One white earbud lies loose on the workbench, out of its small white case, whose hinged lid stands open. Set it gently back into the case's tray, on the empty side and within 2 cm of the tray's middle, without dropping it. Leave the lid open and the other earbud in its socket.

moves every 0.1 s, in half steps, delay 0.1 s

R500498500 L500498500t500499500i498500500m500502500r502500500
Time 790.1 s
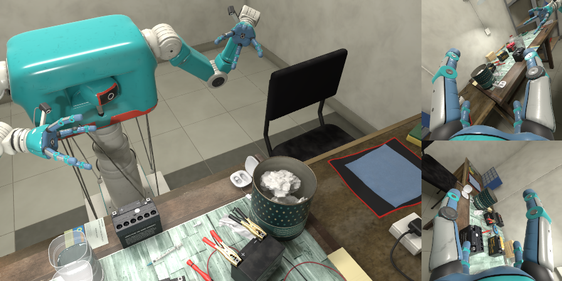C543 R418629393600509500501482402126t500427623i572500623m500572623r428500623e312675395 L519616490479507403404477519126t500573623i573500623m500427623r427500623e497676551

Lt500498500i496500501m500504501r504500501
Lt500489503i484500504m500516504r516500504
Lt500488503i484500504m500516504r516500504
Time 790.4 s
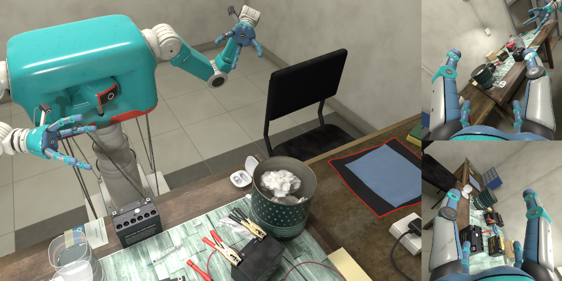C543 R418629393600509500501482402126t500427623i572500623m500572623r428500623e312675395 L519616490479507403404477519126t500572623i571500623m500429623r429500623e497676551

Lt500489502i484500503m500516503r516500503
Lt500492501i484500502m500516502r516500502
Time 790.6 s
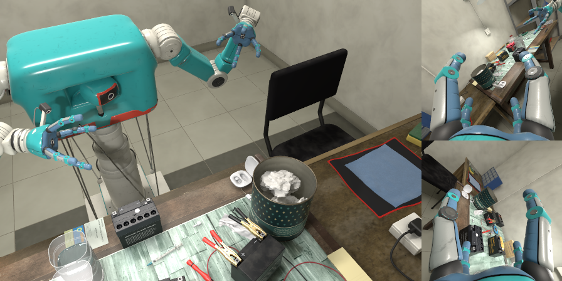C543 R418629393600509500501482402126t500427623i572500623m500572623r428500623e312675395 L519616490479507403404477519111t500564625i561500626m500439626r439500626e497676551

Lt500493500i484500501m500516501r516500501
Lt500492500i484500500m500516500r516500500
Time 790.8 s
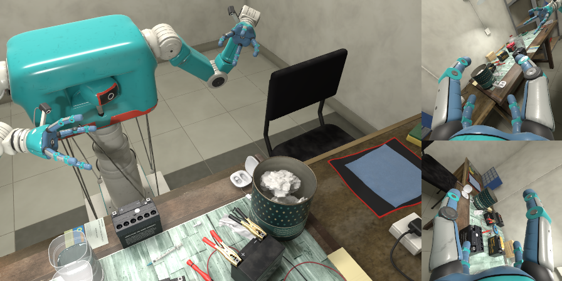C543 R418629393600509500501482402126t500427623i572500623m500572623r428500623e312675395 L519616490479507403404477519093t500557626i550500628m500450628r450500628e497676551

Lt500492499i484500499m500516499r516500499
Lt500491499i484500498m500516498r516500498
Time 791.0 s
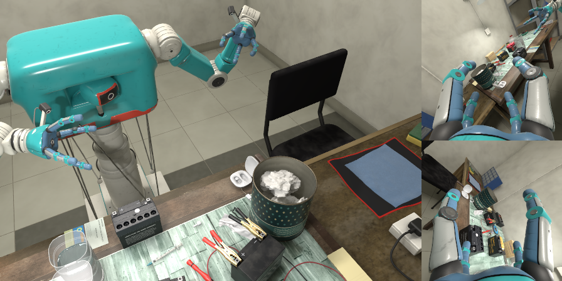C543 R418629393600509500501482402126t500427623i572500623m500572623r428500623e312675395 L519616490479507403404477519082t500553626i542500628m500458628r458500628e497676551

Lt500490497i487500497m500516497r513500497
Lt500492497i490500497m500515496r510500497
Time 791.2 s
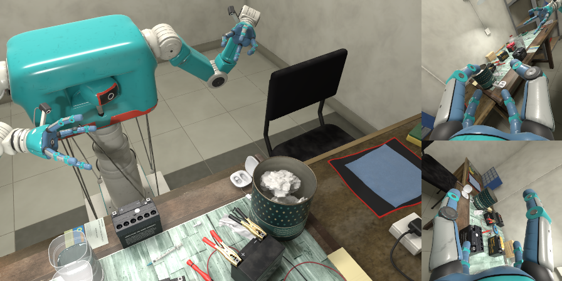C543 R418629393600509500501482402126t500427623i572500623m500572623r428500623e312675395 L519616490479507403404477519067t500548626i533500627m500467627r467500627e497676551

Lt500495498i493500497m500515495r507500497
Lm500515494
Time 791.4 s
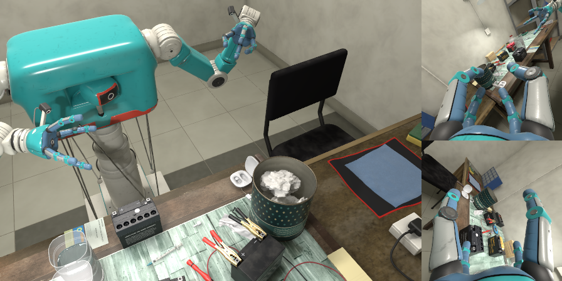C543 R418629393600509500501482402126t500427623i572500623m500572623r428500623e312675395 L519616490479507403404477519052t500542624i526500625m500476625r474500625e497676551

Lm500514493
Lm500513493
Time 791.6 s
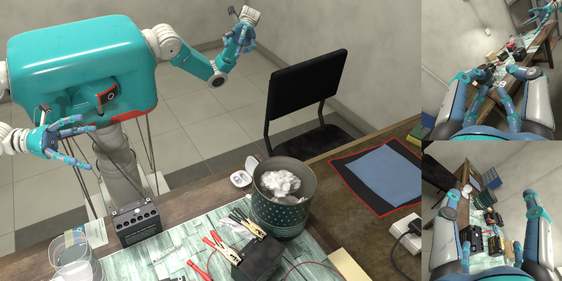C543 R418629393600509500501482402126t500427623i572500623m500572623r428500623e312675395 L519616490479507403404477519041t500540623i523500624m500485622r477500624e497676551

L500496502m500513492
Lm500512491
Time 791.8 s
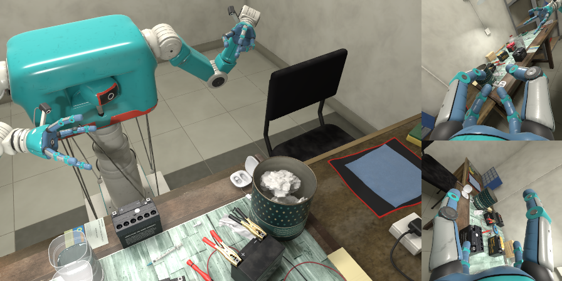C543 R418629393600509500501482402126t500427623i572500623m500572623r428500623e312675395 L519616490479507403404477519031t500540623i522500623m500495617r478500623e497676551

L500496502m500512491
Lm500511490
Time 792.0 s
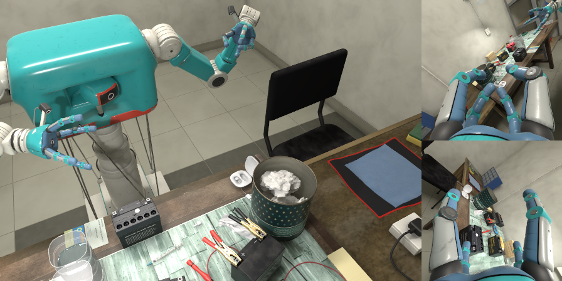C543 R418629393600509500501482402126t500427623i572500623m500572623r428500623e312675395 L519615490479507403404477519026t500540623i522500623m500501613r478500623e497676551

Lm500510489
Lm500509489
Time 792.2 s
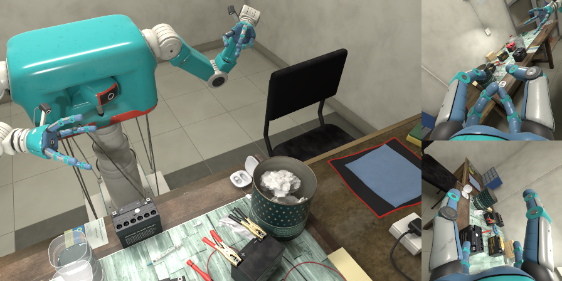C543 R418629393600509500501482402126t500427623i572500623m500572623r428500623e312675395 L519615490479507403404477519019t500540623i522500623m500507607r478500623e497676551

L498498500m500508489
L501498494500502502500m500505491
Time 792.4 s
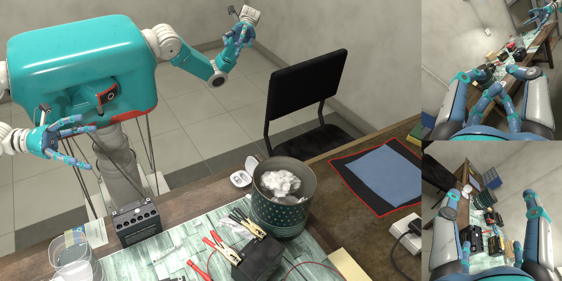C543 R418629393600509500501482402126t500427623i572500623m500572623r428500623e312675395 L519615490479507403404477519013t500540623i522500623m500513600r478500623e497676551

L502498488499504506500m500503492
L504500480499508508500m500501494
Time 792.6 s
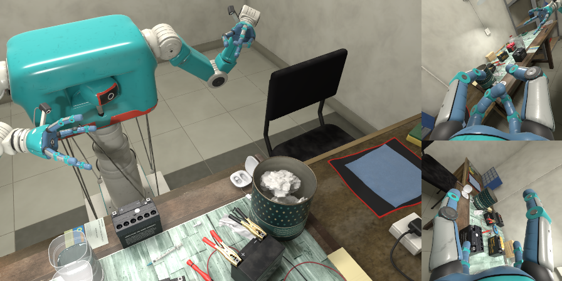C543 R418629393600509500501482402126t500427623i572500623m500572623r428500623e312675395 L519615490478507403405477520009t500540623i522500623m500517594r478500623e497676551

L505500474498510512500m500501494e513506474
L506500467499512514500m500500495e518506467
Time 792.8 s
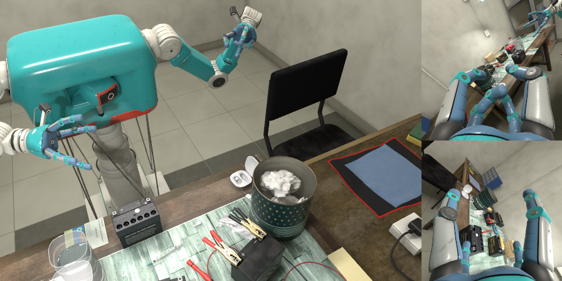C543 R418629393600509499501482402126t500427623i572500623m500572623r428500623e312675395 L519616488475506403406474522008t500540623i522500623m500518590r478500623e498676549

L506500458499514514500m500500495e519504465
L505500452499516516500m500500495e521502463
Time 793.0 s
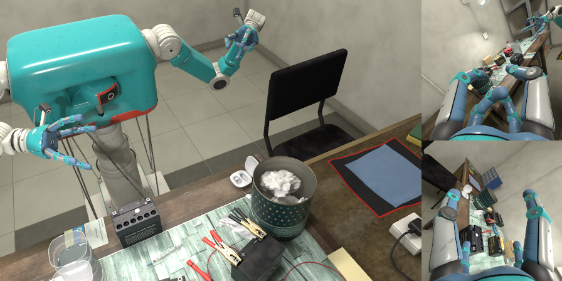C543 R418629393600509499501482402126t500427623i572500623m500572623r428500623e312675395 L520616484471504404409469526008t500540623i522500623m500518587r478500623e500677546

L504500446501518518500m500500495e522502457
L501500437504520521500m500499495e525500452
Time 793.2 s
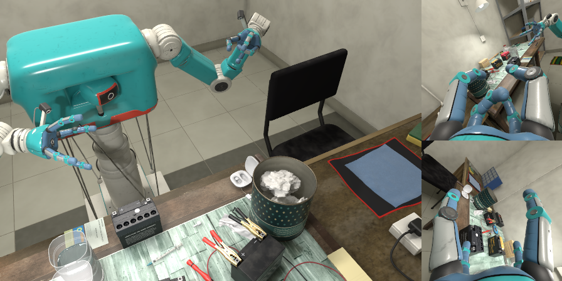C543 R418629393600509499501482402126t500427623i572500623m500572623r428500623e312675395 L520616479465502406412464532008t500540623i522500623m500518584r478500623e502677542

L497500430504522521500e526498448
L492500421506524521500e527496442
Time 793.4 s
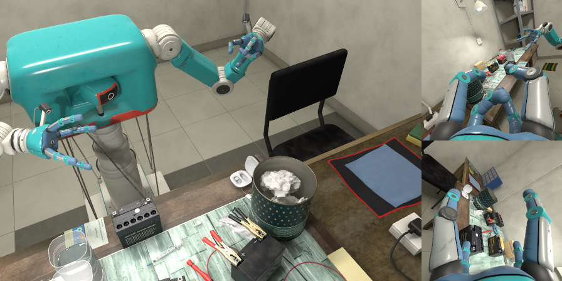C543 R418629393600509499501482402126t500427623i572500623m500572623r428500623e312675395 L520616472458500409418457538008t500540623i522500623m500518581r478500623e505677537

L487498414510524522500e528492438
L480498409512526521500e528488436
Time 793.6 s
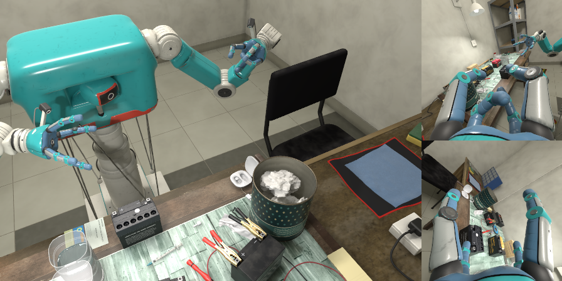C543 R418629393600509499501482402126t500427623i572500623m500572623r428500623e312675395 L520617464450498413426449544009t500540623i522500623m500517579r478500623e508677530

L472500407515526519500e527486434
L465500402519528518500e527482430
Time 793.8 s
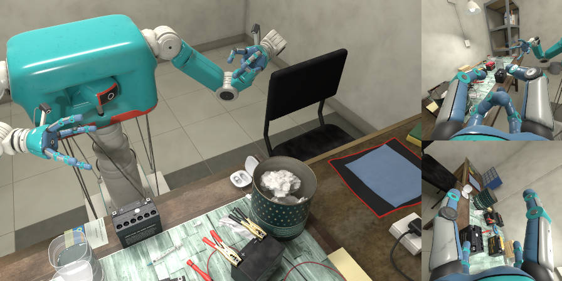C543 R418629393600509499501482402126t500427623i572500623m500572623r428500623e312675395 L517617454442498419435442548009t500540623i522500623m500517579r478500623e511675523

L458500399523528517500
L450502399526526513500
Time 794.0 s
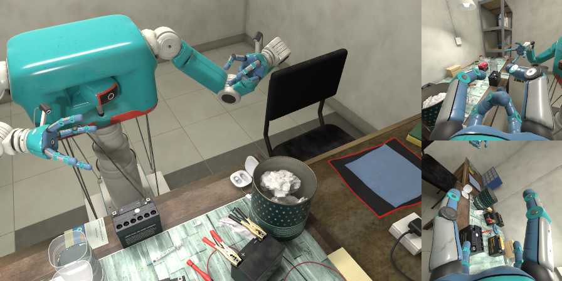C543 R418629393600509499501482402126t500427623i572500623m500572623r428500623e312675395 L514617444434499425444434550009t500540623i522500623m500517579r478500623e514673515

L443504402529524509500
L439508403531522508500
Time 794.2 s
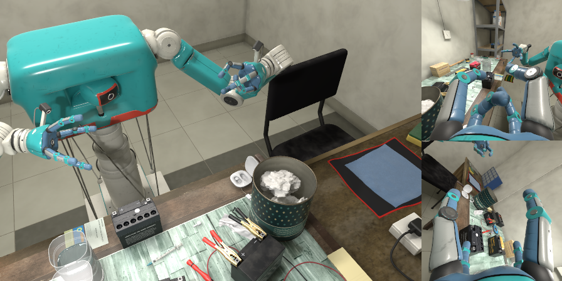C543 R418629393600509499501482402126t500427623i572500623m500572623r428500623e312675394 L508618432426502432453426548009t500540623i522500623m500517579r478500623e517670507

L434512406534520504500e515460432
L429518412535518500500e516454436
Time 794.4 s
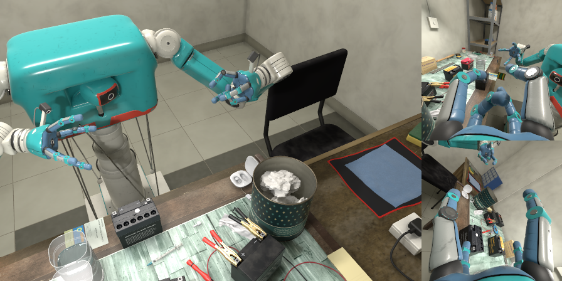C543 R418629393600509499501482402126t500427623i572500623m500572623r428500623e312675394 L502619422421508440459419543009t500540623i522500623m500517579r478500623e519666499

L430522418538514495500e514450437
L433528424538512493500e509448439
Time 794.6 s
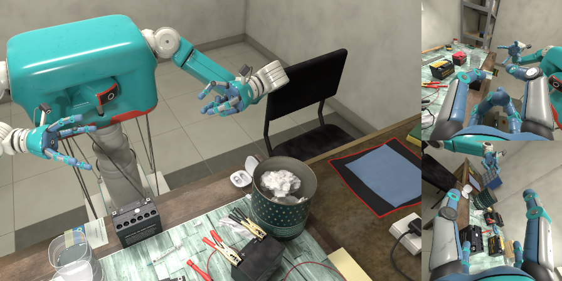C543 R418629393600509499501482402126t500427623i572500623m500572623r428500623e312675395 L494621412417515447463414535009t500540623i522500623m500517579r478500623e521661492

L437532431537508488500e508444445
L444536439537504485500e506444448
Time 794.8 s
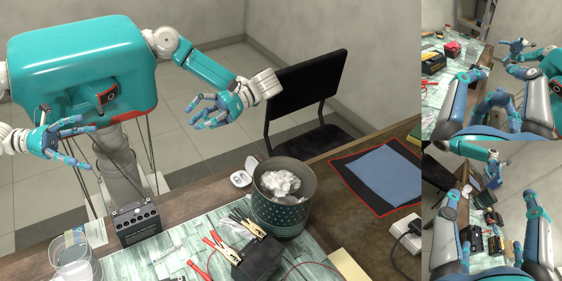C543 R418629393600509499501482402126t500427623i572500623m500572623r428500623e312675395 L487625403415524454462411524009t500540623i522500623m500517579r478500623e522655485

L453540445538500483500e503442450
L463544448536498480500e502442458
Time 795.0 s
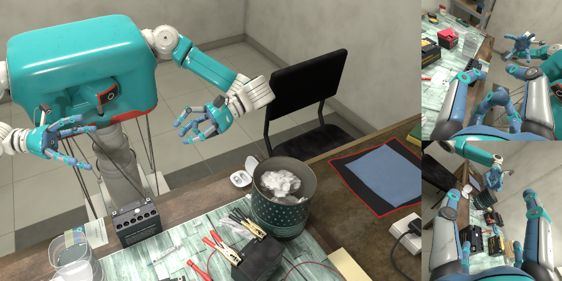C543 R418629393600509499501482402126t500427623i572500623m500572623r428500623e312675395 L481630397415535460458410512009t500540623i522500623m500517579r478500623e522649479

L473544456533494478500e501442462
L485544463531490477500e499442463
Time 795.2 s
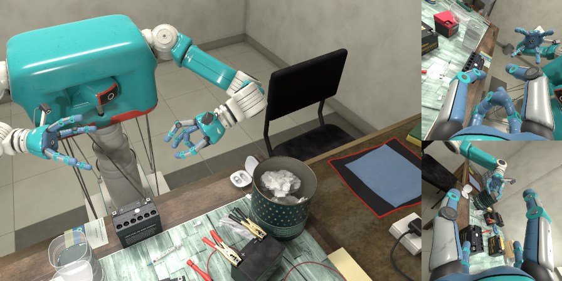C543 R418629393600509499501482402126t500427623i572500623m500572623r428500623e312675395 L477635391418545465452412499009t500540623i522500623m500517579r478500623e522643474

L494542466529488475500e496446469
L505538471525486474500e495444471
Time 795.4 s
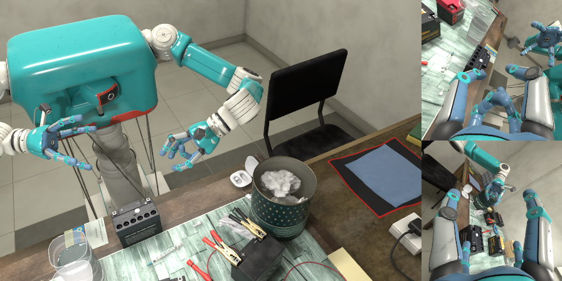C543 R418629393600509499501482402126t500427623i572500623m500572623r428500623e312675394 L476640387424556468445418487009t500540623i522500623m500517579r478500623e522637470

L515536474523486474500e496446479
L524530478519484475500e495448481
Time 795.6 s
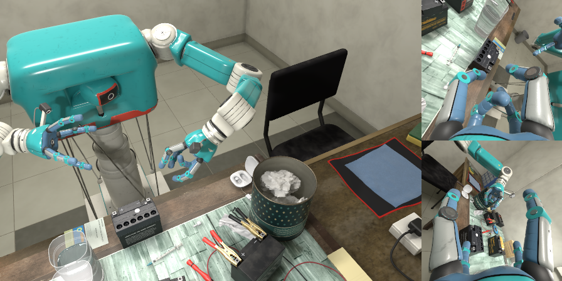C543 R418629393600509499501482402126t500427623i572500623m500572623r428500623e312675395 L477646382433568471437427474009t500540623i522500623m500517579r478500623e521628466

L530526481517482477500e495452483
L533520486514482478500e495458485
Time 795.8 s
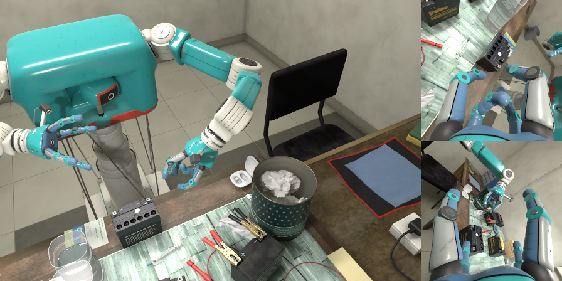C543 R418629393600509499501482402126t500427623i572500623m500572623r428500623e312675395 L479649380439574472434433467009t500540623i522500623m500517579r478500623e521625465

L537516488512484478500e494458487
L538510491512484480500e494460489
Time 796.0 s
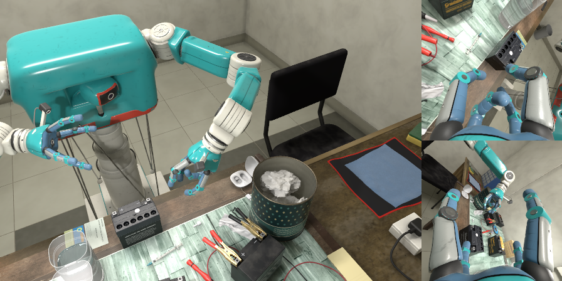C543 R418629393600509499501482402126t500427623i572500623m500572623r428500623e312675395 L483652379447580473431440459009t500540623i522500623m500517579r478500623e520621463

L536506492510484481500e495466495
L534504494507486485500e495474493
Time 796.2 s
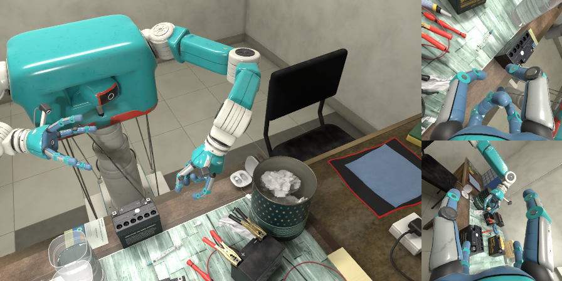C543 R418629393600509499501482402126t500427623i572500623m500572623r428500623e312675395 L488653377455585474430448452009t500540623i522500623m500517579r478500623e520616462

L531500496505490487500e496474499
L527500497504490489500
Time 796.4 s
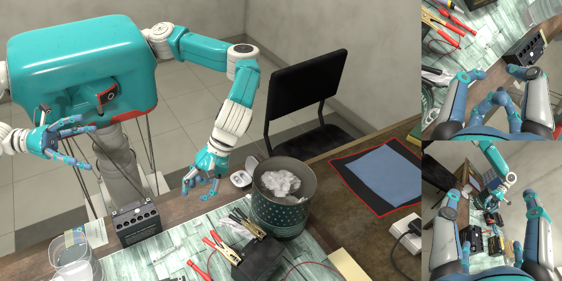C543 R418629393600509500501482402126t500427623i572500623m500572623r428500623e312675395 L491654377461588474429453447009t500540623i522500623m500517579r478500623e519613462

L518496499502492490500
L512500500501496494500
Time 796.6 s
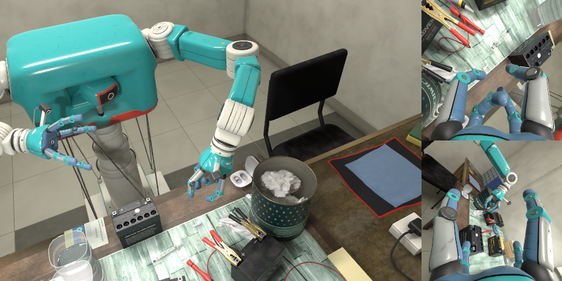C543 R418629393600509500501482402126t500427623i572500623m500572623r428500623e312674395 L495654376466590474430457443009t500540623i522500623m500517579r478500623e519611461

L506496499500498498500
hold
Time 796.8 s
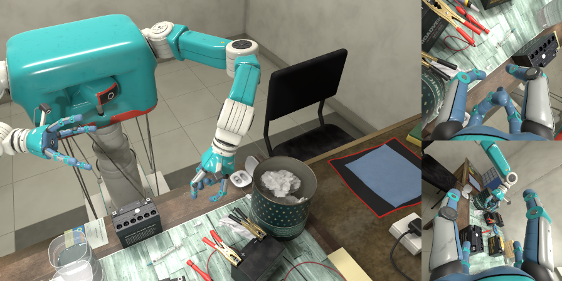C543 R418629393600509500501482402126t500427623i572500623m500572623r428500623e312674395 L496654376468591474430459442009t500540623i522500623m500517579r478500623e519610461

hold
hold
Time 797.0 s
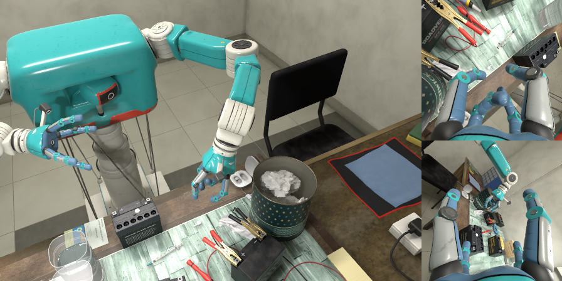C543 R418629393600509500501482402126t500427623i572500623m500572623r428500623e312675395 L497654376468591474430459442009t500540623i522500623m500517579r478500623e519610461

L498512502
L496530499
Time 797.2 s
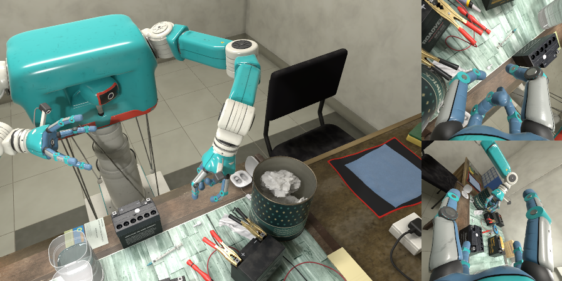C543 R418629393600509500501482402126t500427623i572500623m500572623r428500623e312675395 L497654376468591474430459442009t500540623i522500623m500517579r478500623e519610461

L494556497
L492572497
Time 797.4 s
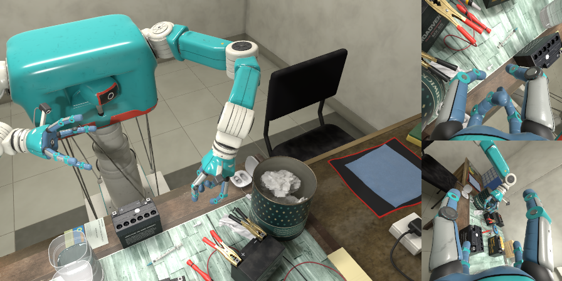C543 R418629393600509500501482402126t500427623i572500623m500572623r428500623e312674395 L496658376468591474430459442009t500540623i522500623m500517579r478500623e519612461

L491574496
L491564496
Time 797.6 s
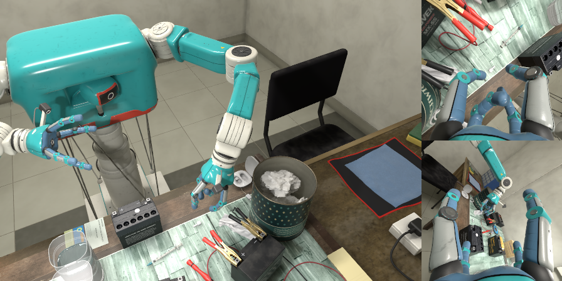C543 R418629393600509500501482402126t500427623i572500623m500572623r428500623e312675395 L496666375468591474430459442009t500540623i522500623m500517579r478500623e518616460

L494548497
L496532499
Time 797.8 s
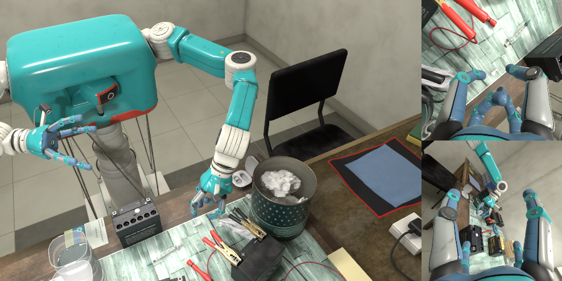C543 R418629393600509500501482402126t500427623i572500623m500572623r428500623e312675395 L495675374469591474430459442009t500540623i522500623m500517579r478500623e517621459

L498518500
L498506500
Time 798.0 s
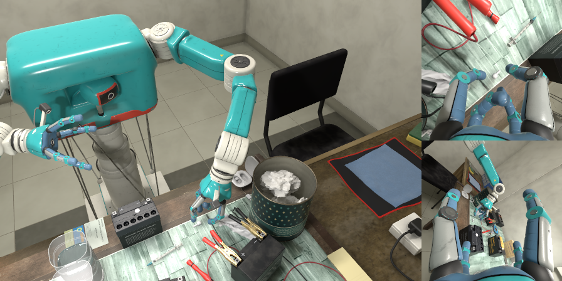C543 R418629393600509500501482402126t500427623i572500623m500572623r428500623e312674395 L495677374469591474430459442009t500540623i522500623m500517579r478500623e517622459

L498500502
hold
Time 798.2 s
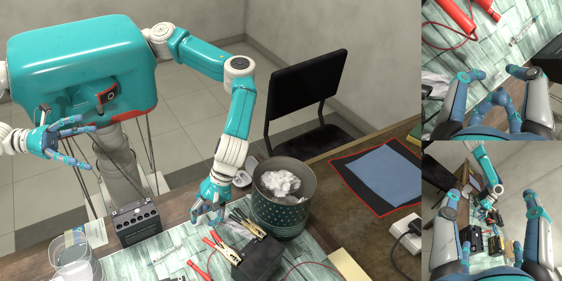C543 R418629393600509500501482402126t500427623i572500623m500572623r428500623e312674395 L494679374469591474430459442009t500540623i522500623m500517579r478500623e517623459

hold
hold
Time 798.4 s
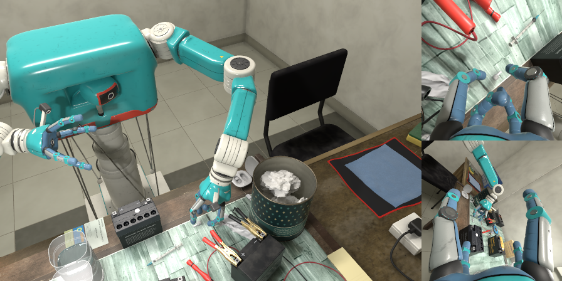C543 R418629393600509500501482402126t500427623i572500623m500572623r428500623e312674395 L494679374469591474430459442009t500540623i522500623m500517579r478500623e517623459

hold
hold
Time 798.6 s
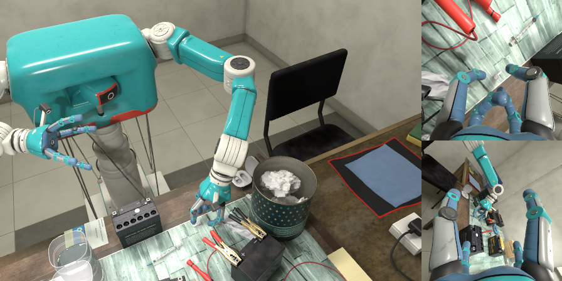C543 R418629393600509500501482402126t500427623i572500623m500572623r428500623e312674395 L494679374469591474430459442009t500540623i522500623m500517579r478500623e517623459

hold
hold
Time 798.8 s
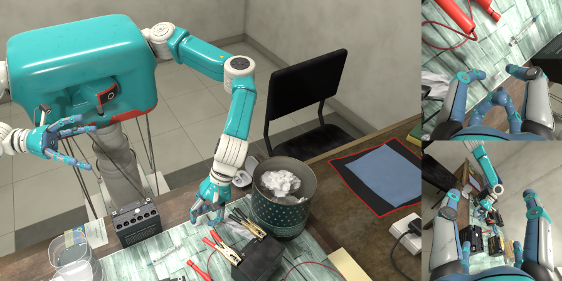C543 R418629393600509500501482402126t500427623i572500623m500572623r428500623e312674395 L494679374469591474430459442009t500540623i522500623m500517579r478500623e517623459

hold
L498496502
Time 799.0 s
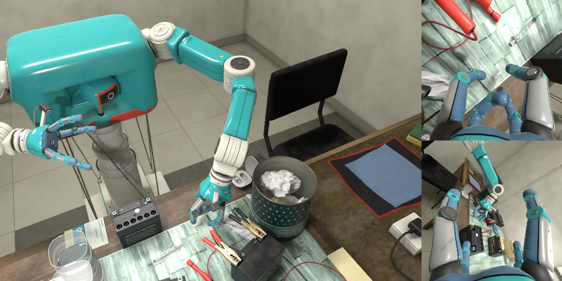C543 R418629393600509500501482402126t500427623i572500623m500572623r428500623e312674395 L494679374469591474430459442009t500540623i522500623m500517579r478500623e517623459

L494498501
L492502501
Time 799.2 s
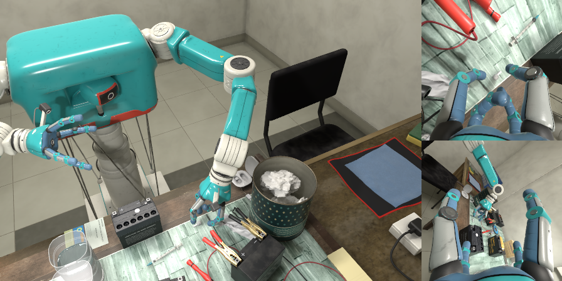C543 R418629393600509500501482402126t500427623i572500623m500572623r428500623e312674395 L494679374469591474430459442009t500540623i522500623m500517579r478500623e517623459

L489504502
L489504502
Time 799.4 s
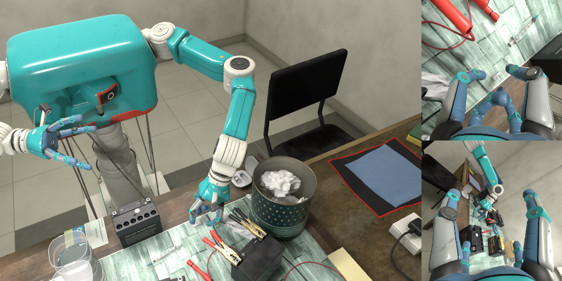C543 R418629393600509500501482402126t500427623i572500623m500572623r428500623e312674395 L493679374469591474430459442009t500540623i522500623m500517579r478500623e517623459

L489504502
L491504502e500496500
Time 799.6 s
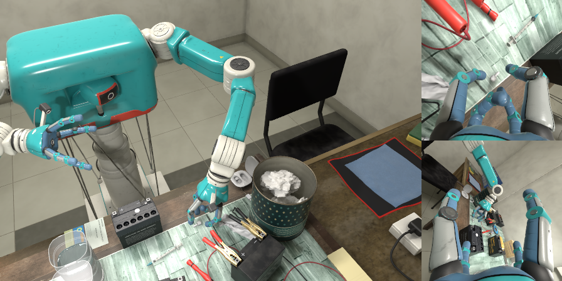C543 R418629393600509500501482402126t500427623i572500623m500572623r428500623e312674395 L492680374469591474430459442009t500540623i522500623m500517579r478500623e517623459

L491506502
L494504501
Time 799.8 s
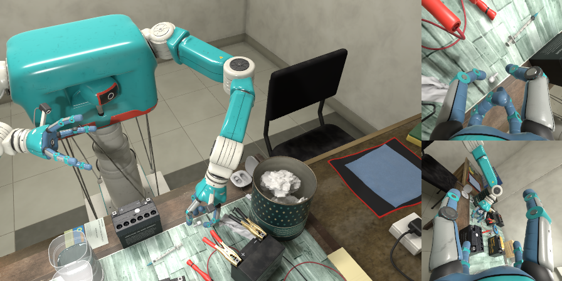C543 R418629393600509500501482402126t500427623i572500623m500572623r428500623e312675395 L491681374469591474430459442009t500540623i522500623m500517579r478500623e517623459

L494506501
L494506501
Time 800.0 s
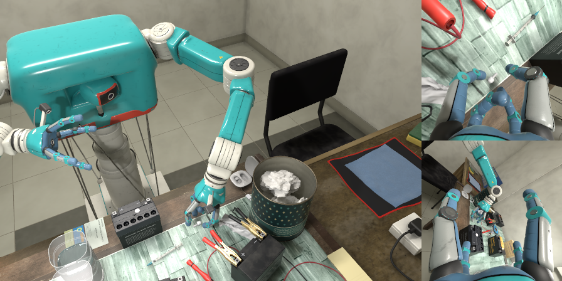C543 R418629393600509500501482402126t500427623i572500623m500572623r428500623e312675395 L491682374469591474430459442009t500540623i522500623m500517579r478500623e517623458

L496506501
L498506502
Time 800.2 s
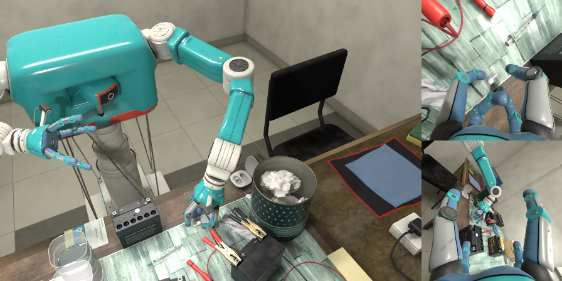C543 R418629393600509500501482402126t500427623i572500623m500572623r428500623e312675395 L490683374469591474430459442009t500540623i522500623m500517579r478500623e516623458

L500506502
L500506502
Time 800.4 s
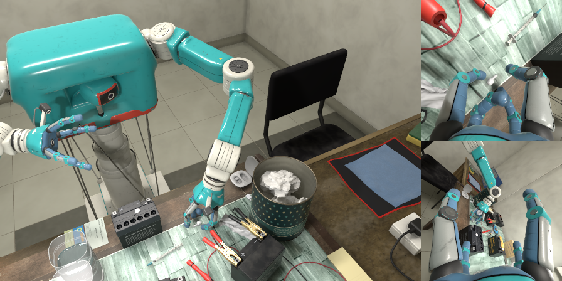C543 R418629393600509500501482402126t500427623i572500623m500572623r428500623e312675395 L490684374469591474430459442009t500540623i522500623m500517579r478500623e516624458

L500504502
L500504502
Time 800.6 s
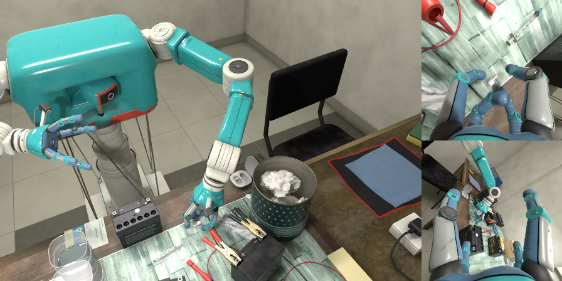C543 R418629393600509500501482402126t500427623i572500623m500572623r428500623e312675395 L490685374469591474430459442009t500540623i522500623m500517579r478500623e516624458

L500496502
Li499500500r501500500
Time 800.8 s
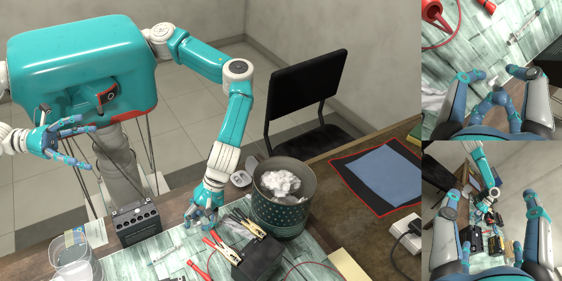C543 R418629393600509500501482402126t500427623i572500623m500572623r428500623e312675395 L490685374469591474430459442009t500540623i522500623m500517579r478500623e516625458

hold
hold
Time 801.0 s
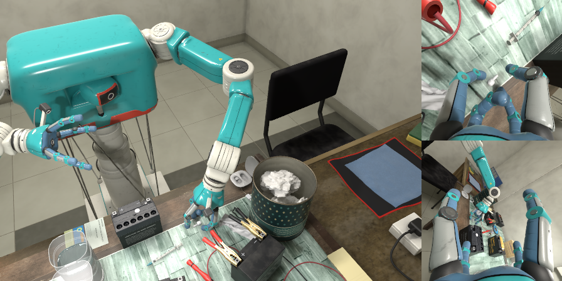C543 R418629393600509500501482402126t500427623i572500623m500572623r428500623e312675395 L490685374469591474430459442009t500540623i522500623m500517579r478500623e516625458

hold
hold
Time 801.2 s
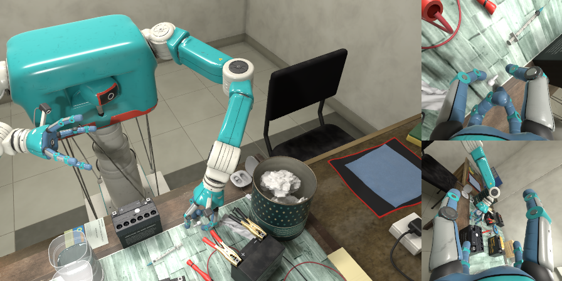C543 R418629393600509500501482402126t500427623i572500623m500572623r428500623e312675395 L490685374469591474430459442009t500540623i521500623m500517579r479500623e516625458

Li501500500
L498494502
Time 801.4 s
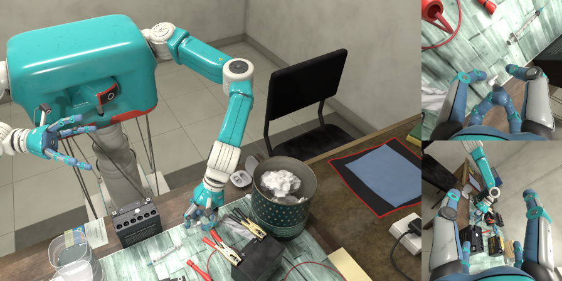C543 R418629393600509500501482402126t500427623i572500623m500572623r428500623e312675395 L490685374469591474430459442009t500540623i521500623m500517579r479500623e516625458

hold
hold
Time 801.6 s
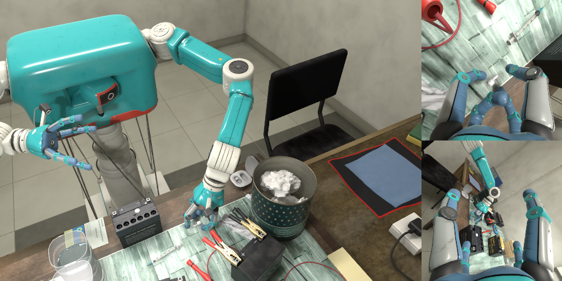C543 R418629393600509500501482402126t500427623i572500623m500572623r428500623e312675395 L490684374469591474430459442009t500540623i521500623m500517579r479500623e516624458

hold
Li496500500r504500500
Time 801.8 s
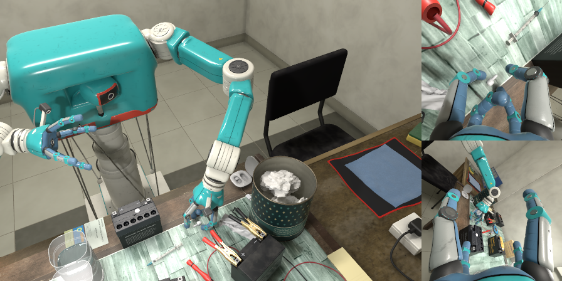C543 R418629393600509500501482402126t500427623i572500623m500572623r428500623e312675395 L490684374469591474430459442009t500540623i522500623m500517579r479500623e516624458

hold
Lr504500500
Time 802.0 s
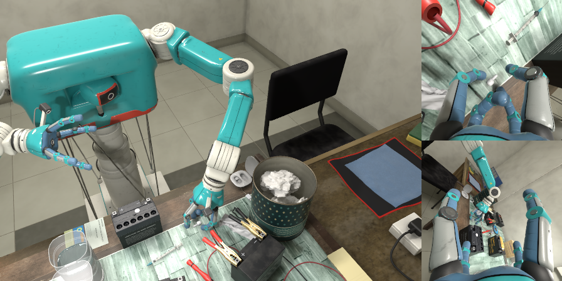C543 R418629393600509500501482402126t500427623i572500623m500572623r428500623e312675395 L490684374469591474430459442009t500540623i521500623m500517579r479500623e516624458

Li496500500r504500500
Li496500500r504500500
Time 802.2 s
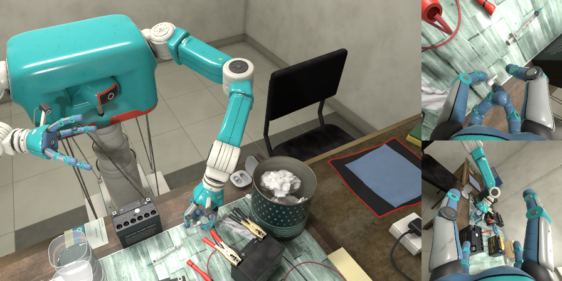C543 R418629393600509500501482402126t500427623i572500623m500572623r428500623e312675395 L490684374469591474430459442009t500540623i519500623m500517579r482500623e516624458

Li496500500r504500500
Li496500500r505500500
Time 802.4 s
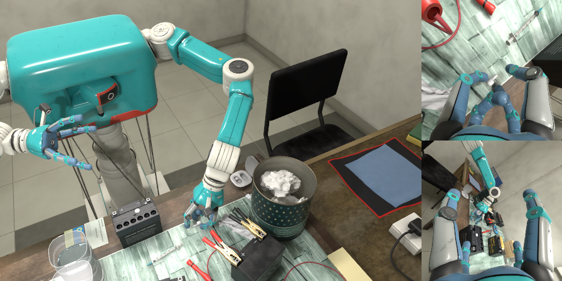C543 R418629393600509500501482402126t500427623i572500623m500572623r428500623e312675395 L490684374469591474430459442009t500540623i517500623m500517579r484500623e516624458

Li496500500r505500499
Li495500499r506500498
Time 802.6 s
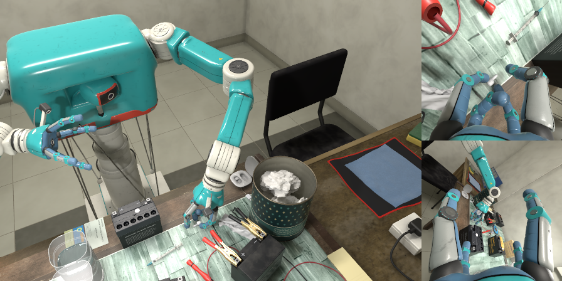C543 R418629393600509500501482402126t500427623i572500623m500572623r428500623e312675395 L490684374469591474430459442009t500540623i515500623m500517579r487500623e516624458

Li494500499r506500498
Lr506500498
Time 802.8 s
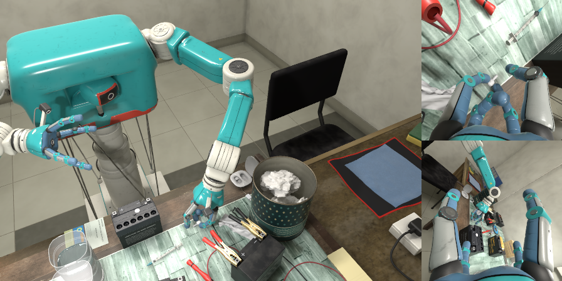C543 R418629393600509500501482402126t500427623i572500623m500572623r428500623e312675395 L490684374469591474430459442009t500540623i513500623m500517579r489500623e516624458

Li494500498r506500498
L500496502i493500497
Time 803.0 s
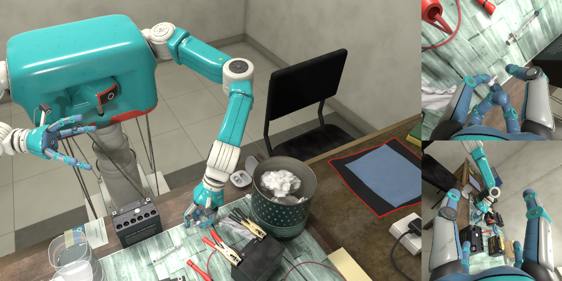C543 R418629393600509500501482402126t500427623i572500623m500572623r428500623e312675395 L490684374469591474430459442009t500540623i512500624m500517579r489500623e516624458

L502486502500498500500
L503476505500496498500
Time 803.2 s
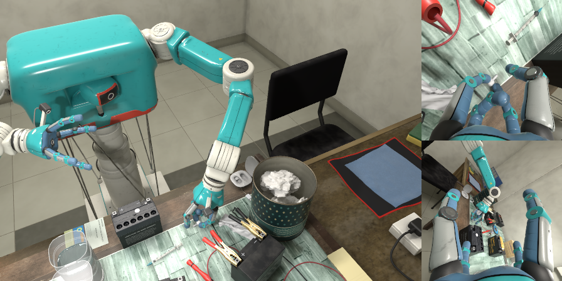C543 R418629393600509500501482402126t500427623i572500623m500572623r428500623e312675395 L490684374469591474430459442009t500540623i512500624m500517579r490500624e516624458

L502470509499488496500
L503470515499478494500
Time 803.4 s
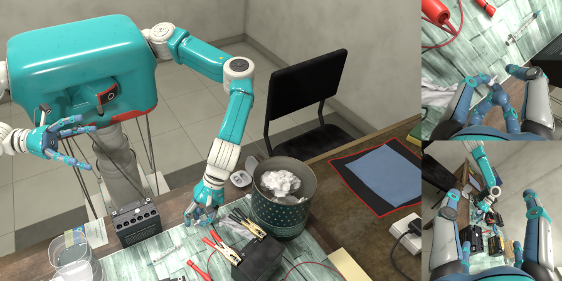C543 R418629393600509500501482402126t500427623i572500623m500572623r428500623e312675395 L490682375470592474430460441009t500540623i512500624m500517579r489500624e517623459

L510468522498472491500
L513470529498468489500
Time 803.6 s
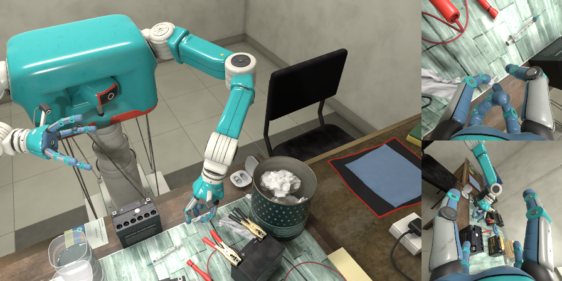C543 R418629393600509500501482402126t500427623i572500623m500572623r428500623e312675395 L491679376474592471434461435009t500540623i512500624m500517579r489500624e519620461

L516472534498464489500
L518476536500464490500
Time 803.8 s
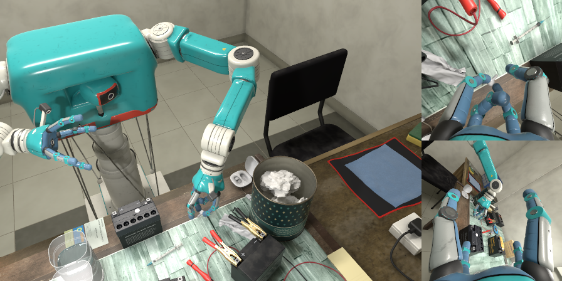C543 R418629393600509500501482402126t500427623i572500623m500572623r428500623e312675395 L492676379481593467441463428009t500540623i512500624m500517579r489500624e521616464

L519480538500464490500
L521484539500464490500
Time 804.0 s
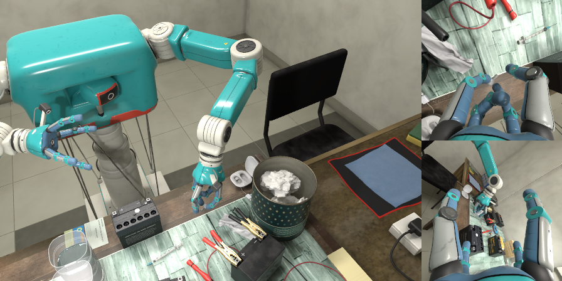C543 R418629393600509500501482402126t500427623i572500623m500572623r428500623e312675395 L495673383491593465452465420009t500540623i512500624m500517579r489500624e524611469

L521484539498464489500
L521488540498464489500
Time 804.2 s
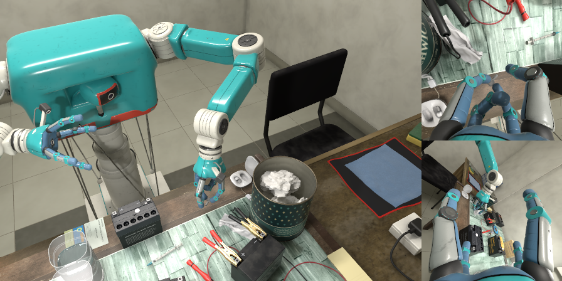C543 R418629393600509500501482402126t500427623i572500623m500572623r428500623e312675395 L497672386497593464460466415009t500540623i512500624m500517579r489500624e525610471

L519490540498464489500
L521490539498464489500
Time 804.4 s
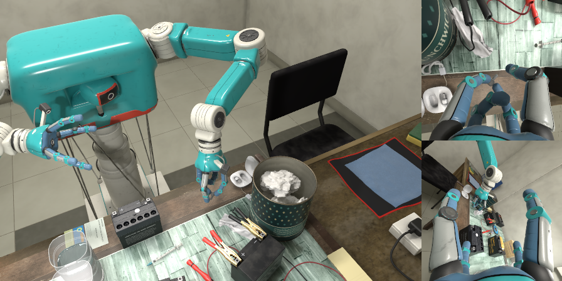C543 R418629393600509500501482402126t500427623i572500623m500572623r428500623e312675395 L499671391506593463470466411009t500540623i512500624m500517579r489500624e526608474

L521494539500464490500
L521496540500464488500
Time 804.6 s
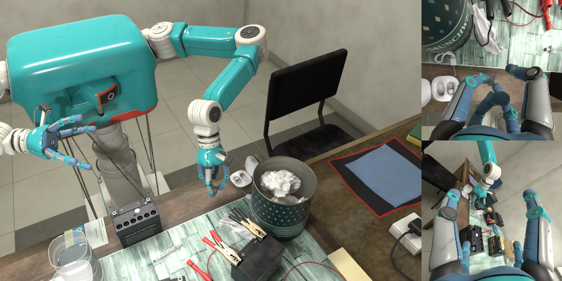C543 R418629393600509500501482402126t500427623i572500623m500572623r428500623e312675395 L502670395514592463481466408009t500540623i512500624m500517579r489500624e527606476

L521496540498464487500
L521498539498464489500
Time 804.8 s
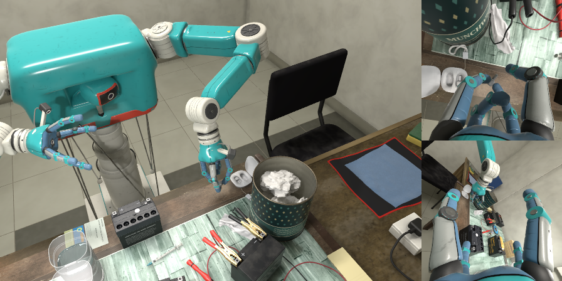C543 R418629393600509500501482402126t500427623i572500623m500572623r428500623e312675395 L504670399523591466492467406009t500540623i512500624m500517579r489500624e527605477

L521500539498464489500
L521502539500464490500e500492502
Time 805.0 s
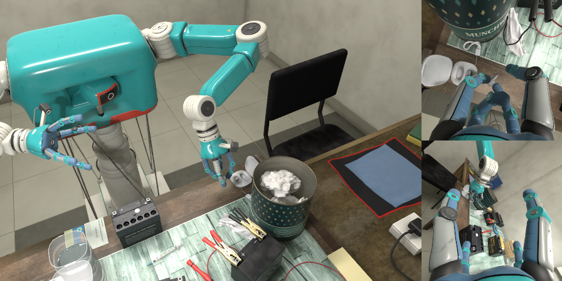C543 R418629393600509500501482402126t500427623i572500623m500572623r428500623e312675395 L507670403531590469504466406009t500540623i512500624m500517579r489500624e528605478

L522504537500464490500
L522504535498466489500
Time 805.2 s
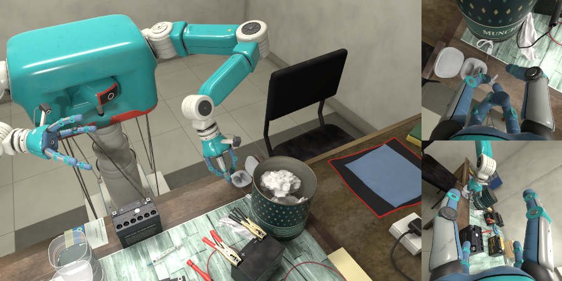C543 R418629393600509500501482402126t500427623i572500623m500572623r428500623e312674395 L510671409540588474518465408009t500540623i512500624m500517579r489500624e528604479

L518508532498470489500
L516508525499476492500
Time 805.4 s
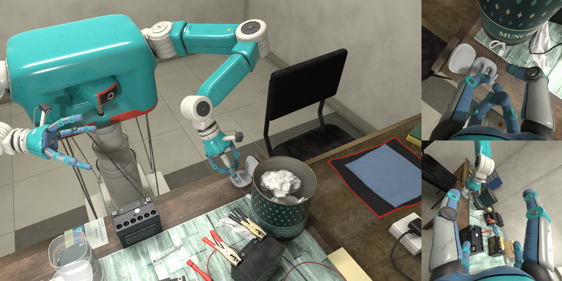C543 R418629393600509500501482402126t500427623i572500623m500572623r428500623e312675395 L513672412546586479528463411009t500540623i512500624m500517579r489500624e528605479

L512510521501484496500
L511510516500492498500
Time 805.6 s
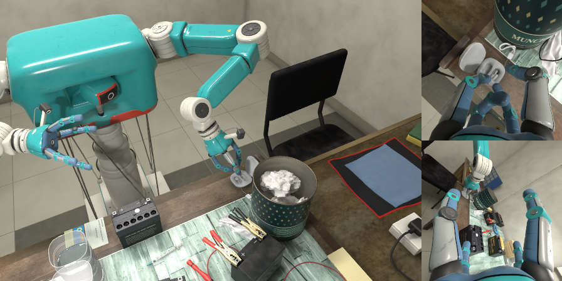C543 R418629393600509500501482402126t500427623i572500623m500572623r428500623e312675395 L514673415550585483534463414009t500540623i512500624m500517579r489500624e528606479

L508508512
L503504507
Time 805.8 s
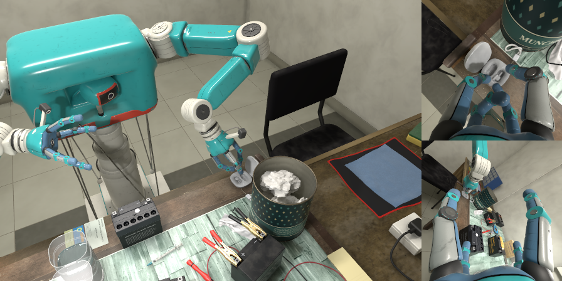C543 R418629393600509500501482402126t500427623i572500623m500572623r428500623e312675395 L515674416550585484536463414009t500540623i512500624m500517579r489500624e528606479

hold
hold
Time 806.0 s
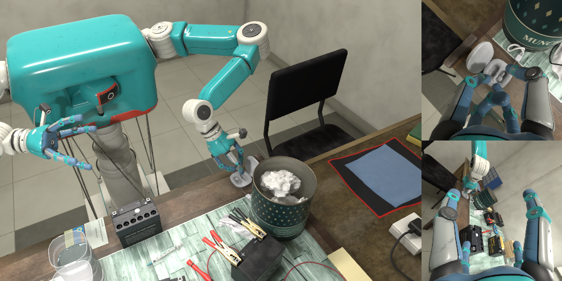C543 R418629393600509500501482402126t500427623i572500623m500572623r428500623e312675395 L516675417551585484536462414009t500540623i512500624m500517579r489500624e529606480

hold
L502498498
L507498497500498500500
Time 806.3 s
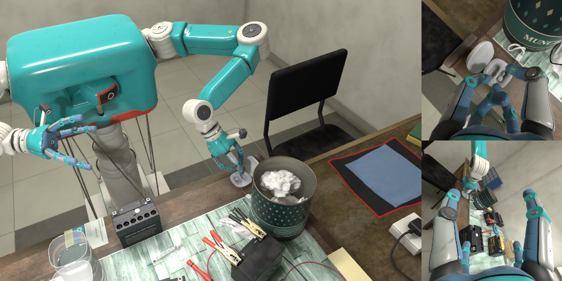C543 R418629393600509500501482402126t500427623i572500623m500572623r428500623e312675395 L516675417551585484536463414009t500540623i512500624m500517579r489500624e529606480

L500498502500500500500
L495496503500500500500
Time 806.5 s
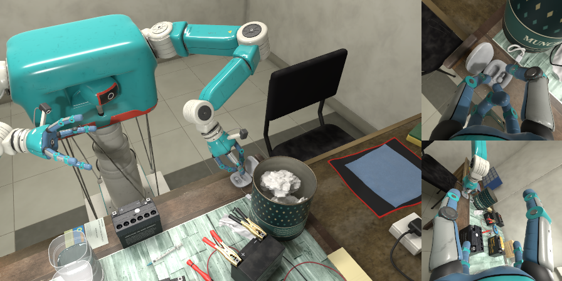C543 R418629393600509500501482402126t500427623i572500623m500572623r428500623e312675395 L516675416551585484536463415009t500540623i512500624m500517579r489500624e529606480

hold
hold
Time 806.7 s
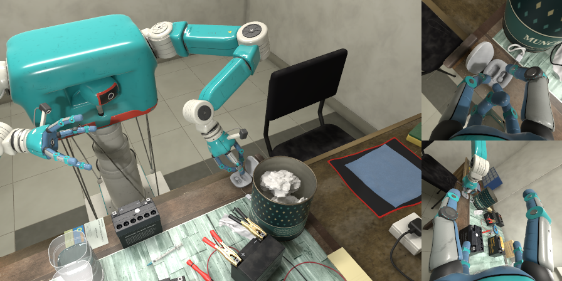C543 R418629393600509500501482402126t500427623i572500623m500572623r428500623e312675395 L516675417551585484536463414009t500540623i512500624m500517579r489500624e529606480

hold
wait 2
L502498500498498500500
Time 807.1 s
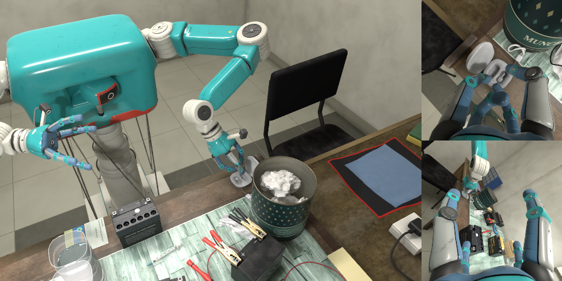C543 R418629393600509500501482402126t500427623i572500623m500572623r428500623e312675395 L516675417551585484536463415009t500540623i512500624m500517579r489500624e529606480

L505500497
L507500497500498500500
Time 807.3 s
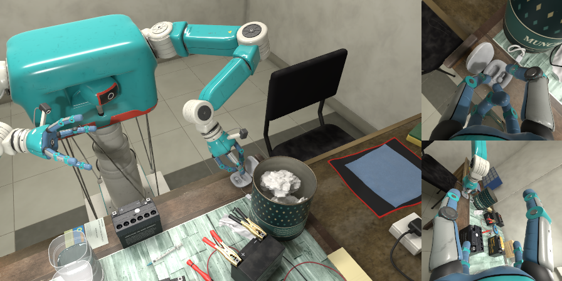C543 R418629393600509500501482402126t500427623i572500623m500572623r428500623e312675395 L517675416551585484537462415009t500540623i512500624m500517579r489500624e529607480

L509500498500498500500
L509502498500498500500
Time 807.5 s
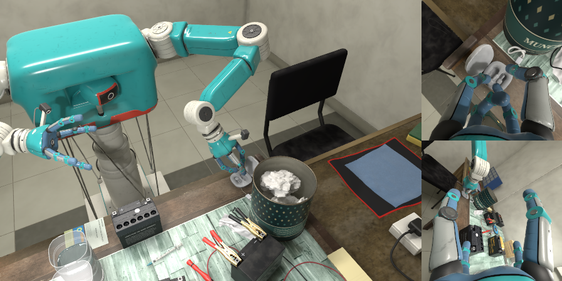C543 R418629393600509500501482402126t500427623i572500623m500572623r428500623e312675395 L517675416551585485537462415009t500540623i512500624m500517579r489500624e529607480

L509502498500498500500
L507502497500498500500
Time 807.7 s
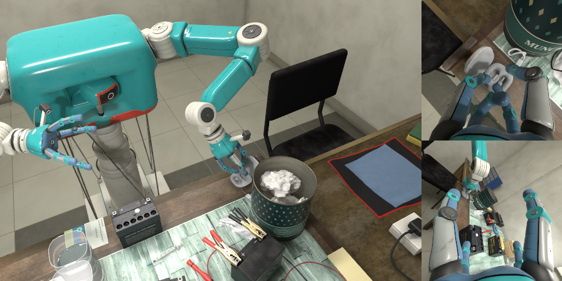C543 R418629393600509500501482402126t500427623i572500623m500572623r428500623e312675395 L519676415551585485538462416009t500540623i512500624m500517579r489500624e529607480

L507504497500498500500
L507506497500498500500
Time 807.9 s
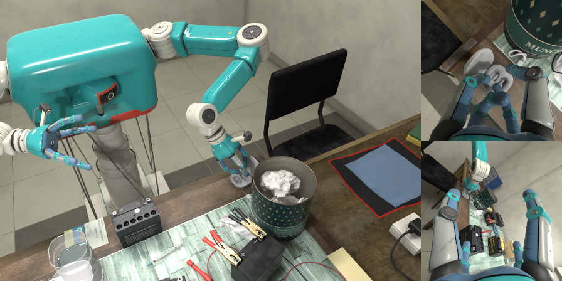C543 R418629393600509500501482402126t500427623i572500623m500572623r428500623e312675395 L519676415551585485539462416009t500540623i512500624m500517579r489500624e529607479

L504506499
L502506500498498500500
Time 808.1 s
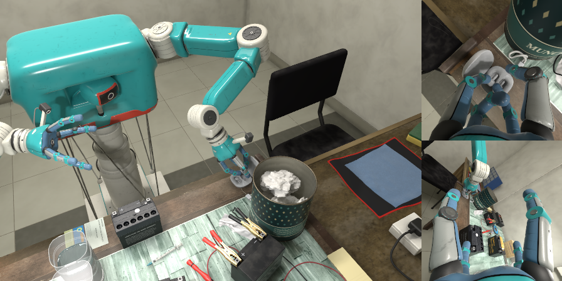C543 R418629393600509500501482402126t500427623i572500623m500572623r428500623e312675395 L520677415551585486539462416009t500540623i512500624m500517579r489500624e529608479

L502506500
L502506500500500500500
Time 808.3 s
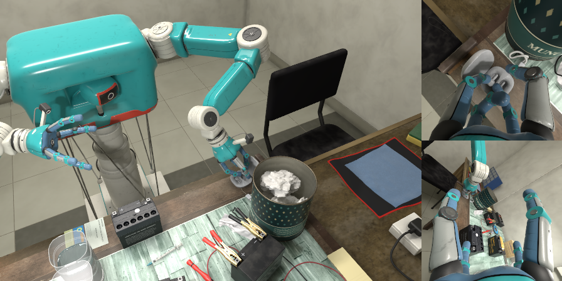C543 R418629393600509500501482402126t500427623i572500623m500572623r428500623e312675395 L520678415551585486540462417009t500540623i512500624m500517579r489500624e529609479

hold
L500502502
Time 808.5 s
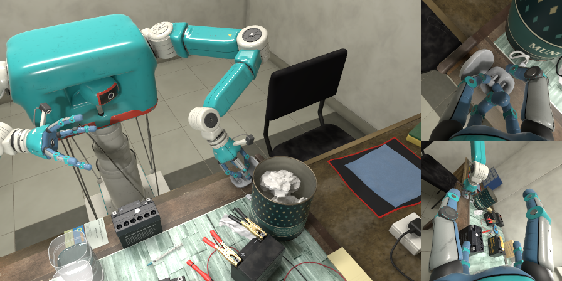C543 R418629393600509500501482402126t500427623i572500623m500572623r428500623e312675395 L520679415551585486540462416009t500540623i512500624m500517579r489500624e529609479

L500502502
L500504502
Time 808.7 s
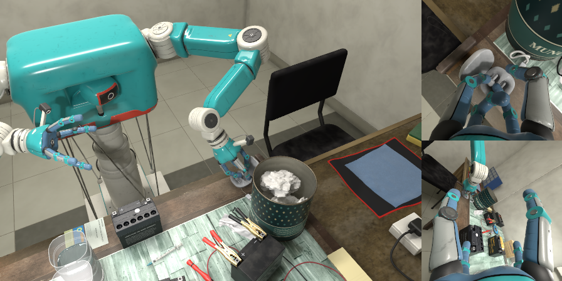C543 R418629393600509500501482402126t500427623i572500623m500572623r428500623e312675395 L520680415551585486540462416009t500540623i512500624m500517579r489500624e529609479

hold
L500502502
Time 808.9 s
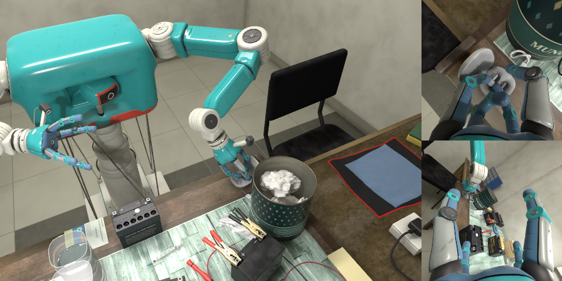C543 R418629393600509500501482402126t500427623i572500623m500572623r428500623e312675395 L520680415551585486540462416009t500540623i512500624m500517579r490500624e529610479

L500502502
L500498502
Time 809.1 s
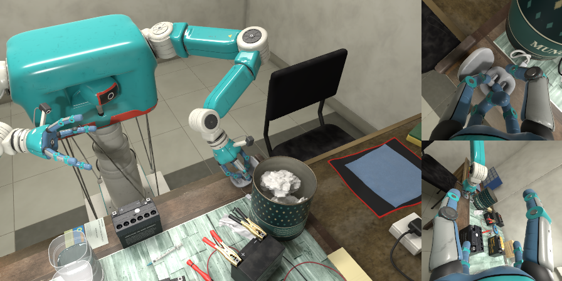C543 R418629393600509500501482402126t500427623i572500623m500572623r428500623e312675395 L520680415551585486540462417009t500540623i512500624m500517579r490500623e529610479

Lr504500498
hold
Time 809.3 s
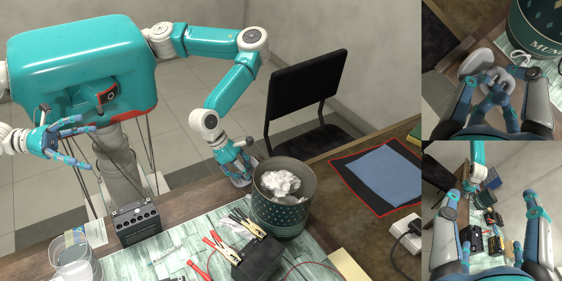C543 R418629393600509500501482402126t500427623i572500623m500572623r428500623e312675395 L520680415551585486540462416009t500540623i512500624m500517579r490500623e529610479

hold
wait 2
Li500500499r499500500
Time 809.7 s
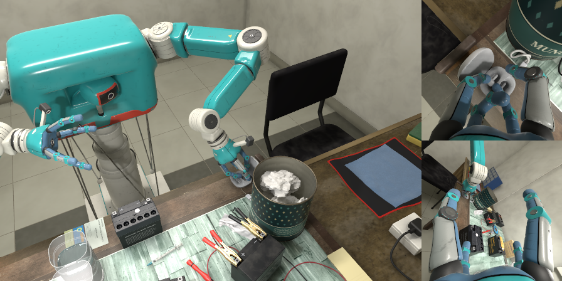C543 R418629393600509500501482402126t500427623i572500623m500572623r428500623e312675395 L520680415551585486540462416009t500540623i512500624m500517579r490500623e529610479

Li504500500r496500500
hold
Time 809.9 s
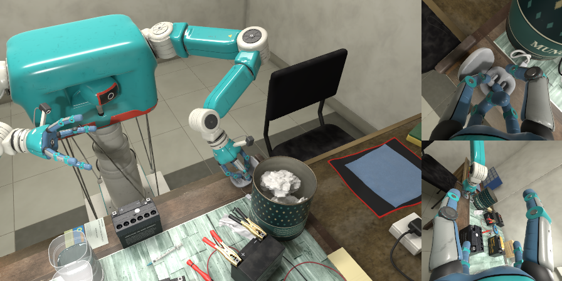C543 R418629393600509500501482402126t500427623i572500623m500572623r428500623e312675395 L520680415551585486540462417009t500540623i513500624m500517579r489500623e529610479

Li504500500r496500500
Li502500500r496500500
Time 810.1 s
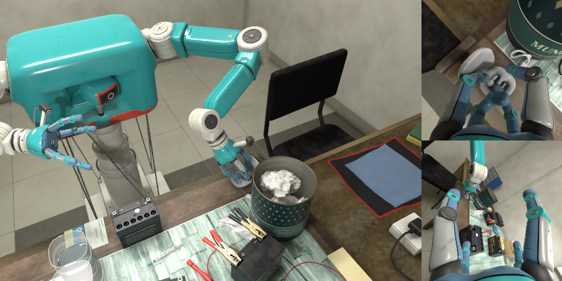C543 R418629393600509500501482402126t500427623i572500623m500572623r428500623e312675395 L520680415551585486540462416009t500540623i515500624m500517579r488500623e529610479

Li500500501r495500500
Li499500500r493500502
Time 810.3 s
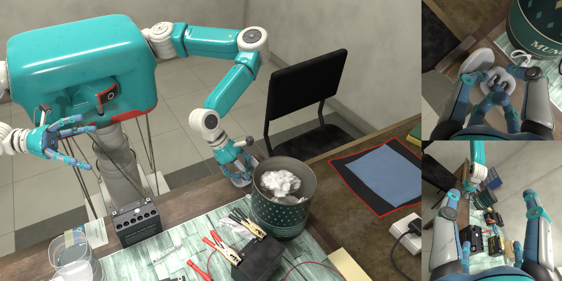C543 R418629393600509500501482402126t500427623i572500623m500572623r428500623e312675395 L520680415551585486540462416009t500540623i516500624m500517579r487500622e529610479

Lr492500503
Lr494500503
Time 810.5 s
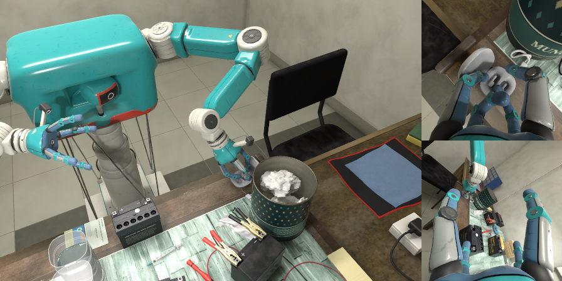C543 R418629393600509500501482402126t500427623i572500623m500572623r428500623e312675395 L520680415551585486540462416009t500540623i516500624m500517579r486500622e529610479

Lr496500502
Lr497500502
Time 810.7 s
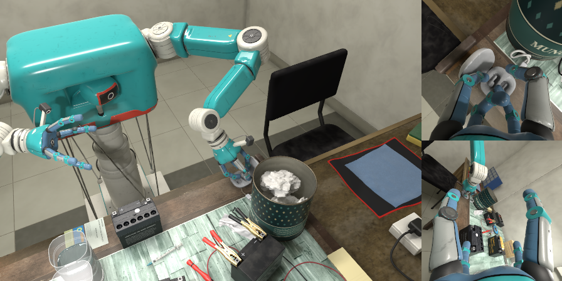C543 R418629393600509500501482402126t500427623i572500623m500572623r428500623e312675395 L520680415551585486540462417009t500540623i515500624m500517579r485500622e529610479

Lr499500501
Lr500500501
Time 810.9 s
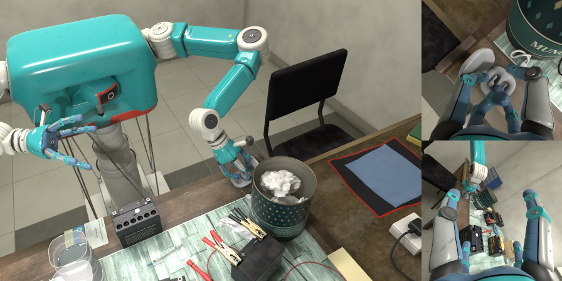C543 R418629393600509500501482402126t500427623i572500623m500572623r428500623e312675395 L520680415551585486540462417009t500540623i515500624m500517579r486500622e529610479

Lr500500501
L498492500r500500501
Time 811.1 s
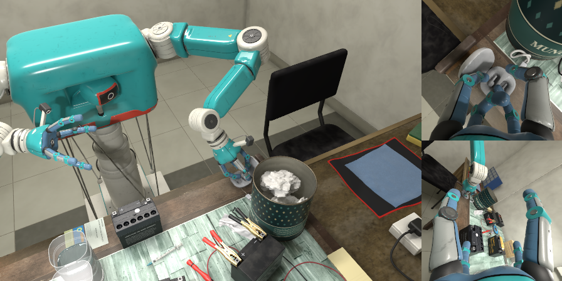C543 R418629393600509500501482402126t500427623i572500623m500572623r428500623e312675395 L520680415551585486540462416009t500540623i515500624m500517579r486500622e529610479

L496482501
L491468502r498500501
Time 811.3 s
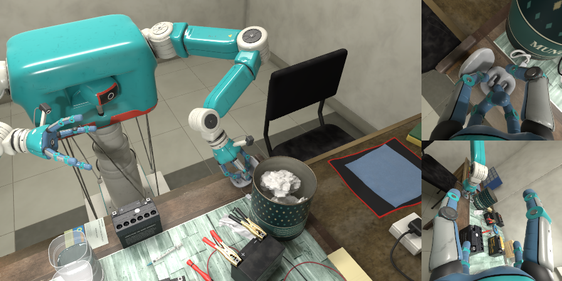C543 R418629393600509500501482402126t500427623i572500623m500572623r428500623e312675395 L520679415551585486540462416009t500540623i515500624m500517579r486500623e529610479

L485454505i501500500
L473444511r498500500
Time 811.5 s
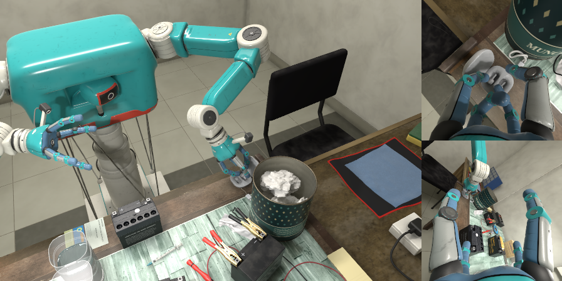C543 R418629393600509500501482402126t500427623i572500623m500572623r428500623e312675395 L519676415551585486540462416009t500540623i515500624m500517579r485500624e529608479

L463438522i501500499
L461438525
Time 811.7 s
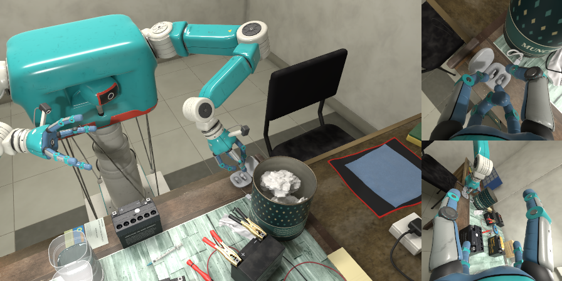C543 R418629393600509500501482402126t500427623i572500623m500572623r428500623e312675395 L515668417551585486540462417009t500540623i516500624m500517579r484500624e528604480

L463448524
L470462519
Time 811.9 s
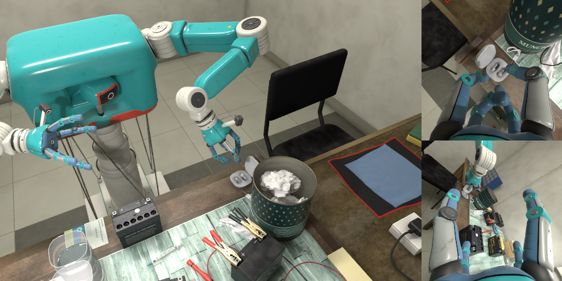C543 R418629393600509500501482402126t500427623i572500623m500572623r428500623e312675395 L511664419551585486540462417009t500540623i516500623m500517579r484500623e528602480

L479472514
L488482510
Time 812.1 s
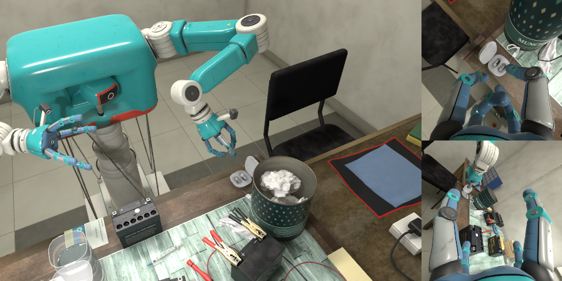C543 R418629393600509500501482402126t500427623i572500623m500572623r428500623e312675395 L508660421551585486540462417009t500540623i516500623m500517579r484500623e528600480

L493490507
L495494503
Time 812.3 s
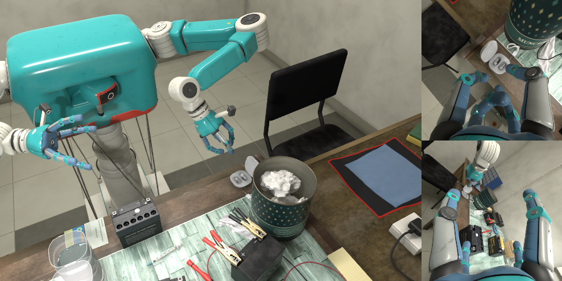C543 R418629393600509500501482402126t500427623i572500623m500572623r428500623e312675395 L507659422551585486540462417009t500540623i516500623m500517579r484500623e528599481

hold
hold
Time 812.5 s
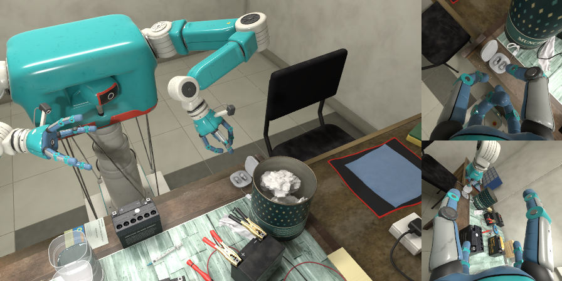C543 R418629393600509500501482402126t500427623i572500623m500572623r428500623e312675395 L507659422551585486540462417009t500540623i516500623m500517579r484500623e528599480

hold
hold
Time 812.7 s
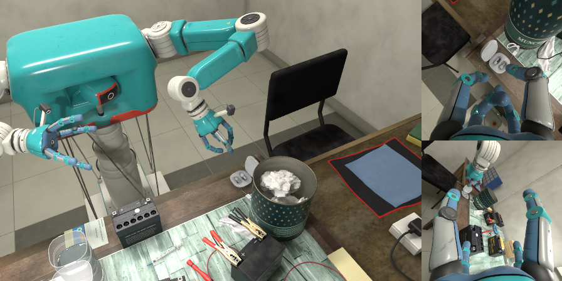C543 R418629393600509500501482402126t500427623i572500623m500572623r428500623e312675395 L507659422551585486540462417009t500540623i516500623m500517579r484500623e528599480

L500498502
hold
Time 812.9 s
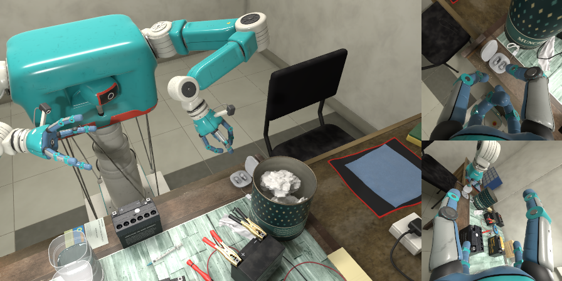C543 R418629393600509500501482402126t500427623i572500623m500572623r428500623e312675395 L507659422551585486540462417009t500540623i516500623m500517579r484500623e528599480

hold
hold
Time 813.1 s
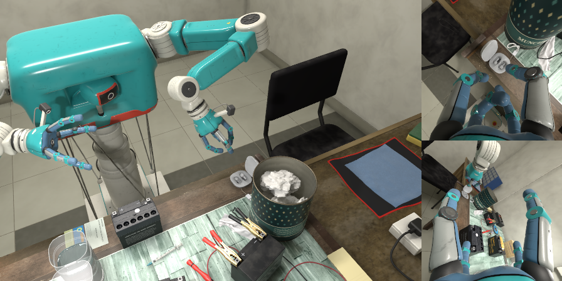C543 R418629393600509500501482402126t500427623i572500623m500572623r428500623e312675395 L507659422551585486540462417009t500540623i516500623m500517579r484500623e528599480

done
